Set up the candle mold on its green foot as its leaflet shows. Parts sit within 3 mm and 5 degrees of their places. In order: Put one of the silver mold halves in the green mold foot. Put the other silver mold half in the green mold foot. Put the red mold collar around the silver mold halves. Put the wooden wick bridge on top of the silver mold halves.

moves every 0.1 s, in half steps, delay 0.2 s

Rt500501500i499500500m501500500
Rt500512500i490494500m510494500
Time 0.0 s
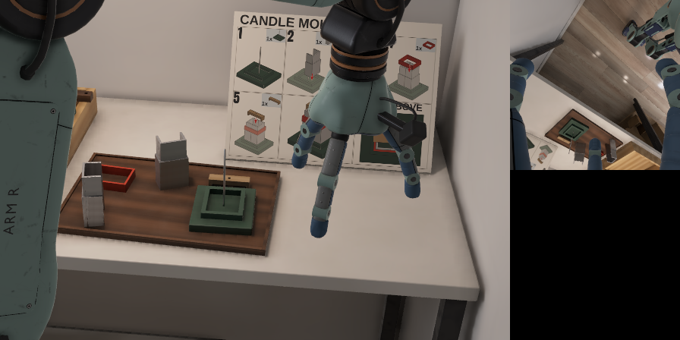C531 R529620439500600500401500490142t500418647i571541647m429541647e458542390

R500500503
Rt500511499i491495499m509495499
Rt500507499i491495499m509495499
Rt500506500i490495500m510495500
Rt500505500i490494500m510494500
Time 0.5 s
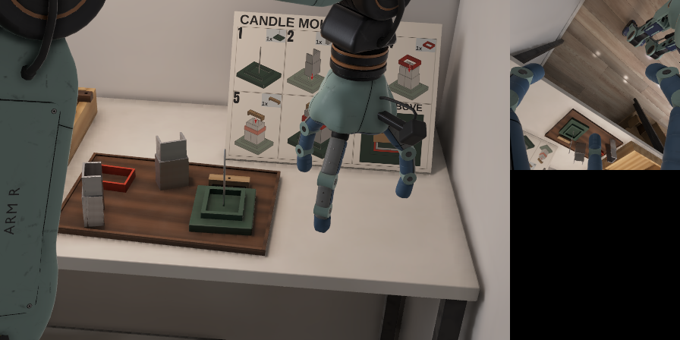C531 R529620439500600500401500490119t500432646i558534647m442534647e458542390

Rt500505500i489494500m511494500
Rt500507500i490494500m510494500
Rt500508500i490494500m510494500 B507500500
Rt500509500i490494500m510494500 B521500500
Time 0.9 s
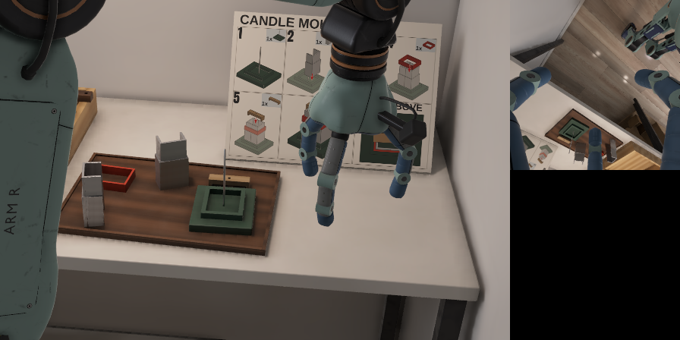C531 R529620439500600500401500490098t500438646i547527647m453527647e458542390

Rt500509500i490494500m510494500 B537500500
Rt500509500i490494500m510494500 B549500501
Rt500510500i490494500m510494500 B555500501
Rt500512500i490494500m510494500 B557500501
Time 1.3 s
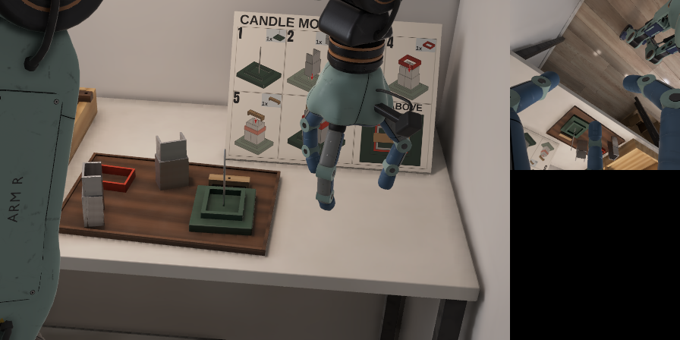C531 R528620450500600500401500490073t500449647i536521647m464521647e457542404

Rt500512500i489494500m511494500 B552500500
R500500497t500512500i491495500m509495500 B543500500
Rt500512500i495497500m505497500 B529500500
Rt500512500i497498500m503498500 B514500500
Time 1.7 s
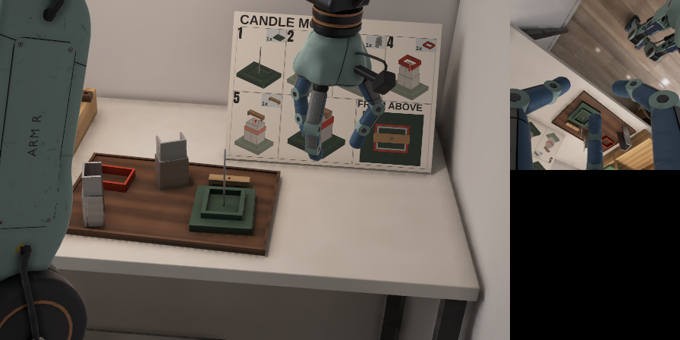C531 R525620474500600500401500490045t500463647i524514647m476514647e455542426

Rt500502499i496497498m505497498
Rt500509496i484491493m516491493
Rt500502499i498499499m502499499
Rt500510497i492495496m508495496
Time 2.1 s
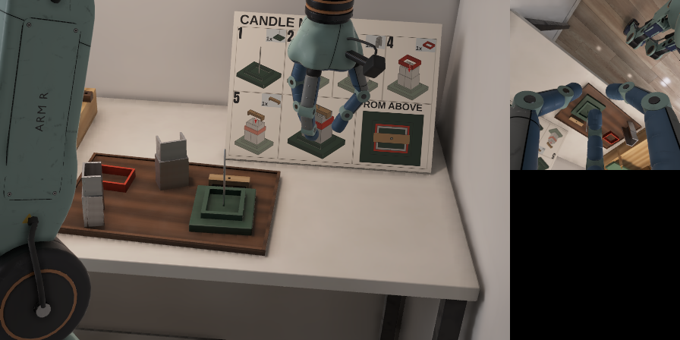C531 R525620479500600500401500490030t500474646i518510646m482510646e454542430

Rt500497503i508504504m492505504
Rt500499501i501501501m499501501
Rt500498502i507504503m493504503
hold
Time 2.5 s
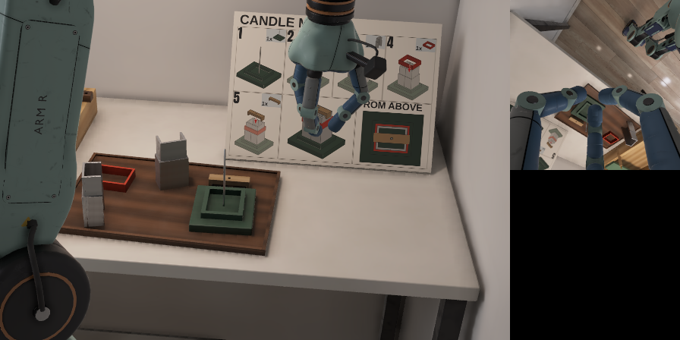C531 R525620479500600500401500490022t500478646i515508645m485509645e454542430

hold
R492498511500508500500m498501501
R486496524500522500500
R476498542500546500500
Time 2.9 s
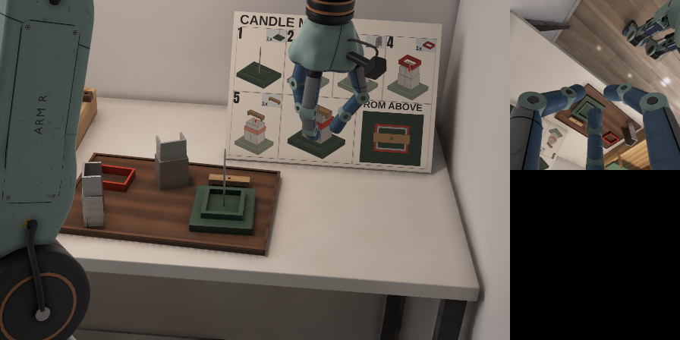C531 R524620480500600500400500492027t500478646i518510646m482511646e454542430

R467504555500568500500
R459514566500580500500
R456524574500586500500
R452532579502588501500
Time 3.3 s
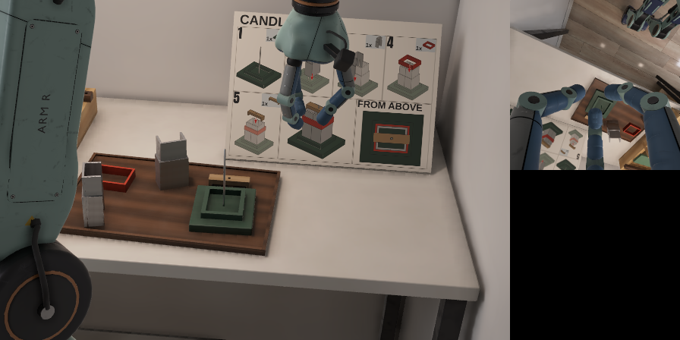C531 R518621489500600500404500529027t500478646i519510646m481511647e454543433

R450540582503588500500
R450544582503584500500
R451546581502580501500
R451550581502578501500
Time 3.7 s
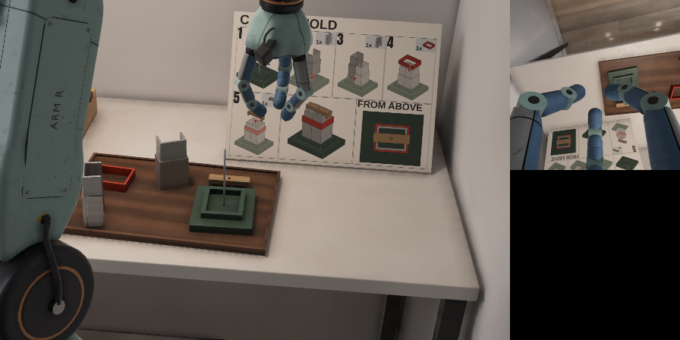C531 R507629508501600500447501585027t500478646i519510646m481511647e455546440

R452550579502576501500
R452552579502576501500
R453552577502576501500
R455554578503576500500
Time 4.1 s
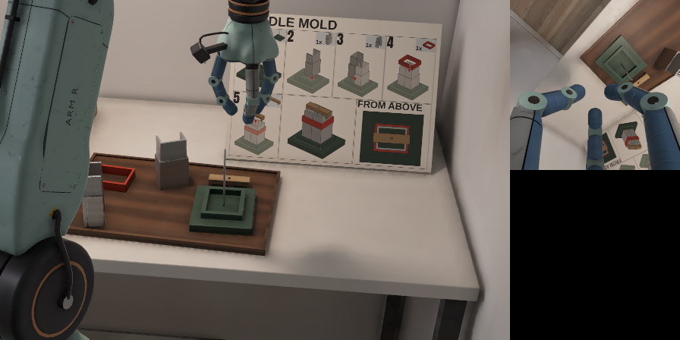C531 R497639523500600499496501600027t500478646i519510646m481511647e457552452

R453554577503576500500
R452556579502580501500
R453554577502582501500
R455554576503582500500
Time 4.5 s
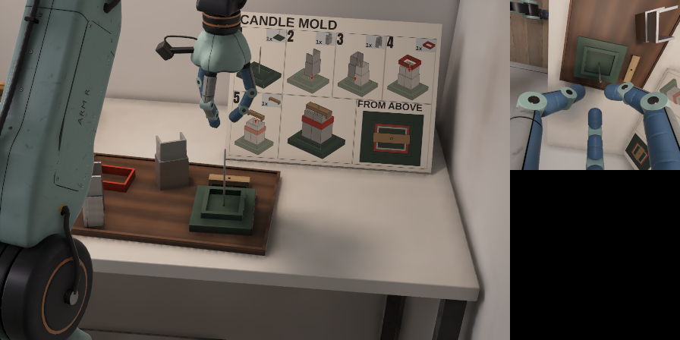C531 R485652542500600499557501582027t500478646i519510646m481511647e457561465

R456550574503574500500
R463540564503554500500
R469532554502534501500
R479520537502516501500
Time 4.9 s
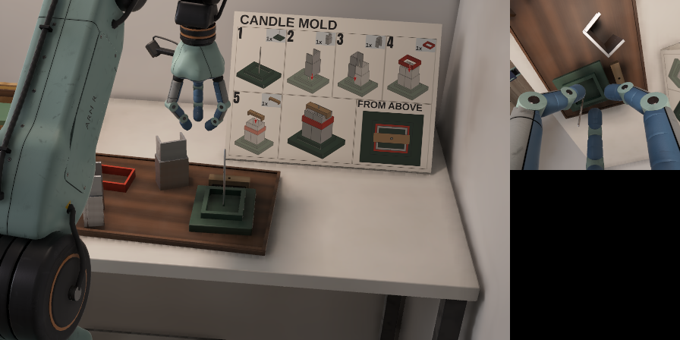C531 R476662556500600499589500546027t500478646i519510646m481511647e455572478

R488512524
R495504511
hold
R500500500
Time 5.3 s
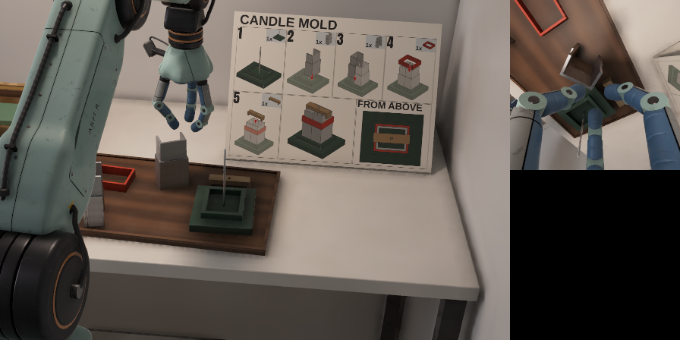C531 R472666563500600499593500536027t500478646i519510646m481511647e455578482

hold
R500502500
R499510502
R497520505502502501500
R495526507
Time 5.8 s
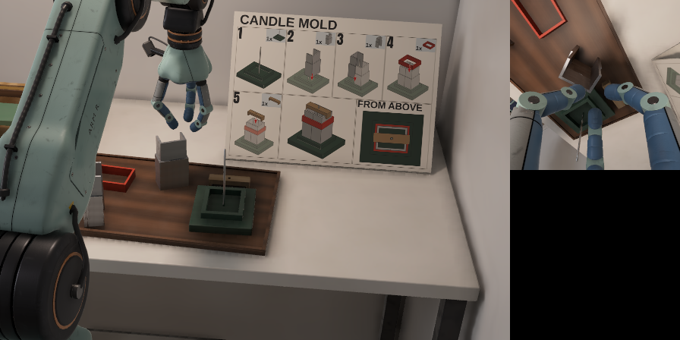C531 R472667564500600500593500536027t500478646i519510646m481511647e455578482

R497528505
R499528502
R500528500
R500524500
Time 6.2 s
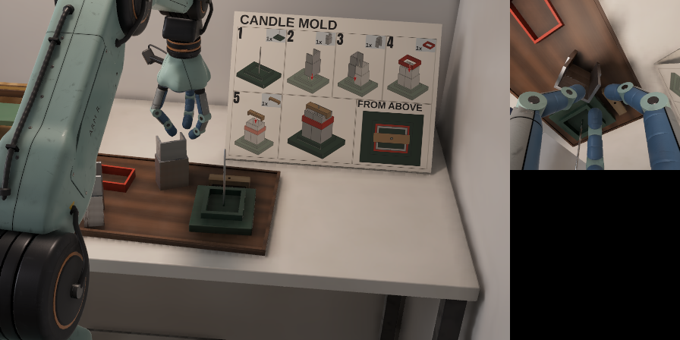C531 R471672565499600500594501535027t500478646i519510646m481511647e455580484

R500516500
hold
hold
R500500500t500504501i496498501m504497500
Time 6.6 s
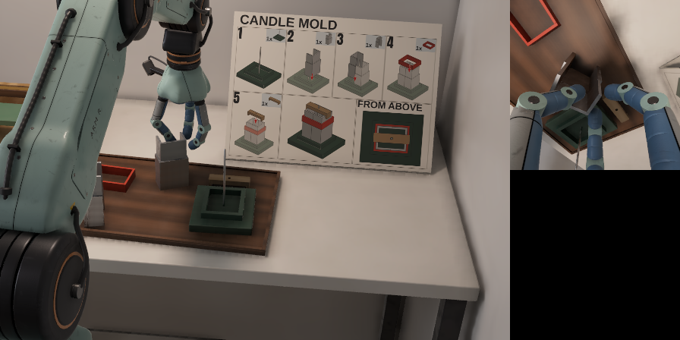C531 R471676565499600500594501535027t500478646i519510646m481511647e455581485

hold
Rt500505500i496498500m505497500
Rt500506500i495497500m505497500
Rt500506500i495497500m505497500
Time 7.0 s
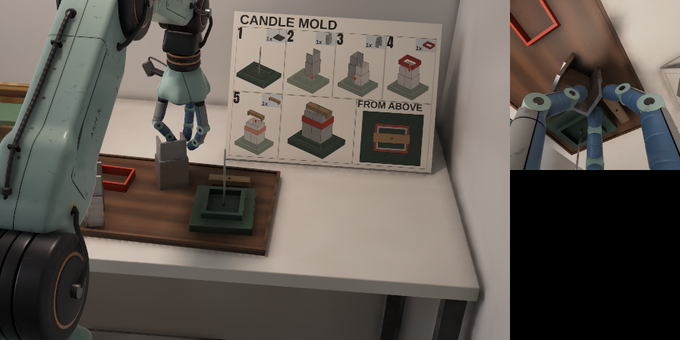C531 R471676565499600500594501535019t500482647i515509647m485508647e455581485

Rt500505500i495497500m505497500
Rt500506499i494497499m505497499
Rt500506499i494497499m506497499
Rt500501499i499499499m506497499
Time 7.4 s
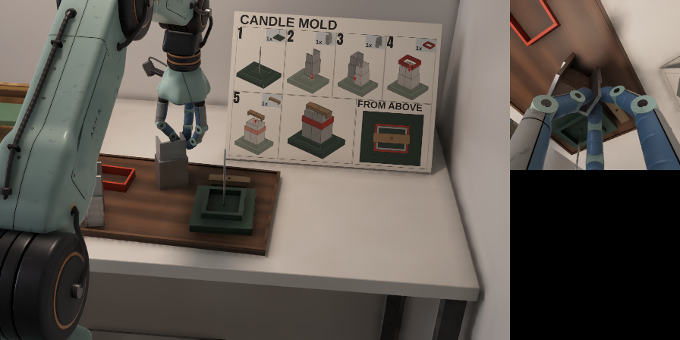C531 R471676565499600500594501535007t500489647i510506647m490506647e455581485

Rm505496499
Rt500507496i492494495m507494495
Rt500520489i477486484m520487484
Rt500530480i467480470m530481470
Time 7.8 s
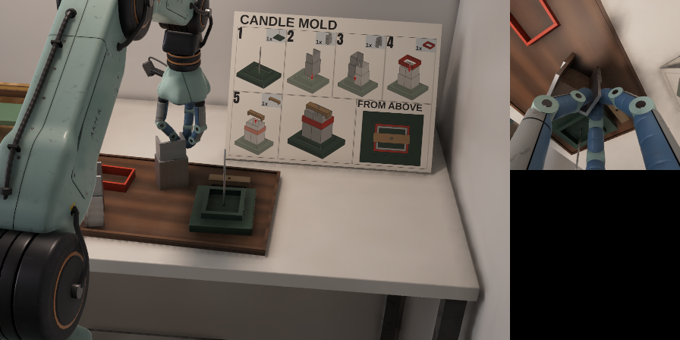C531 R471676565499600500594501535003t500489647i507505646m494505647e455581485

Rt500533477i466479467m533479466
R500498500t500531477i467479466m533479465
R500492500t500530478
R500482500
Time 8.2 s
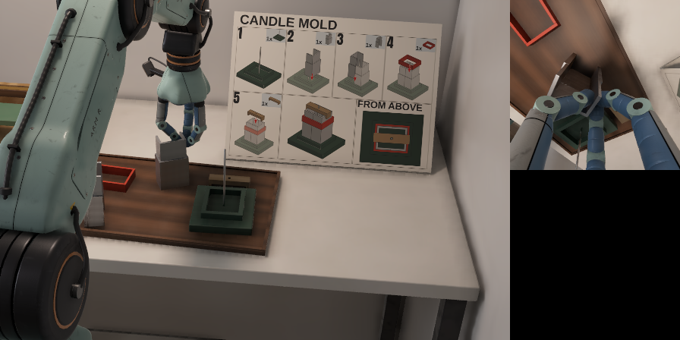C531 R471676565499600500594501535000t500491646i505505645m495505646e455581485

R500468500
R500460500
R500466500
R501478498
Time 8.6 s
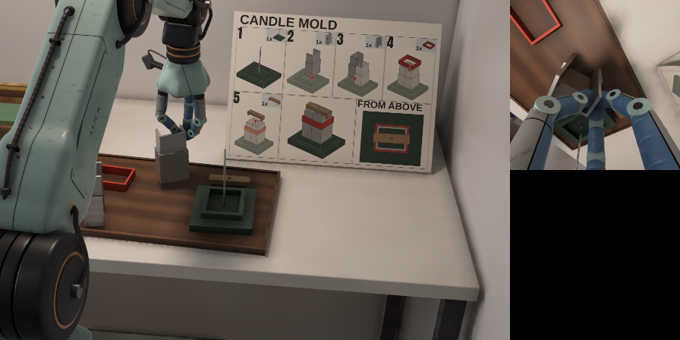C531 R471670565499600501594500535000t500491646i505505645m495505646e454579483

R500488500
hold
hold
hold
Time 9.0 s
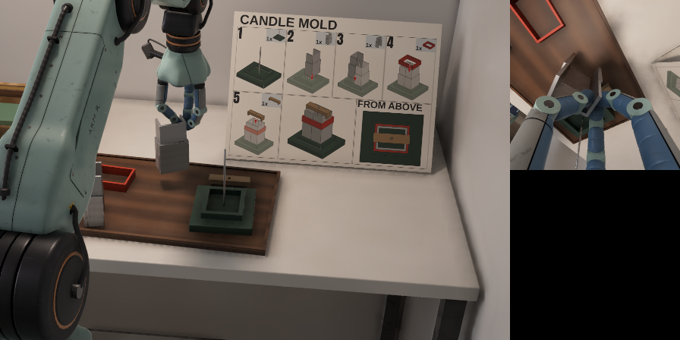C531 R471668565499600501594500535000t500491646i505505645m495505646e454578483

R502494497500488500500
R506490492500470500500
R508488489500448500500
R508488486498428499500
R508488486500416497500
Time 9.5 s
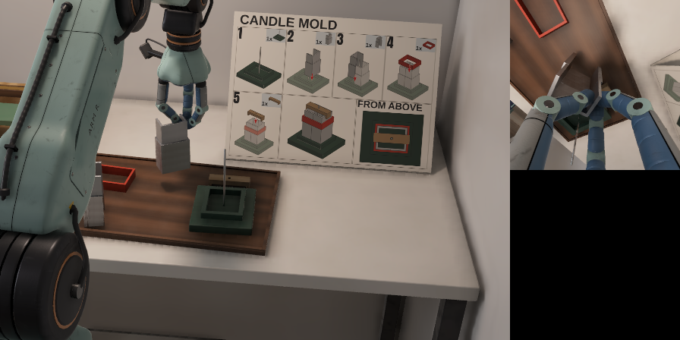C531 R472666564499600501587500550000t500491646i505505645m495505646e455577482

R510490485501410498500
R513494482500408500500
R513494482500410500500
R511496481500410500500
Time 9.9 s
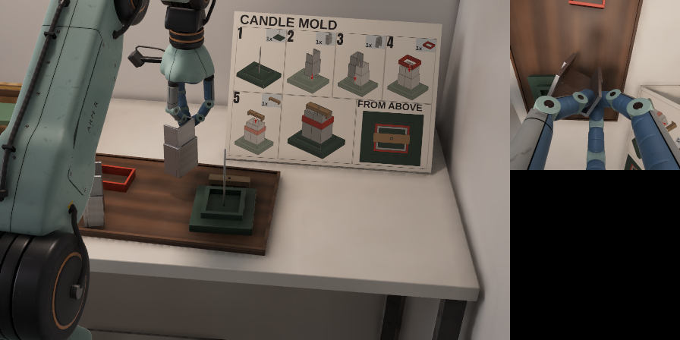C531 R474664560500600501540499591000t500491646i505505645m495505646e455573479

R512498479500408500500
R514500480501408498500
R514502480501410498500
R513502478500410500500
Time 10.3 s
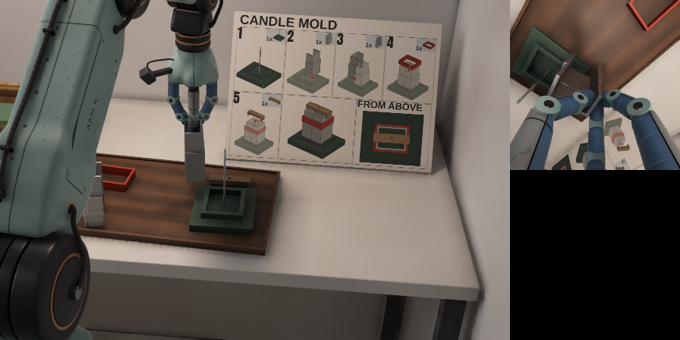C531 R477664556499600502465498594000t500491646i505505645m495505646e456570476

R516502477500408500500
R516504477500408500500
R513506478500412500500
R517508475500424500500
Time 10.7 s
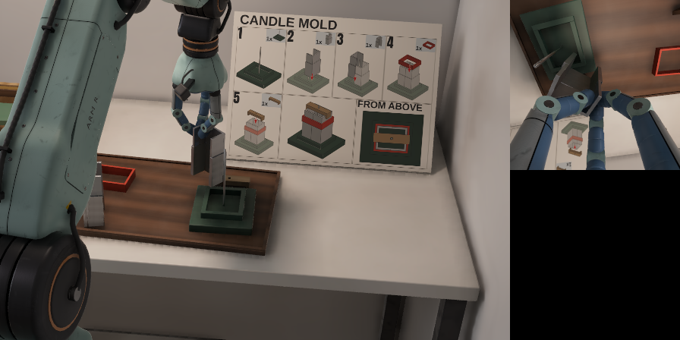C531 R480664551498600502419497558000t500491646i505505645m495505646e457568473

R518510474500440500500
R516508477500464500500
R514506480500484500500
R508504489
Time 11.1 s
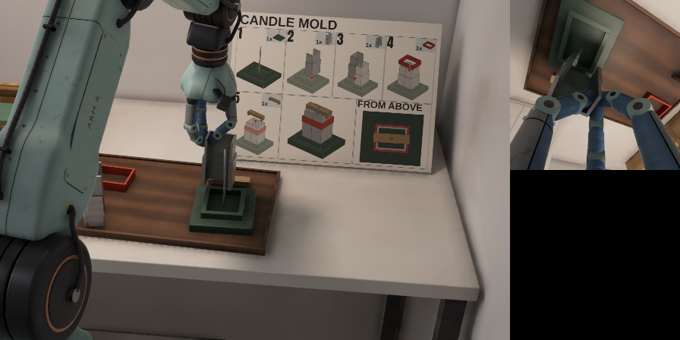C531 R484667546497600501401497510000t500491646i505505645m495505646e459566471

hold
hold
hold
R500500497
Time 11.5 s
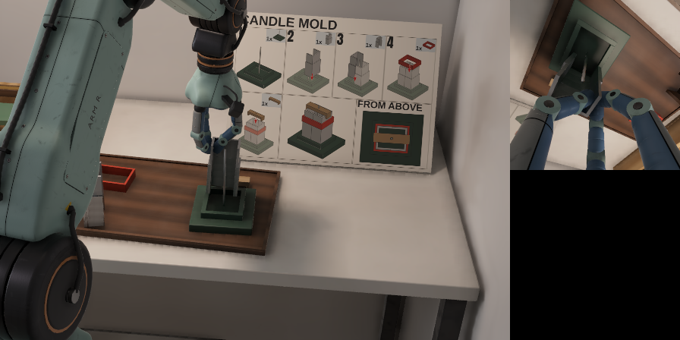C531 R485667544497600501400497507000t500491646i505505645m495505646e459566471

R502500494
R503502492498500499500
R503504492
R503504495
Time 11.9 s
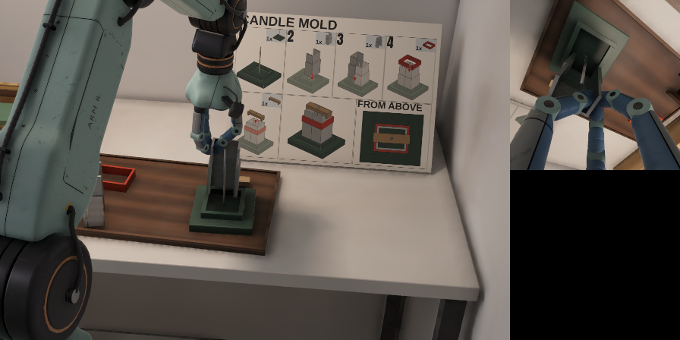C531 R485668543497600500400497507000t500491646i505505645m495505646e459565470

R505504496
R506506499
R504506501
R502506501500500497500
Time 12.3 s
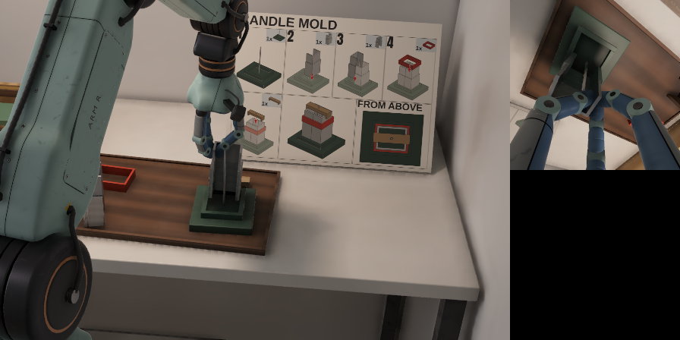C531 R486669542497600500400497507000t500491646i505505645m495505646e460566470

R499508502
R496508502501500496500
R495508504500500493500
R496506502
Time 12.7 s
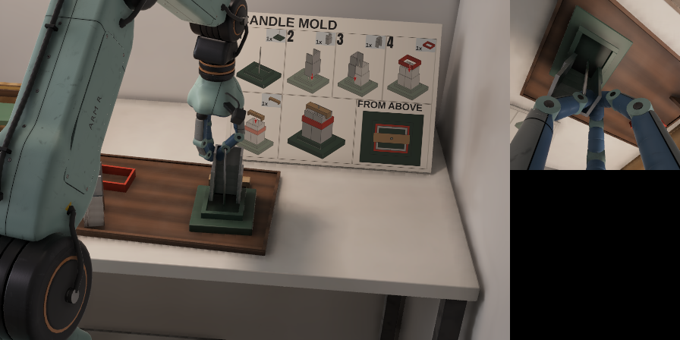C531 R486671543500600500400500507000t500491646i505505645m495505646e460566471

R496506502501500496500
R499504502
R500502500
hold
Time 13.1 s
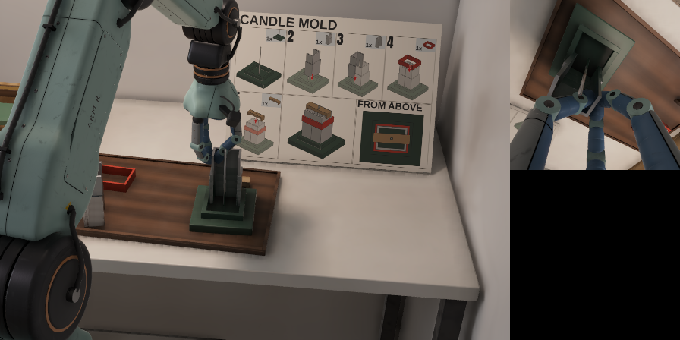C531 R486672543502600500400502507000t500491646i505505645m495505646e459566472

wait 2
R500500500t500516491i481488486m519488486
Rt500501500i499500500m501500500
Rt500498500i502501500m498501500
Rt500496500i503502500m497502500
Rt500490499i508504499m491504499
Rt500489499i509503500m491503500
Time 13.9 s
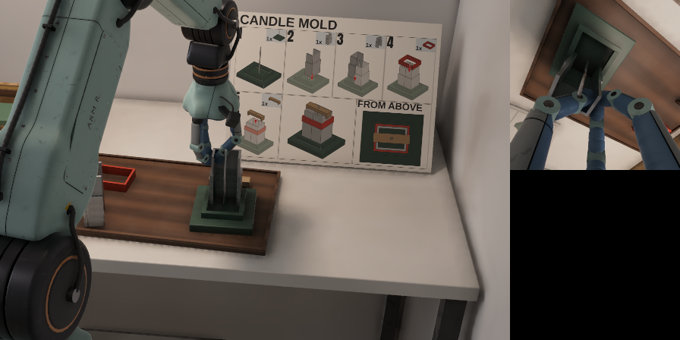C531 R486672543502600500400502507004t500489647i507507646m493507647e458566472

Rt500494500i508503501m491503500
Rm495501501
Ri502500501
hold
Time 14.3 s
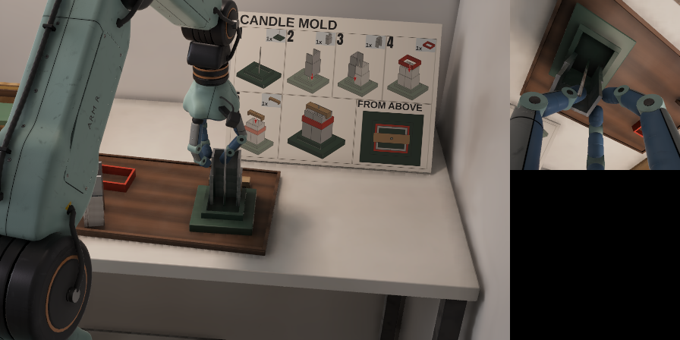C531 R486672543502600500400502507023t500479646i516510646m484510646e459566472

Ri501500500
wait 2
R500486500
R498468499500502500500t500498500i502501500m498501500
R494448498500516500500
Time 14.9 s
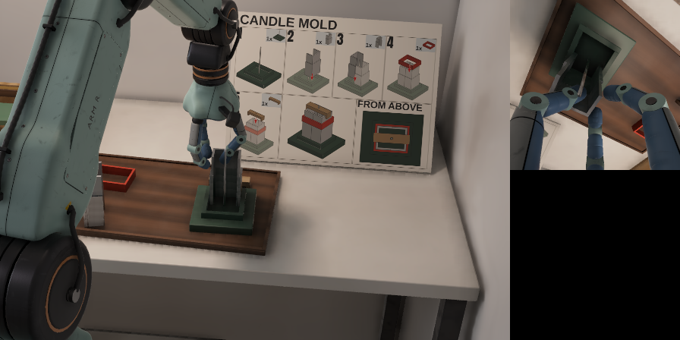C531 R486670543502600500400502507024t500480646i517510646m483510647e458566471

R482434497499532502500
R456440496499554502500
R430458495500572500500
R411480492502578501500
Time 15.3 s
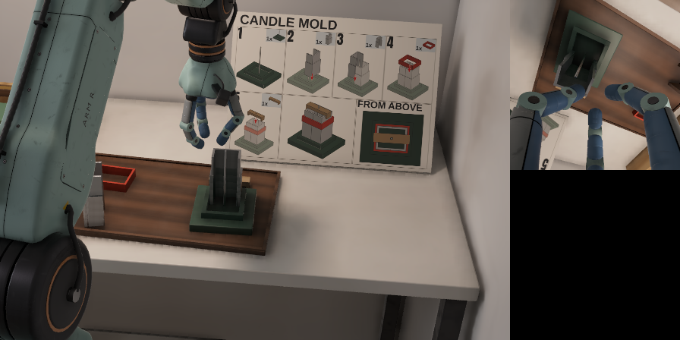C531 R481659543502600499405502530028t500478646i519511646m481511647e455561467

R402498490500574503500
R399514491500570503500
R396524491500568503500
R402528490500568503500
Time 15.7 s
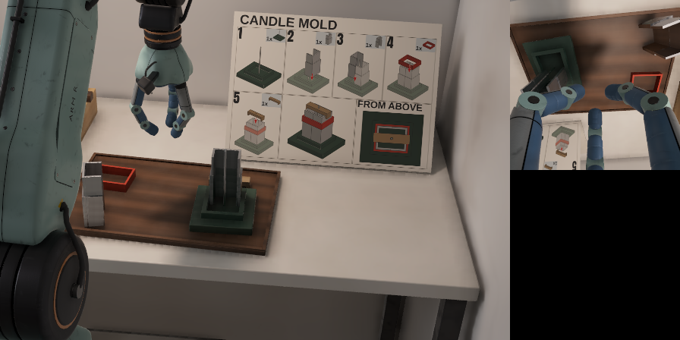C531 R458659540501600499440501580028t500478646i519511646m481511647e447557463

R406530491500566503500
R420528493502552501500
R436526494502536501500
R457520495499518502500
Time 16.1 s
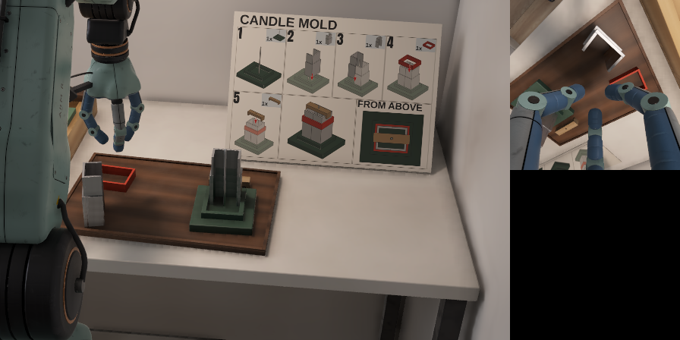C531 R440664539501600500476500597028t500478646i519511646m481511647e440557463

R475514497499506502500
R488506499
hold
hold
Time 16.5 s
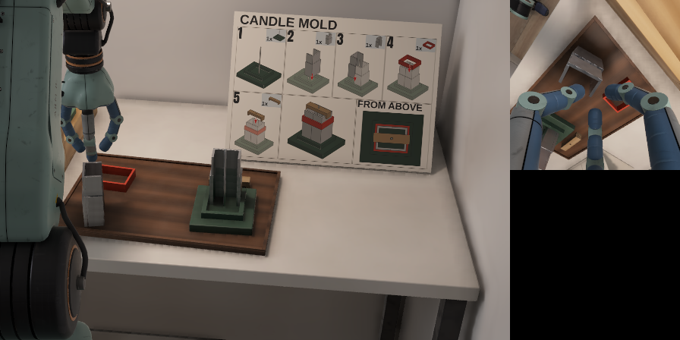C531 R434667538500600500484500599028t500478646i519511646m481511647e438558464

hold
R502508501
R502518501
R499522502
R499522502502500501500
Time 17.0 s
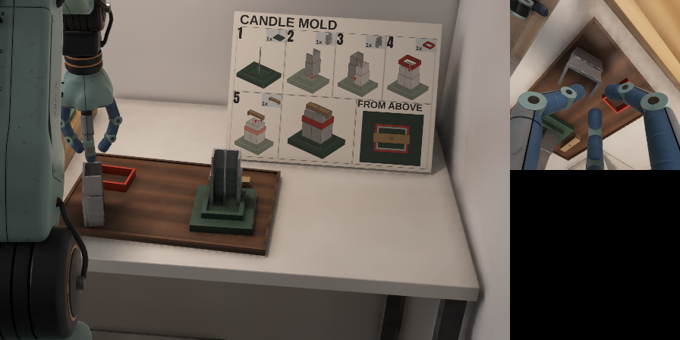C531 R434668538500600500484500599028t500478646i519511646m481511647e438559465

R500526500
R501526498
R500520500
R500512500
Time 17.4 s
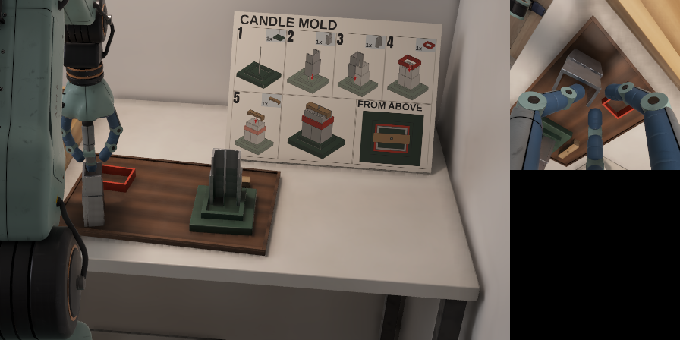C531 R434674538499600500484500599028t500478646i519511646m481511647e438560467

R500506500
hold
hold
Rt500505500i496498500m505497500
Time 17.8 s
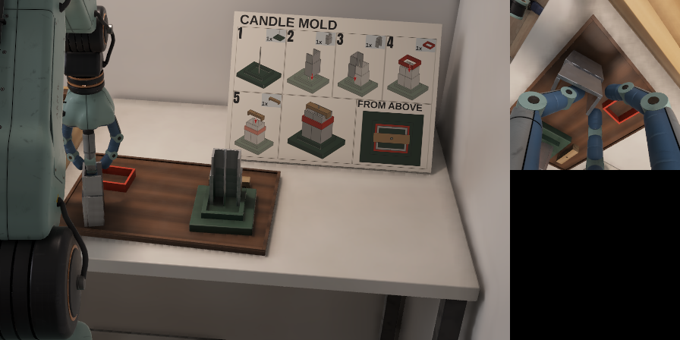C531 R434676538499600500484500599028t500478646i519511646m481511647e438561468

hold
Ri496498500
Rt500505500i496497500m505497500
Ri496497500m505497500
Rt500504500i496497500m505497500
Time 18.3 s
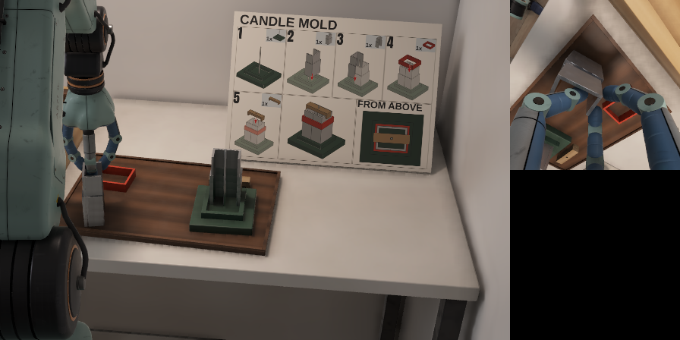C531 R434676538499600500484500599019t500483646i515509646m485509647e438561468

Rt500505500i496498500m505497499
Ri496498500m505497499
Rt500505500i496497500m501499499
Rt500499500i495497500
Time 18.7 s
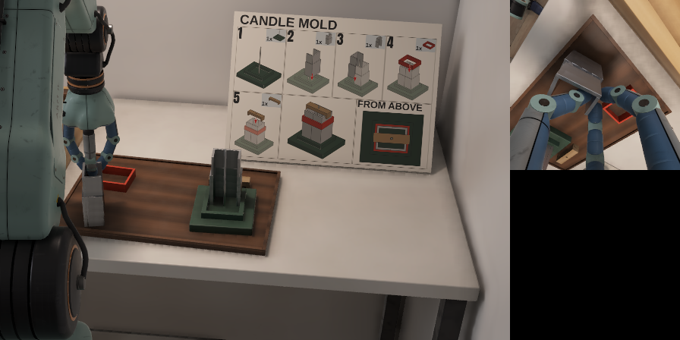C531 R434676538499600500484500599008t500488647i511507647m491506647e438561468

Ri495496499
Rt500501499i496497499
Rt500515493i485490489m515491491
Rt500526485i473483476m528484478
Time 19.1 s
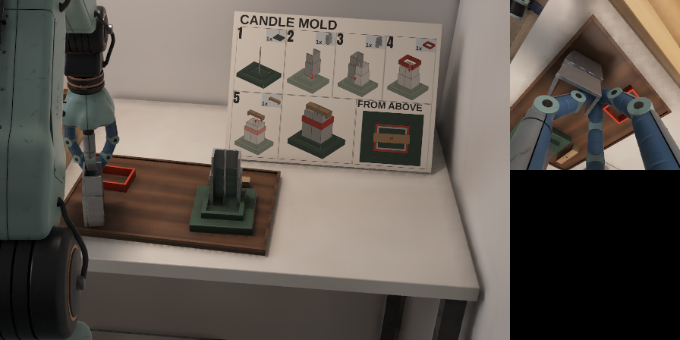C531 R434676538499600500484500599006t500487647i507505648m491506646e438561468

Rt500533477i466479463m535479466
Rt500531477i467479465m533480467
R500494500
R500488500t500530478
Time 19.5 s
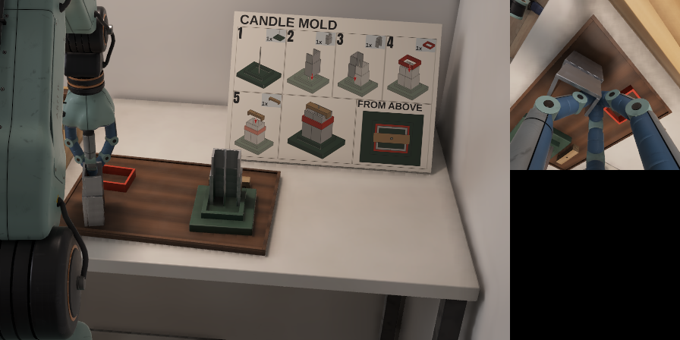C531 R434676538499600500484500599000t500491646i504505646m495505645e438561468

R500476500
R500464500
R500462500
R500470500
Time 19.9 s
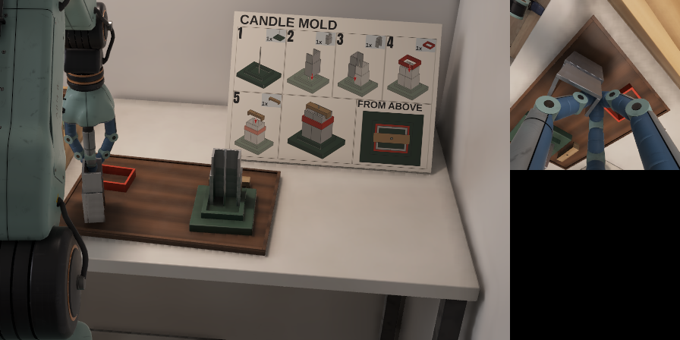C531 R434673538499600500484499599000t500491646i504505646m495505645e438559466

R500484500
R500492500
hold
hold
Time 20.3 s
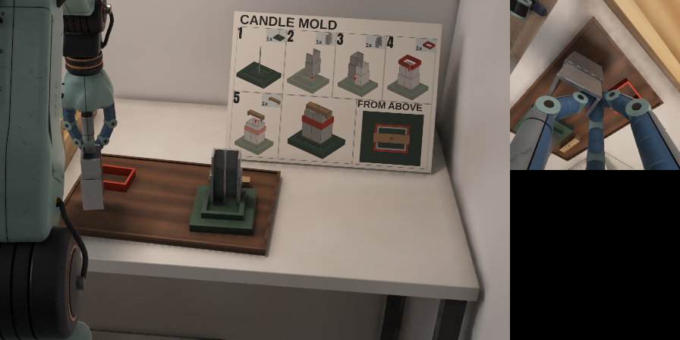C531 R434667538499600500484500599000t500491646i504505646m495505645e438558464

R500500500
R506496499500496500500
R516490499500488500500
R535484495500470500500
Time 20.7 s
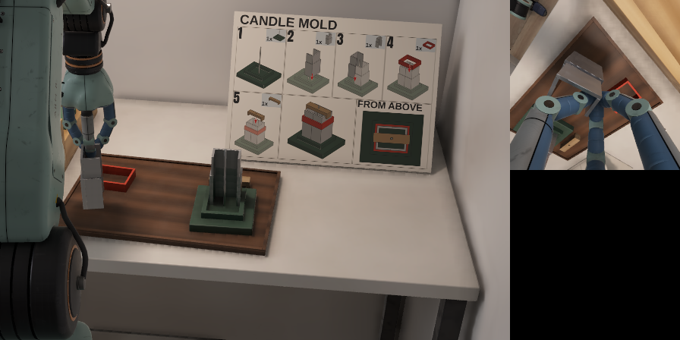C531 R434667538499600500483500598000t500491646i504505646m495505645e438558464

R558482490500446500500
R579482484500430500500
R590486480499424502500
R597494480499422502500
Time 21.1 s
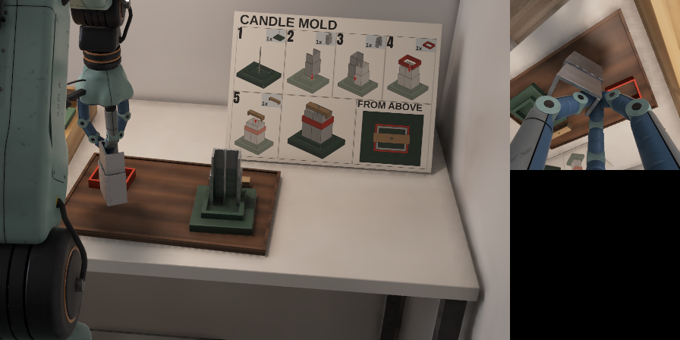C531 R446663536499600501449499586000t500491646i504505646m495505645e442556461

R600500482500422500500
R598504485500422500500
R595510490500422500500
R586514496500430500500
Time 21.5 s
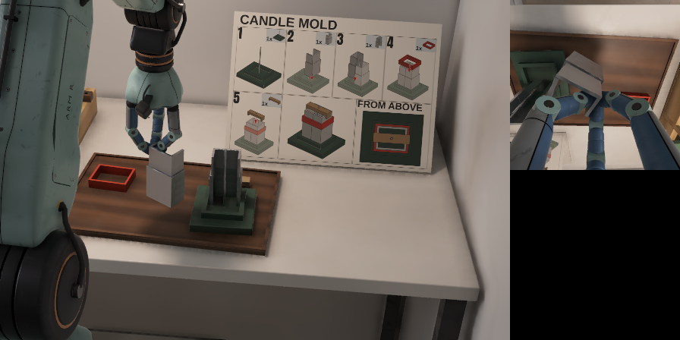C531 R467663532497600500410497544000t500491646i504505646m495505645e450555460

R571514503500448500500
R549512507500470500500
R530510509500486497500
R515506506500496497500
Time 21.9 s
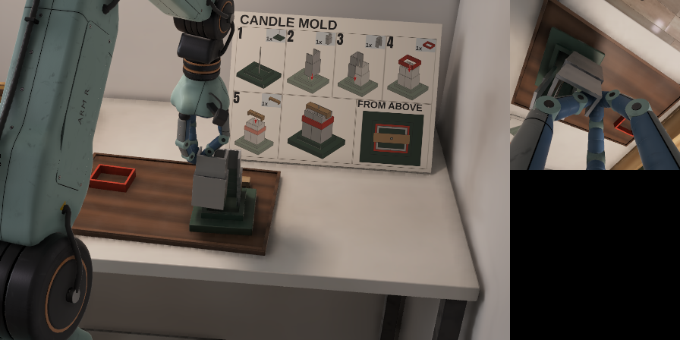C531 R482666532496600498400496506000t500491646i504505646m495505645e457559464

hold
hold
R500498500
hold
R500500503
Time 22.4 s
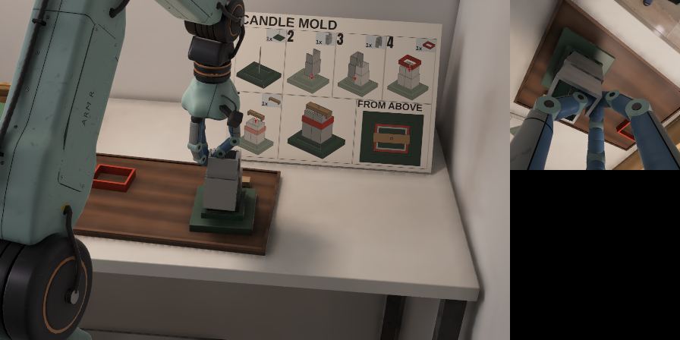C531 R485667533497600498400497504000t500491646i504505646m495505645e458560465

R501502506
R503502507
R505502506503500500500
R507504505
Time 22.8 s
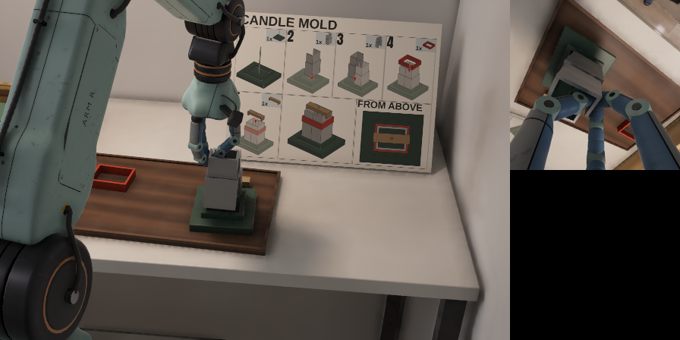C531 R485668534497600498400497504000t500491646i504505646m495505645e458561465

R505506503
R504506501
R506506499
R504506501
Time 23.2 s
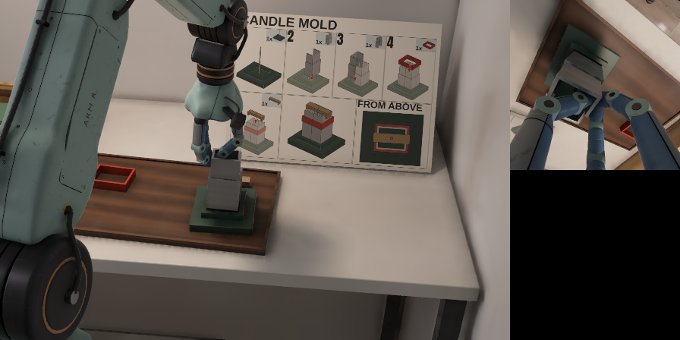C531 R486669535497600499400497504000t500491646i504505646m495505645e459561466

R500506500500500497500
R497508500499500494500
R494508501500500493500
R496508502
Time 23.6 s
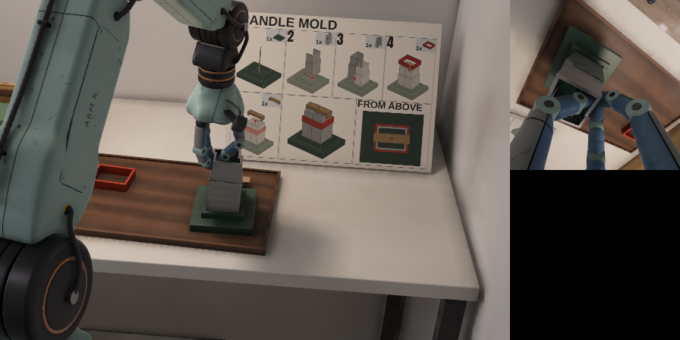C531 R486671535499600499400499504000t500491646i504505646m495505645e459562467

R496506502501500496500
R497506500
R499504502500500497500
hold
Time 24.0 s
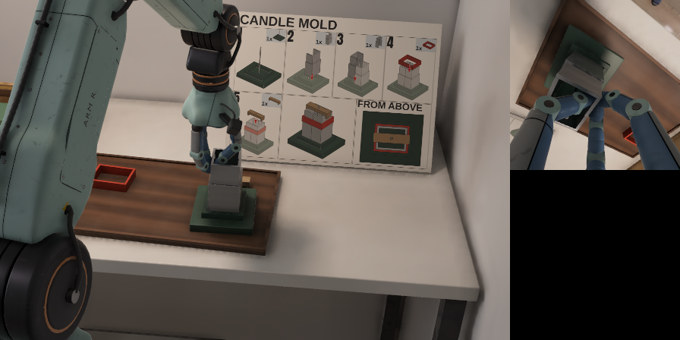C531 R486672535502600499400502504000t500491646i504505646m495505645e458562467

R500500500
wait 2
R500500500t500523485i474483476m526484478
Rt500508496i490493494m510494494
Rt500499500i501500500m499500500
Rt500497500i502501500m497501500
Rt500495499i504502499m496502499
Rt500490500i510504500m492504501
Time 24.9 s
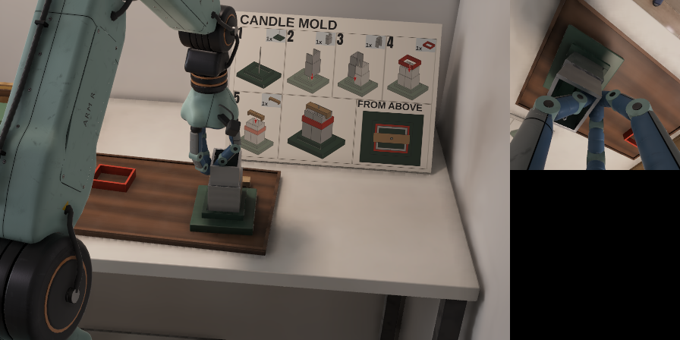C531 R485672535502600499400502504003t500489647i506506647m493506646e458562467

Rt500491500i511504500m491503501
Rt500495501i510503501
Ri504501500
hold
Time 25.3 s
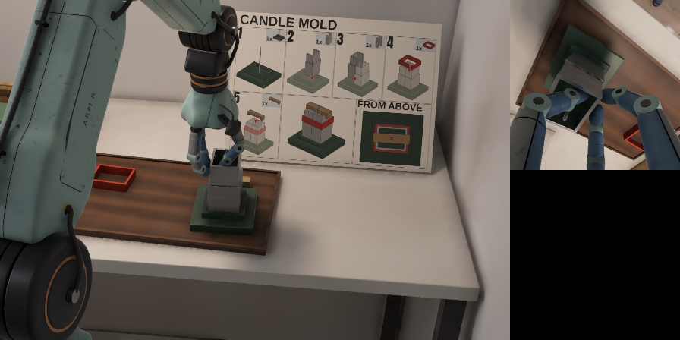C531 R486672535502600499400502504021t500480646i515510646m486509646e458562467

hold
hold
R500486500
R499470502t500494500i505503501m494503501
R496452502500502500500t500482500i516509501m484509501
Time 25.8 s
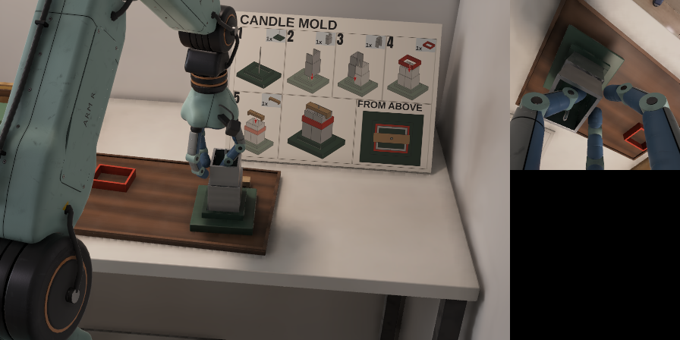C531 R485672535502600499400502504024t500480647i517510646m483510646e458562467

R488444506499504502500t500471499i525514500m474515500
R470458515499504502500t500475500i522513500m477513500
R450482526502506501500
R432508538502508501500t500495500
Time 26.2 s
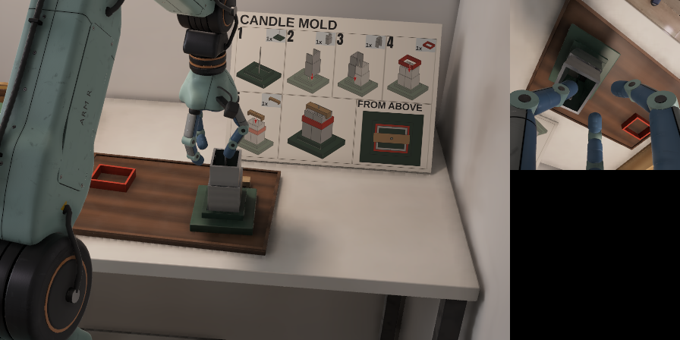C531 R484662536502600499400502506065t500458647i534520647m465520647e455559464

R423528544500508503500
R420542544500506503500
R420548544502506501500i501500500
R421554543502506501500
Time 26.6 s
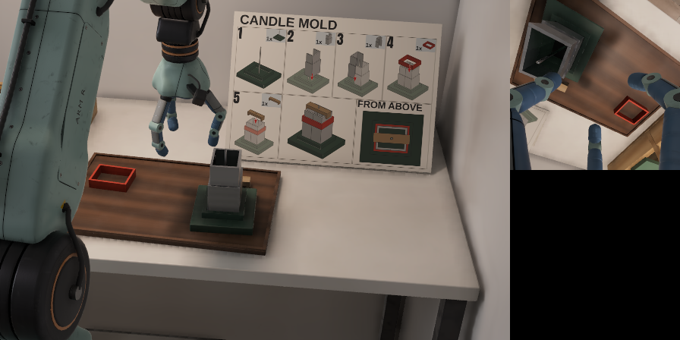C531 R469665545501600499401501512086t500449647i544526647m455525647e450563470

R424556542
R425558541500504503500
R430554537500506503500
R441548532
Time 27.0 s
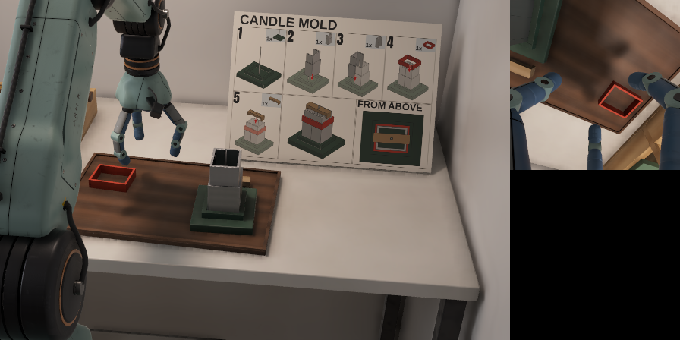C531 R451677554501600499401501515087t500449647i544525647m455526647e444573479

R453538526502502501500
R467524519
R479514512
hold
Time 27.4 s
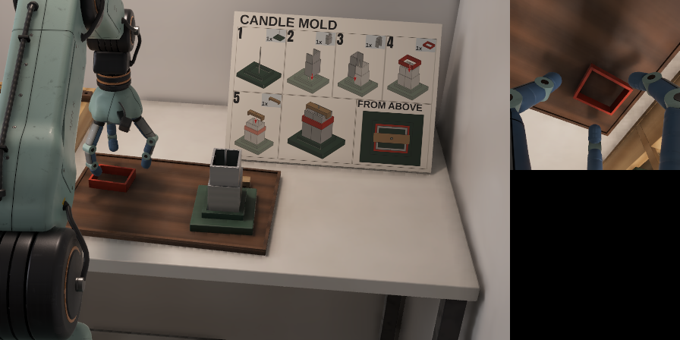C531 R439687561500600499402500518087t500449647i544525647m455526647e440580485

R499502502
R500500500
hold
R500502500
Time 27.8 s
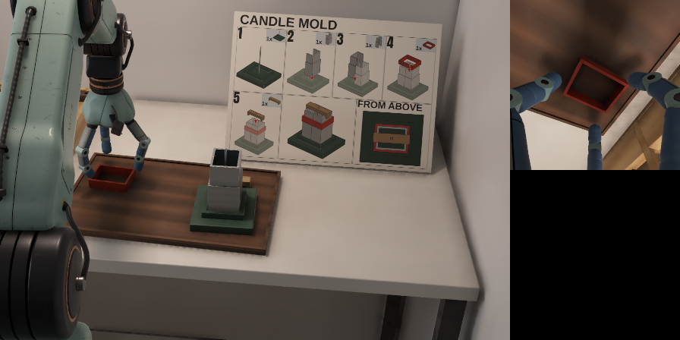C531 R437687561500600500402500518087t500449647i544525647m455526647e439581486

R502510501
R502520501
R502526501
R502528501
R500522500
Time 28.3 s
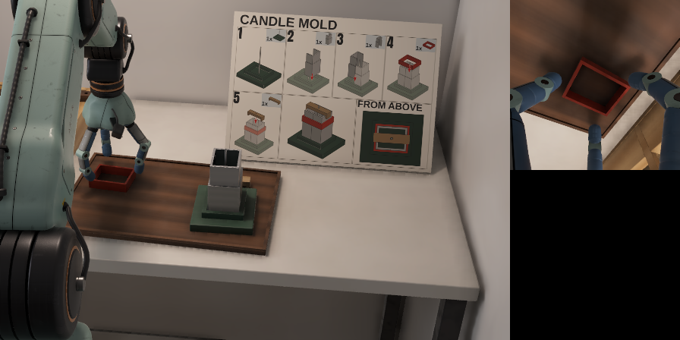C531 R438691561500600500402500518087t500449647i544525647m455526647e439583487

R500516500
hold
hold
R500500500t500505500i496498500m504498500
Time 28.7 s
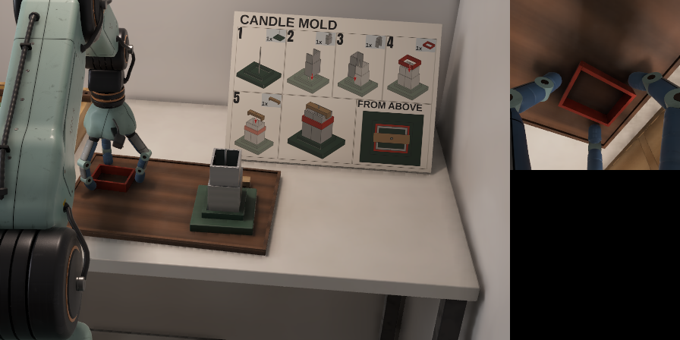C531 R438695561500600500402500518087t500449647i544525647m455526647e439585488

hold
Rt500505500i496498500m504498500
Rt500505500i496498500m504498500
Rt500505500i496497500m504498500
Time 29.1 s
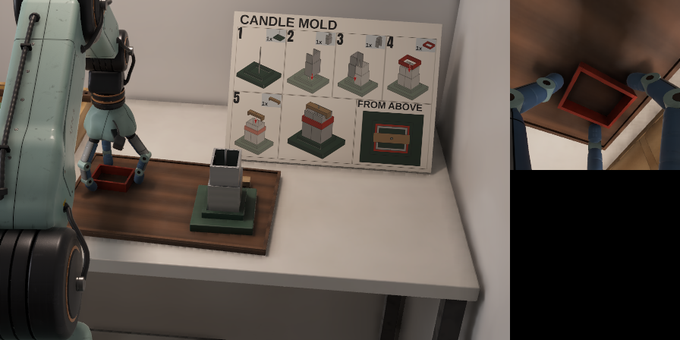C531 R438695561500600500402500518079t500453647i541524647m459524647e439585488

Rt500505500i496497500m504498500
Rt500505500i495497500m505497500
Rt500505500i495498500m505497500
Rt500502500i499500500m505497500
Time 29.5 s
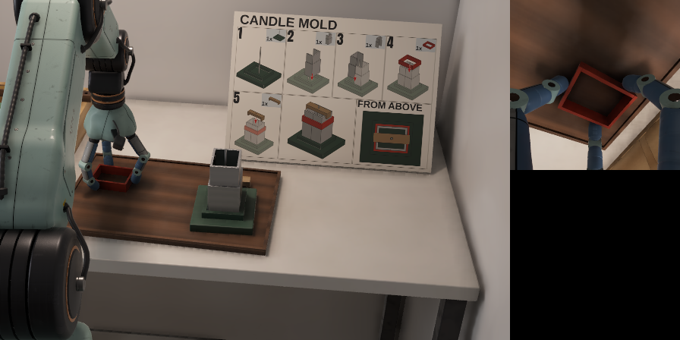C531 R438695561500600500402500518070t500458647i537521647m462522647e439585488

Rt500504499i495497499m505497499
Rt500508498i489493497m510494497
Rt500512496i484491495m515492495
R500498500t500511497
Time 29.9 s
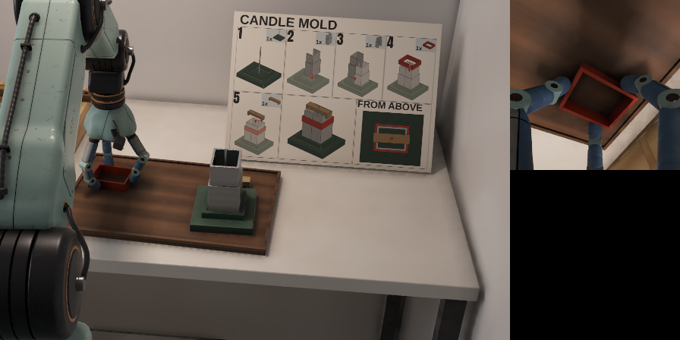C531 R438695562500600500402500518065t500461647i536520647m465520647e439585488

R500492500
R500484500m514493497
R500472500
R500462500
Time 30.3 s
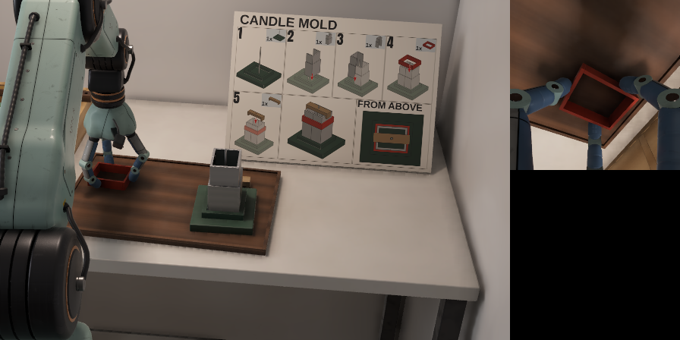C531 R438693562500600500402500518063t500462646i535520646m465520646e439584488

R500466500
R500478500498500499500
R500488500
hold
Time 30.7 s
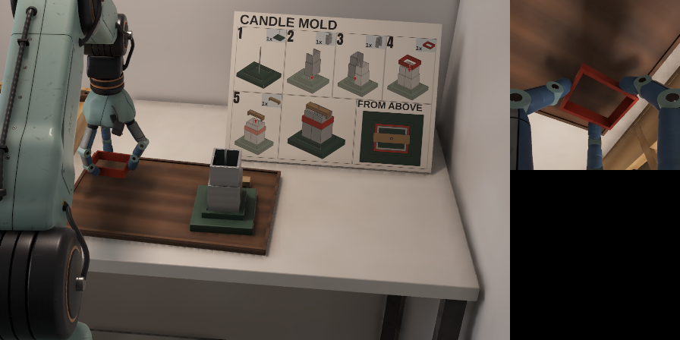C531 R438686561500600500402500518063t500462646i535520646m465520646e439581486

hold
R511492495500508500500
R527482489499520502500
R547466482497540500500m515494496
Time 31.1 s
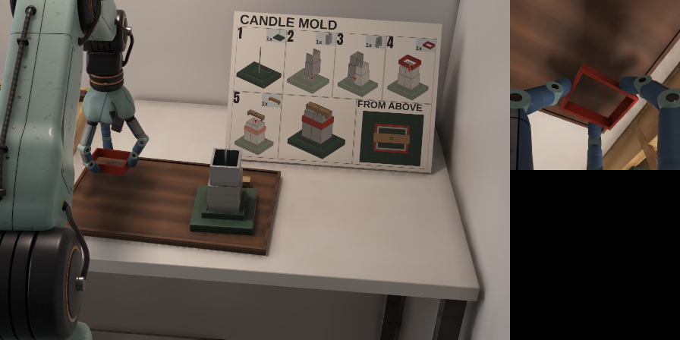C531 R439685561500600499402500520063t500462646i535520646m465520646e439580485

R564450474496558499500
R576440468496566499500
R579440467496564499500
R582440467494562501500
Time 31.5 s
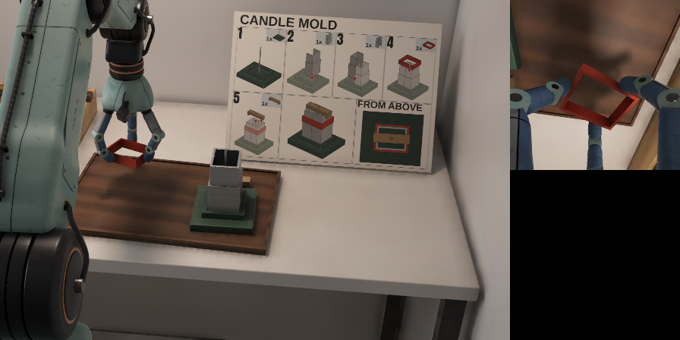C531 R451676556499600497417501555063t500462646i535520646m465520646e445573480

R584444466496562502500
R587448466496564502500
R588454464494564501500
R588466464496568502500
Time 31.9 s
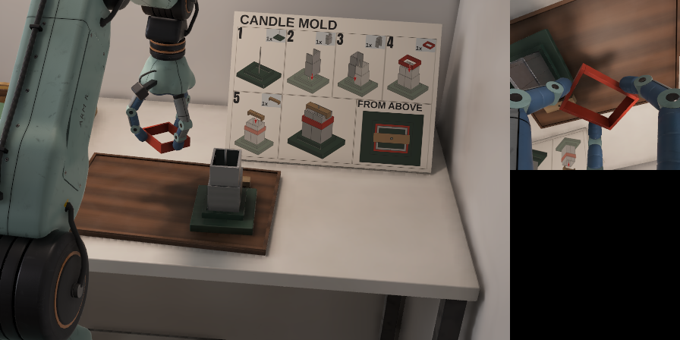C531 R470663549496600496452502588063t500462646i536520646m465520646e453567473

R588480464496570502500
R576500468496554502500
R559520475499534502500
R536526486500516500500
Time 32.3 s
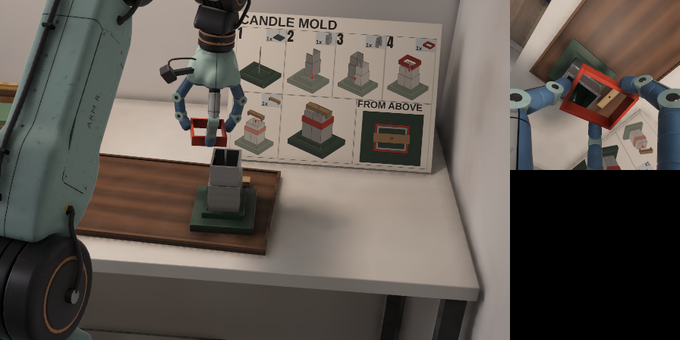C531 R488659541492600496498504600063t500462646i536520646m465520646e461565469

R519520494
R507510497
R501504498
hold
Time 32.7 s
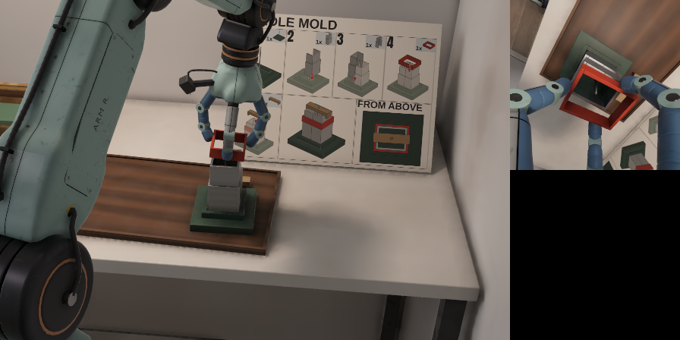C531 R493663539491600496505504600063t500462646i536520646m465520646e464566469

hold
R500504500
R498508499499502502500
R497508498
R497508498502502501500
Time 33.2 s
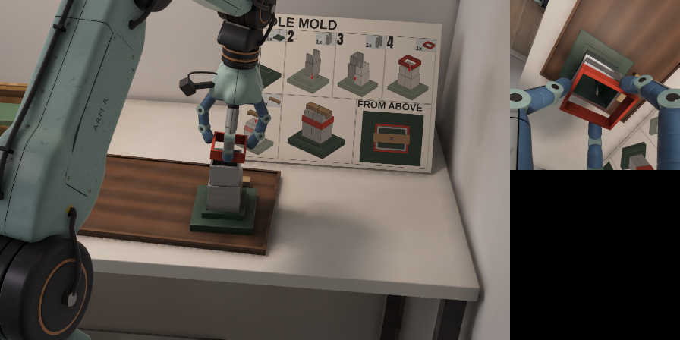C531 R493664539491600496505504600063t500462646i536520646m465520646e464566469

R497506498
R498506496
R495506497i484493496m515495497
hold
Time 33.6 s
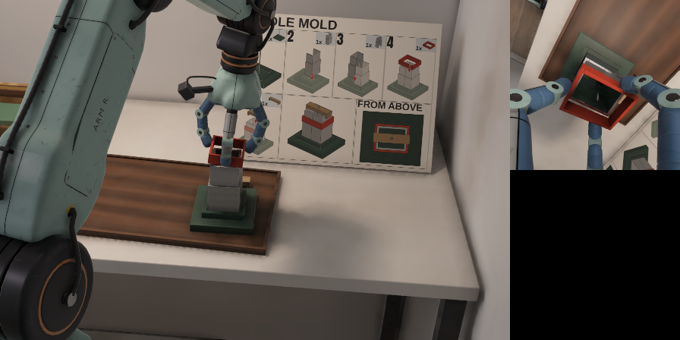C531 R493666538491599497506504600063t500462646i536520646m465520646e464566469

R496506499
R497508500501500496500
R497510500503500492500
R497510500504500491500
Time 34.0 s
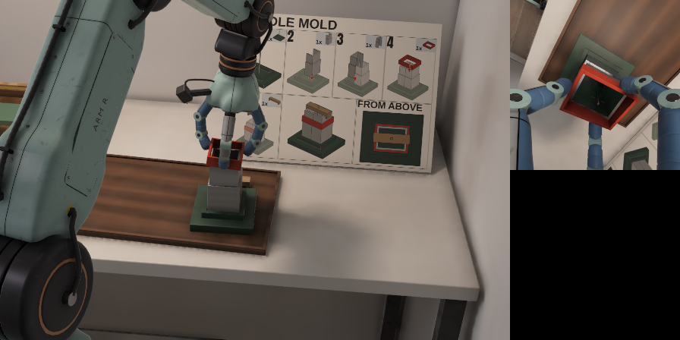C531 R492667538493600497506503600063t500462646i535520646m465521646e463566469

R498510499504500491500
R497512500506500492500
R498518499503500495500
R500524500
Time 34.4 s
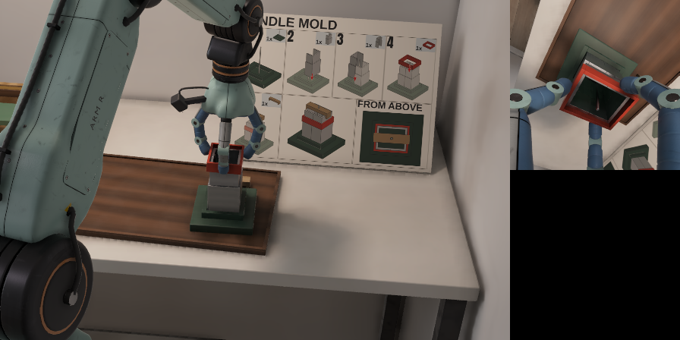C531 R492669538498600500506500600063t500462646i535520646m465521646e461564468

R500526500
R500522500
R500514500
R500508500
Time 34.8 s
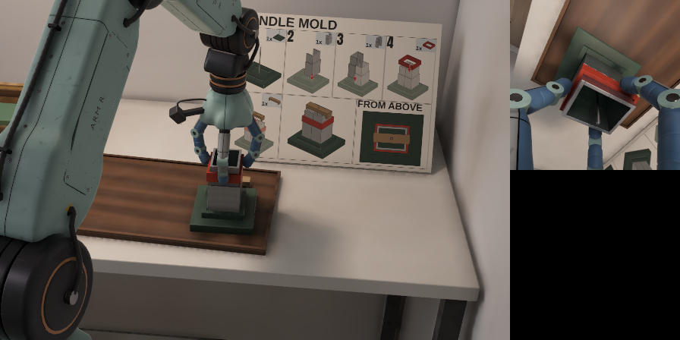C531 R492675538499600501506499600063t500462646i535520646m465521646e462566470

R500504500
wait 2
Rt500505499i492496498m508497498
Rt500499500i499500500m500499500
Rt500498500i502501500m498501500
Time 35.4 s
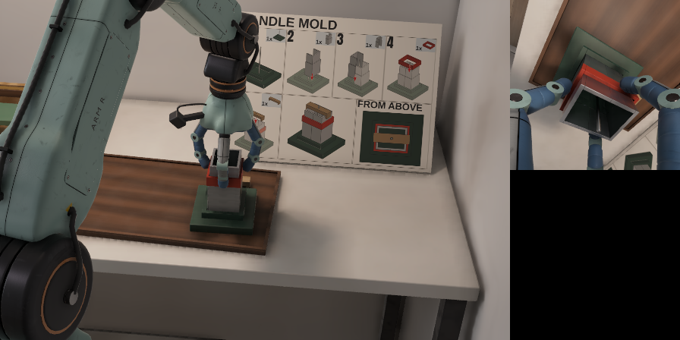C531 R492675538499600501506499600067t500461646i537521646m464521646e462566470

Rt500496500i503502500m497502500
Rt500489500i508505500m492505500
Rt500489500i508505500m491505500
Rt500492500i505503500m495503500
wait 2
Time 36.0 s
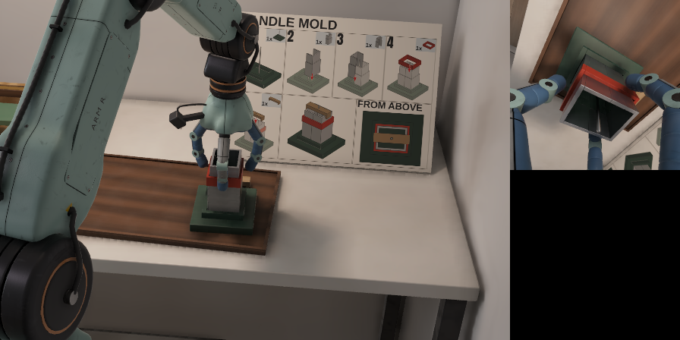C531 R492676538499600501506499600084t500451646i544525647m457525647e462566470

hold
R500486500
R500468500500502500500t500506500i495497500m505497500
R500450500500514500500t500512500i490494500m510494500
R499442502500530500500t500512500i490494500m510494500
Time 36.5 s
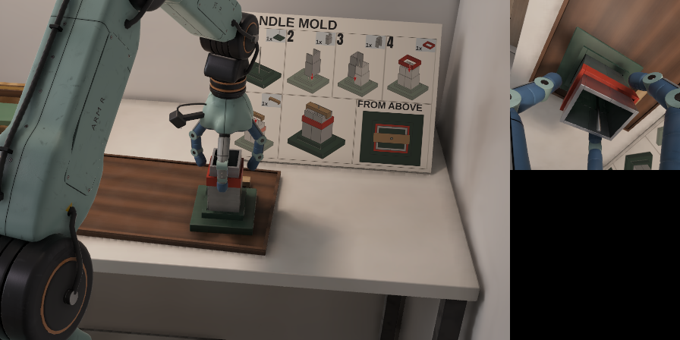C531 R492672538499600501507499600084t500450646i544525646m457525647e462565469

R497456505498554499500t500512500i490494500m510494500
R496472509498578499500t500511500i490494500m510494500
R496480517500590500500t500504500i496498500m504498500
R495482518500592500500t500508498i488494497m511493497
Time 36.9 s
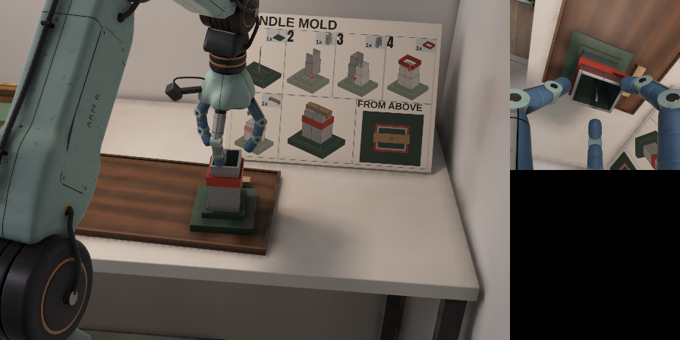C531 R491663539500600500544500590055t500466646i531518647m469518647e460562467

R493484520500590500500t500503500i496498500m504498500
R492486521500590500500t500502500i498499500m502499500
R493488524500592500500t500511497i487492495m513492495
R494492525502592501500t500499500i500500501m500500501
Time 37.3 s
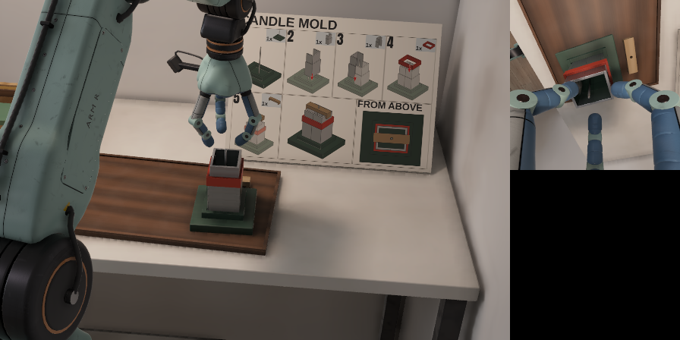C531 R490659543500600500591500542042t500471646i525515646m475514646e460564468

R494496525502592501500t500507498i490494496m510494496
R495498528500592500500t500495503i506504503m494504503
R495504528500590500500t500497502i505503502
R497512529500592500500
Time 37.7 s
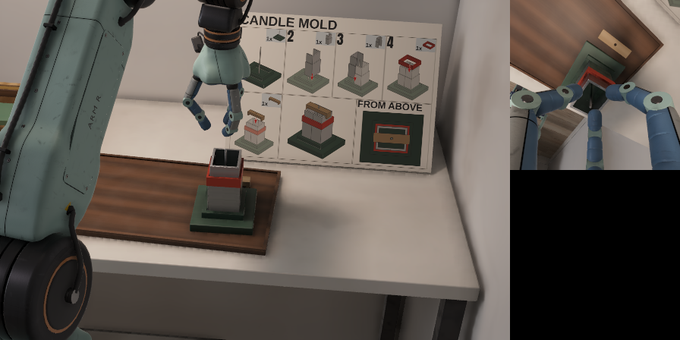C531 R489658548500600500598500482028t500476644i518511644m482510644e460567472

R499518526500592500500
R502524526500592500500
R503534524500590500500
R506544523503588500500
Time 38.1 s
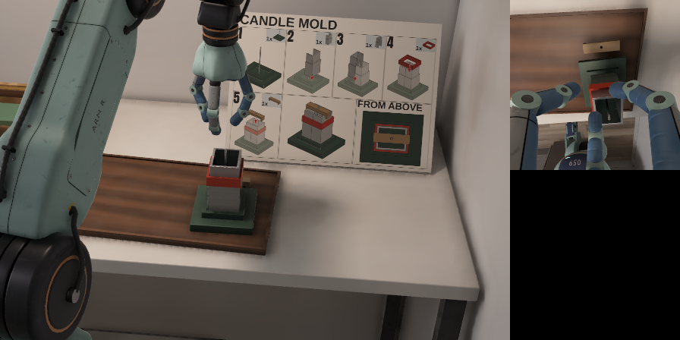C531 R488661554500600499565499424040t500472647i524514647m476514647e461573477

R511564522503582500500
R515582520500570500500
R517582514500544500500
R516570509501520498500
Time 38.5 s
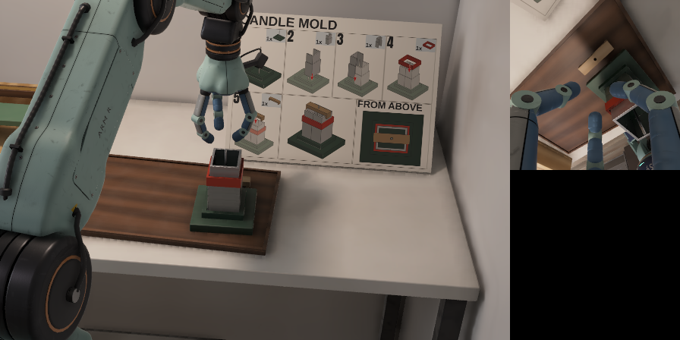C531 R490675560500600499502499400040t500472647i524514647m476514647e463582483

R512548504503506500500
R506530502
R503514500500500500500
hold
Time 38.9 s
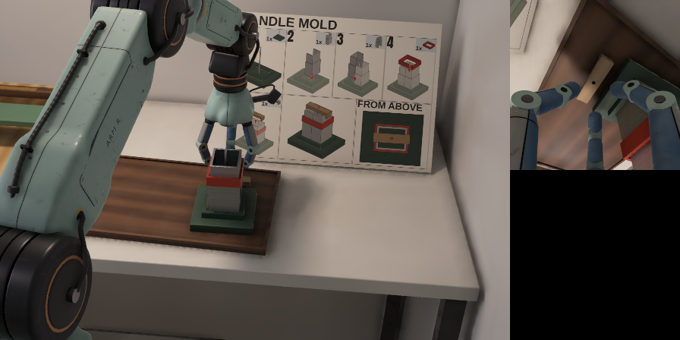C531 R493686561500600500493500400040t500472647i524514647m476514647e466588486

hold
R500510500501500498500
R500522500
R500526500
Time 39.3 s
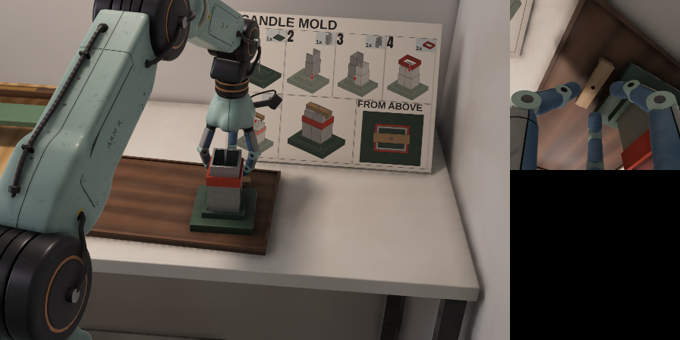C531 R493688561500600500492500400040t500472647i524514647m476514647e466588487

R500526500
R500522500
R500516500
R500508500
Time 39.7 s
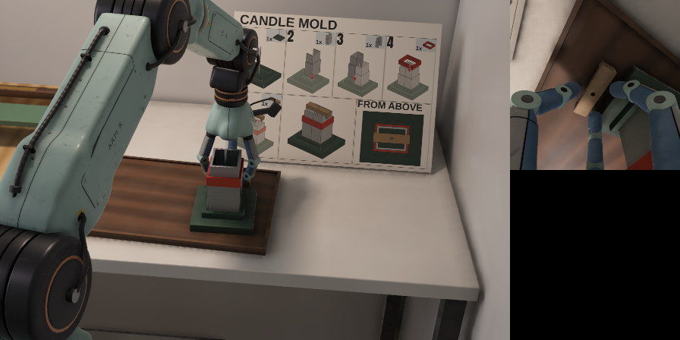C531 R493693561500600500492500400040t500472647i524514647m476514647e466591488

hold
hold
Rt500505500i496497500m504497500
hold
Rt500505500i495497500m505497500
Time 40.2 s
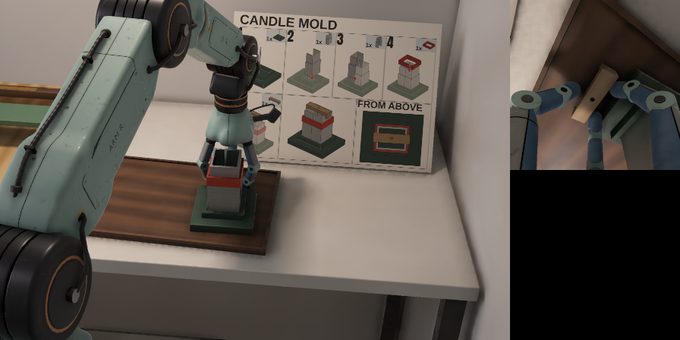C531 R493694561500600500492500400039t500473647i524514647m476514647e466591488

Rt500505500i495497500m505497500
Rt500505500i495497500m505497500
Rt500500499i495497500m501499500
Rt500499499i495496499
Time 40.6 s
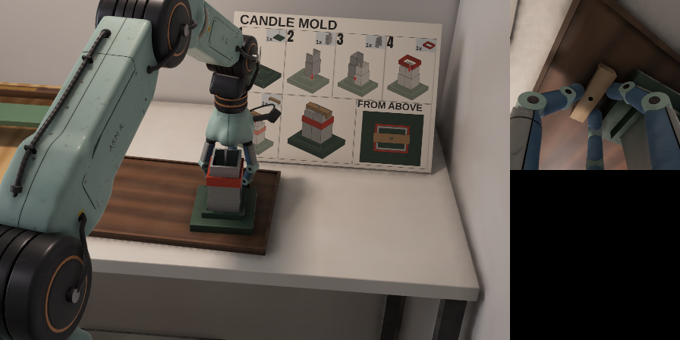C531 R493694561500600500492500400029t500478647i519511647m481511647e466591488

Ri494496499
Rt500505499i498498498m504497498
Rt500508498i497497498m507495497
R500496500
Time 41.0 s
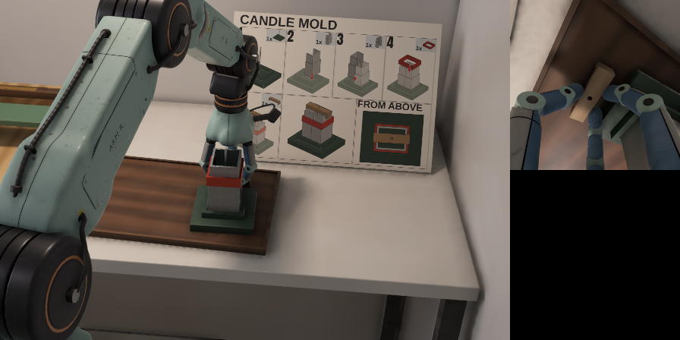C531 R493694561500600500492500400025t500476647i514509647m482511647e466591488

R500490500m504496498
R500478500i498496498m501496499
R501464498i496496498m503497499
R501462498
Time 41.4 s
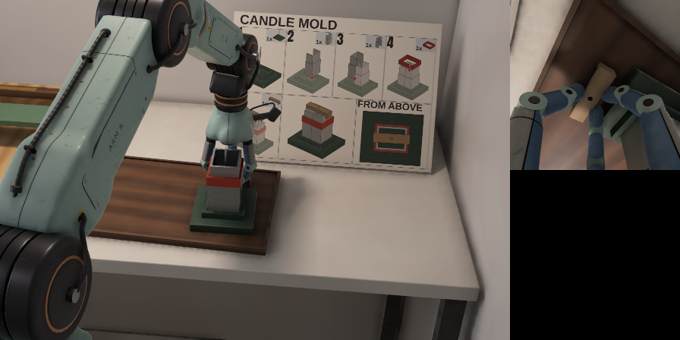C531 R493693561500600500492500400022t500478647i514510646m486510646e466590487

R500474500
R499484502
Ri499497499m502496498
hold
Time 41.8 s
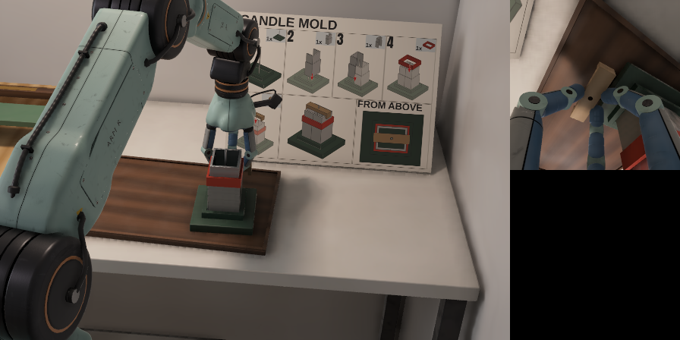C531 R493685561500600500492500400020t500478647i512509646m487510646e465587486

hold
R500486497500496500500
R500466493500490500500t500506498i500496499m501495499
R501436484500466500500
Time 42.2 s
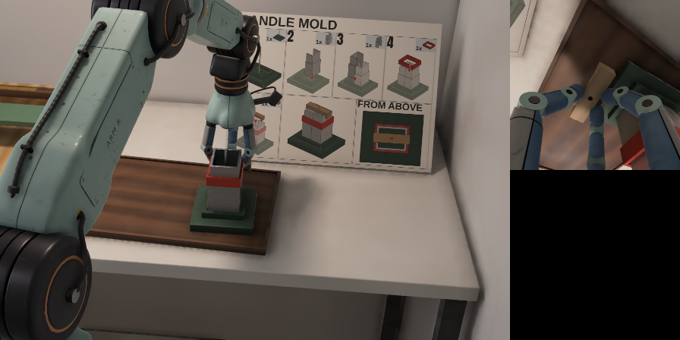C531 R493685561500600500493500400020t500478647i512510646m488510645e465587486

R500414476502442501500
R500410468502424501500
R500416458500412503500
R502434455499408502500
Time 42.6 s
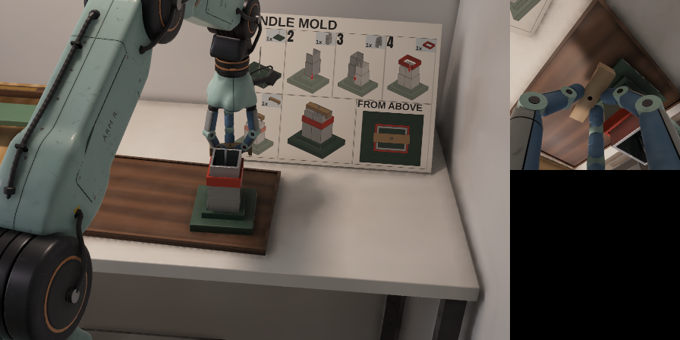C531 R493668556500600502532502405020t500477647i512509645m487509645e464576478

R502452455499406502500
R499474456499408502500
R500490458499412502500
R502506462498422503500
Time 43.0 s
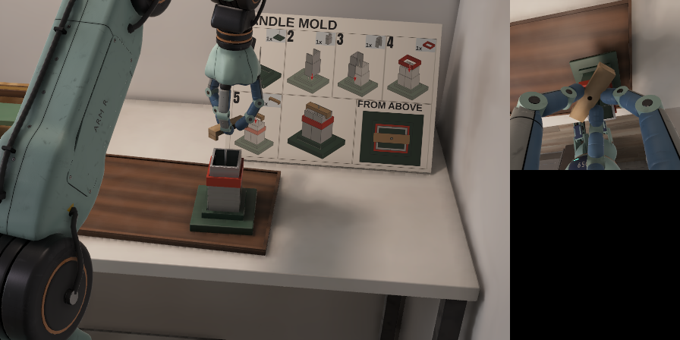C531 R493657548498600501580502441020t500477647i512509645m487509645e462566470

R502516470498438503500i501496500m500495499
R500522478499464502500
R499520487500486500500
R500512493498496499500
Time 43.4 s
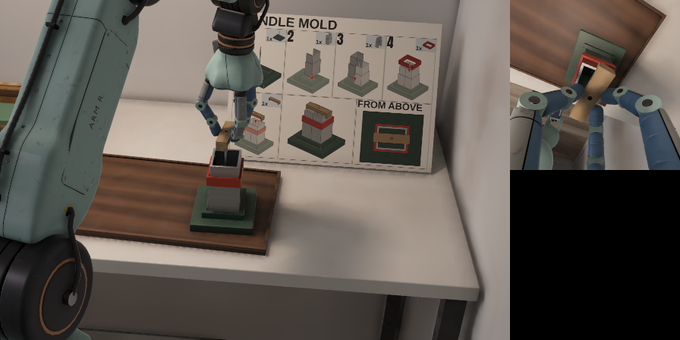C531 R493659540496600499599504489020t500477647i512509646m487509645e462563467

hold
R500500500500500500500
hold
R500500500
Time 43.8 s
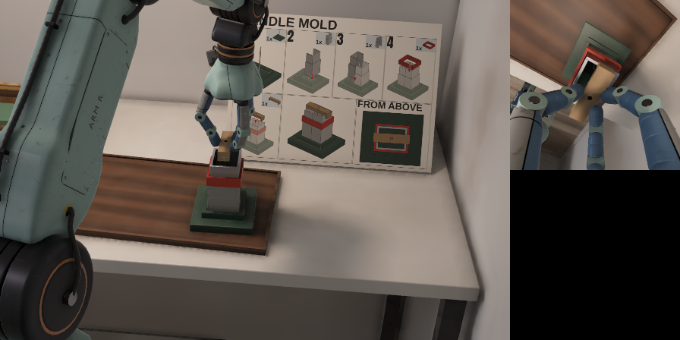C531 R493661539496600499600503492020t500477647i512509646m487509645e462563467

R500504500503500502500
R500508500505498503500
R500508500
R500508500502500501500
R500508500502500501500
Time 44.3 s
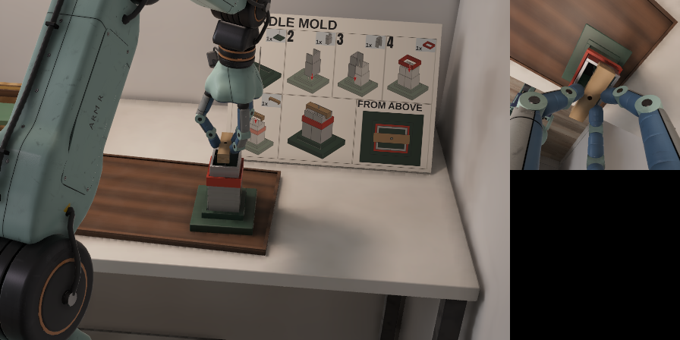C531 R493662539495600501600505493020t500477647i512509646m487509645e462563467

R502508501
R502510501
R500510500
R500510500
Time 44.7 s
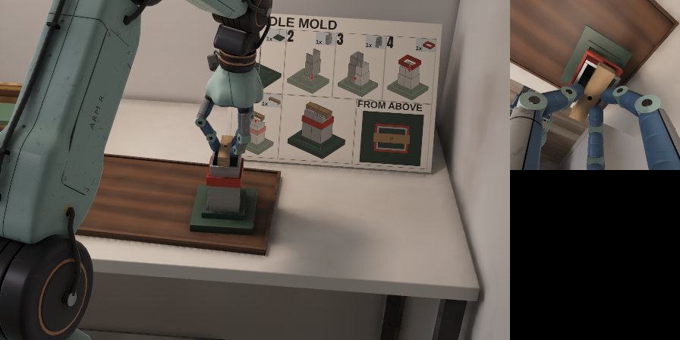C531 R494664539494600502600506493020t500477647i512509646m487509645e463563467

R499510502
R500510500
R500508500
hold
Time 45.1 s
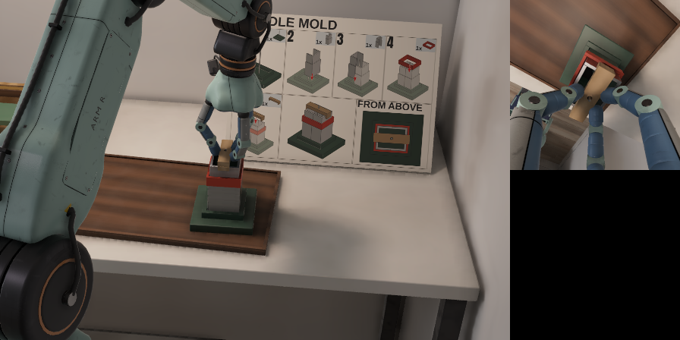C531 R493667539494600501600506493020t500477647i512509646m487509645e463564468

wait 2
Rt500504499i501498500m500498500
Rt500501500i499500500m501500500
Rt500498500i502501500m498501500
Rt500496500i504502500m496502500
Rt500494499i509504500m492503500
Ri510504500m492503500
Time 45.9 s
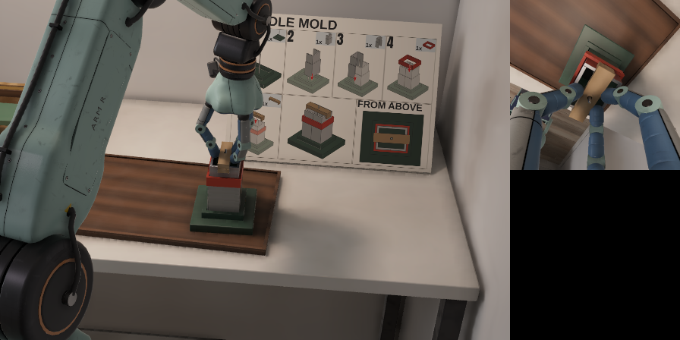C531 R494667539494600502600506493024t500475647i513510646m486510646e463564468

Rt500499500i507502501m494502501
Rt500502500i505502501m495502501
Ri504502501
Rt500502499m497502501
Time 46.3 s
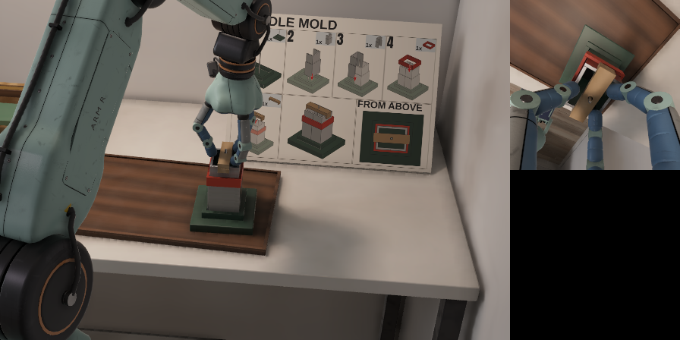C531 R493667539494600502600506493036t500473647i522512646m478512646e463564468

Ri503502501m497501501
Rt500501500
Rm498501501
hold
R500498500m499502501
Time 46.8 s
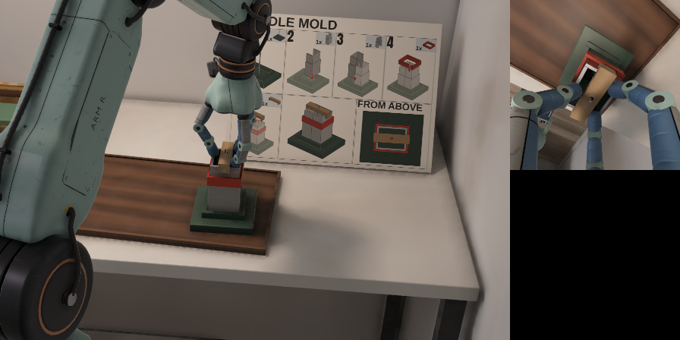C531 R493667539494600502600506493037t500474647i523513646m477512646e463564468

R500496500i501502501
R500494500
R500488500i499500500m500501501
R500482500i498499500m501500500
R501468498t500488500i509505500m491505500
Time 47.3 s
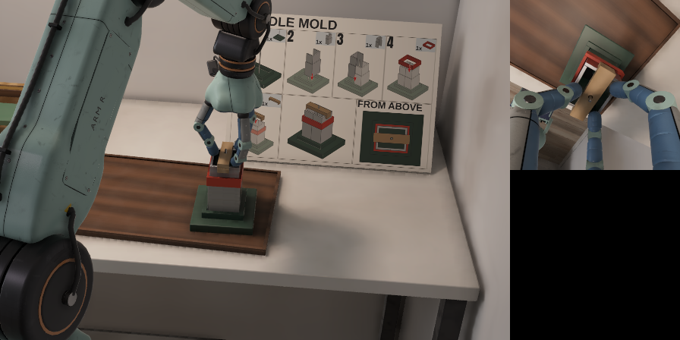C531 R493666539494600501600506493039t500474647i524515647m476514647e463564467

R499450494t500476500i520511500m481511499
R494440484t500466499i529516499m471516499
R488440468t500463499i533519499m467519499
R482442456t500468500i529517499m471517499
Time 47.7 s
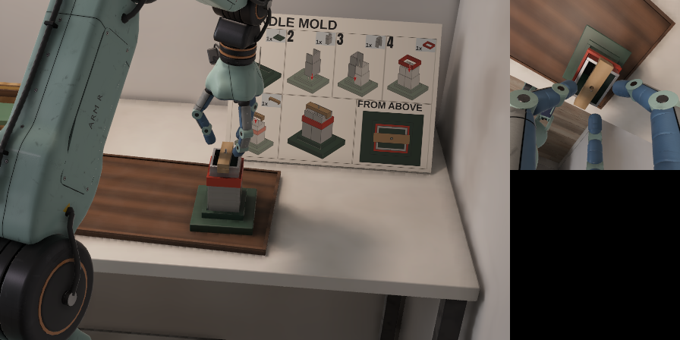C531 R493656537494600502600506493078t500452647i540523648m460523647e461560463

R478446448t500481501i521512499m479512499
R482456453
R488470468t500495499
R494484481
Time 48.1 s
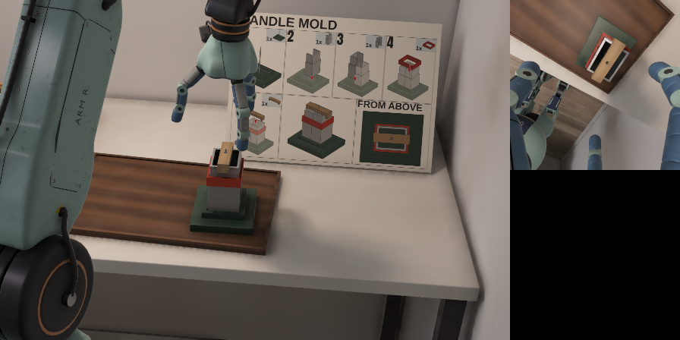C531 R489645528495600502600505493142t500421647i569540647m431540647e456551452

Rt500498499
hold
hold
hold
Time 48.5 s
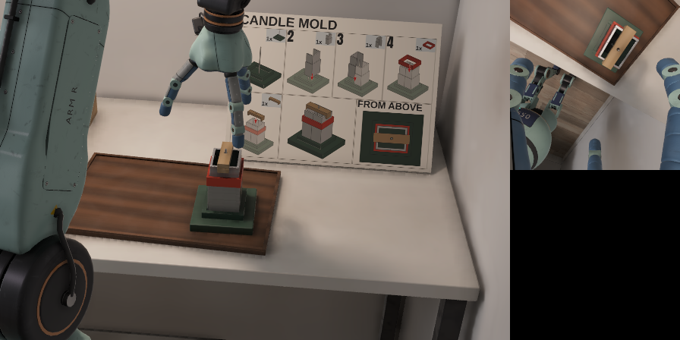C531 R488642525495600502600506493142t500418646i571541646m428541647e455550450

hold
hold
hold
hold
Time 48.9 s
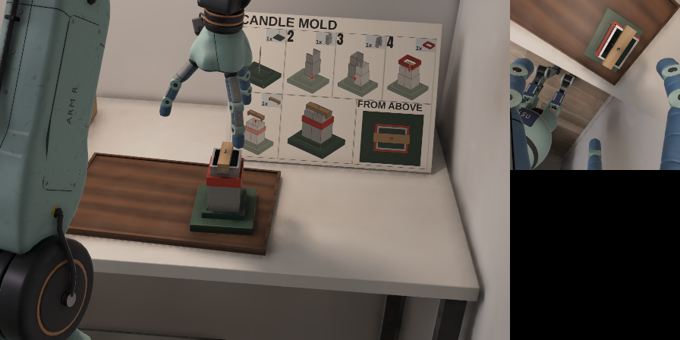C531 R488642525494600502600506493142t500418646i571541646m428541647e455550450

hold
hold
hold
hold
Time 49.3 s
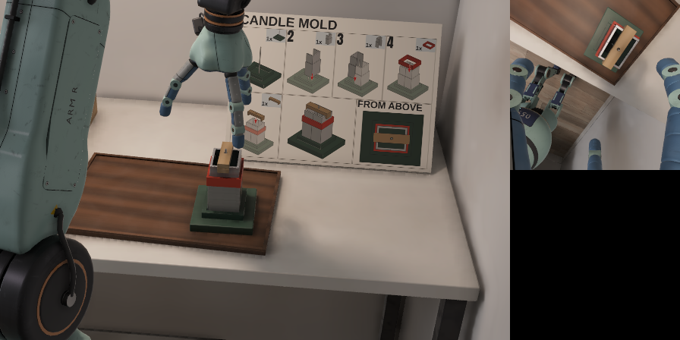C531 R488642525494600502600506493142t500418646i571541646m428541647e455550450

done
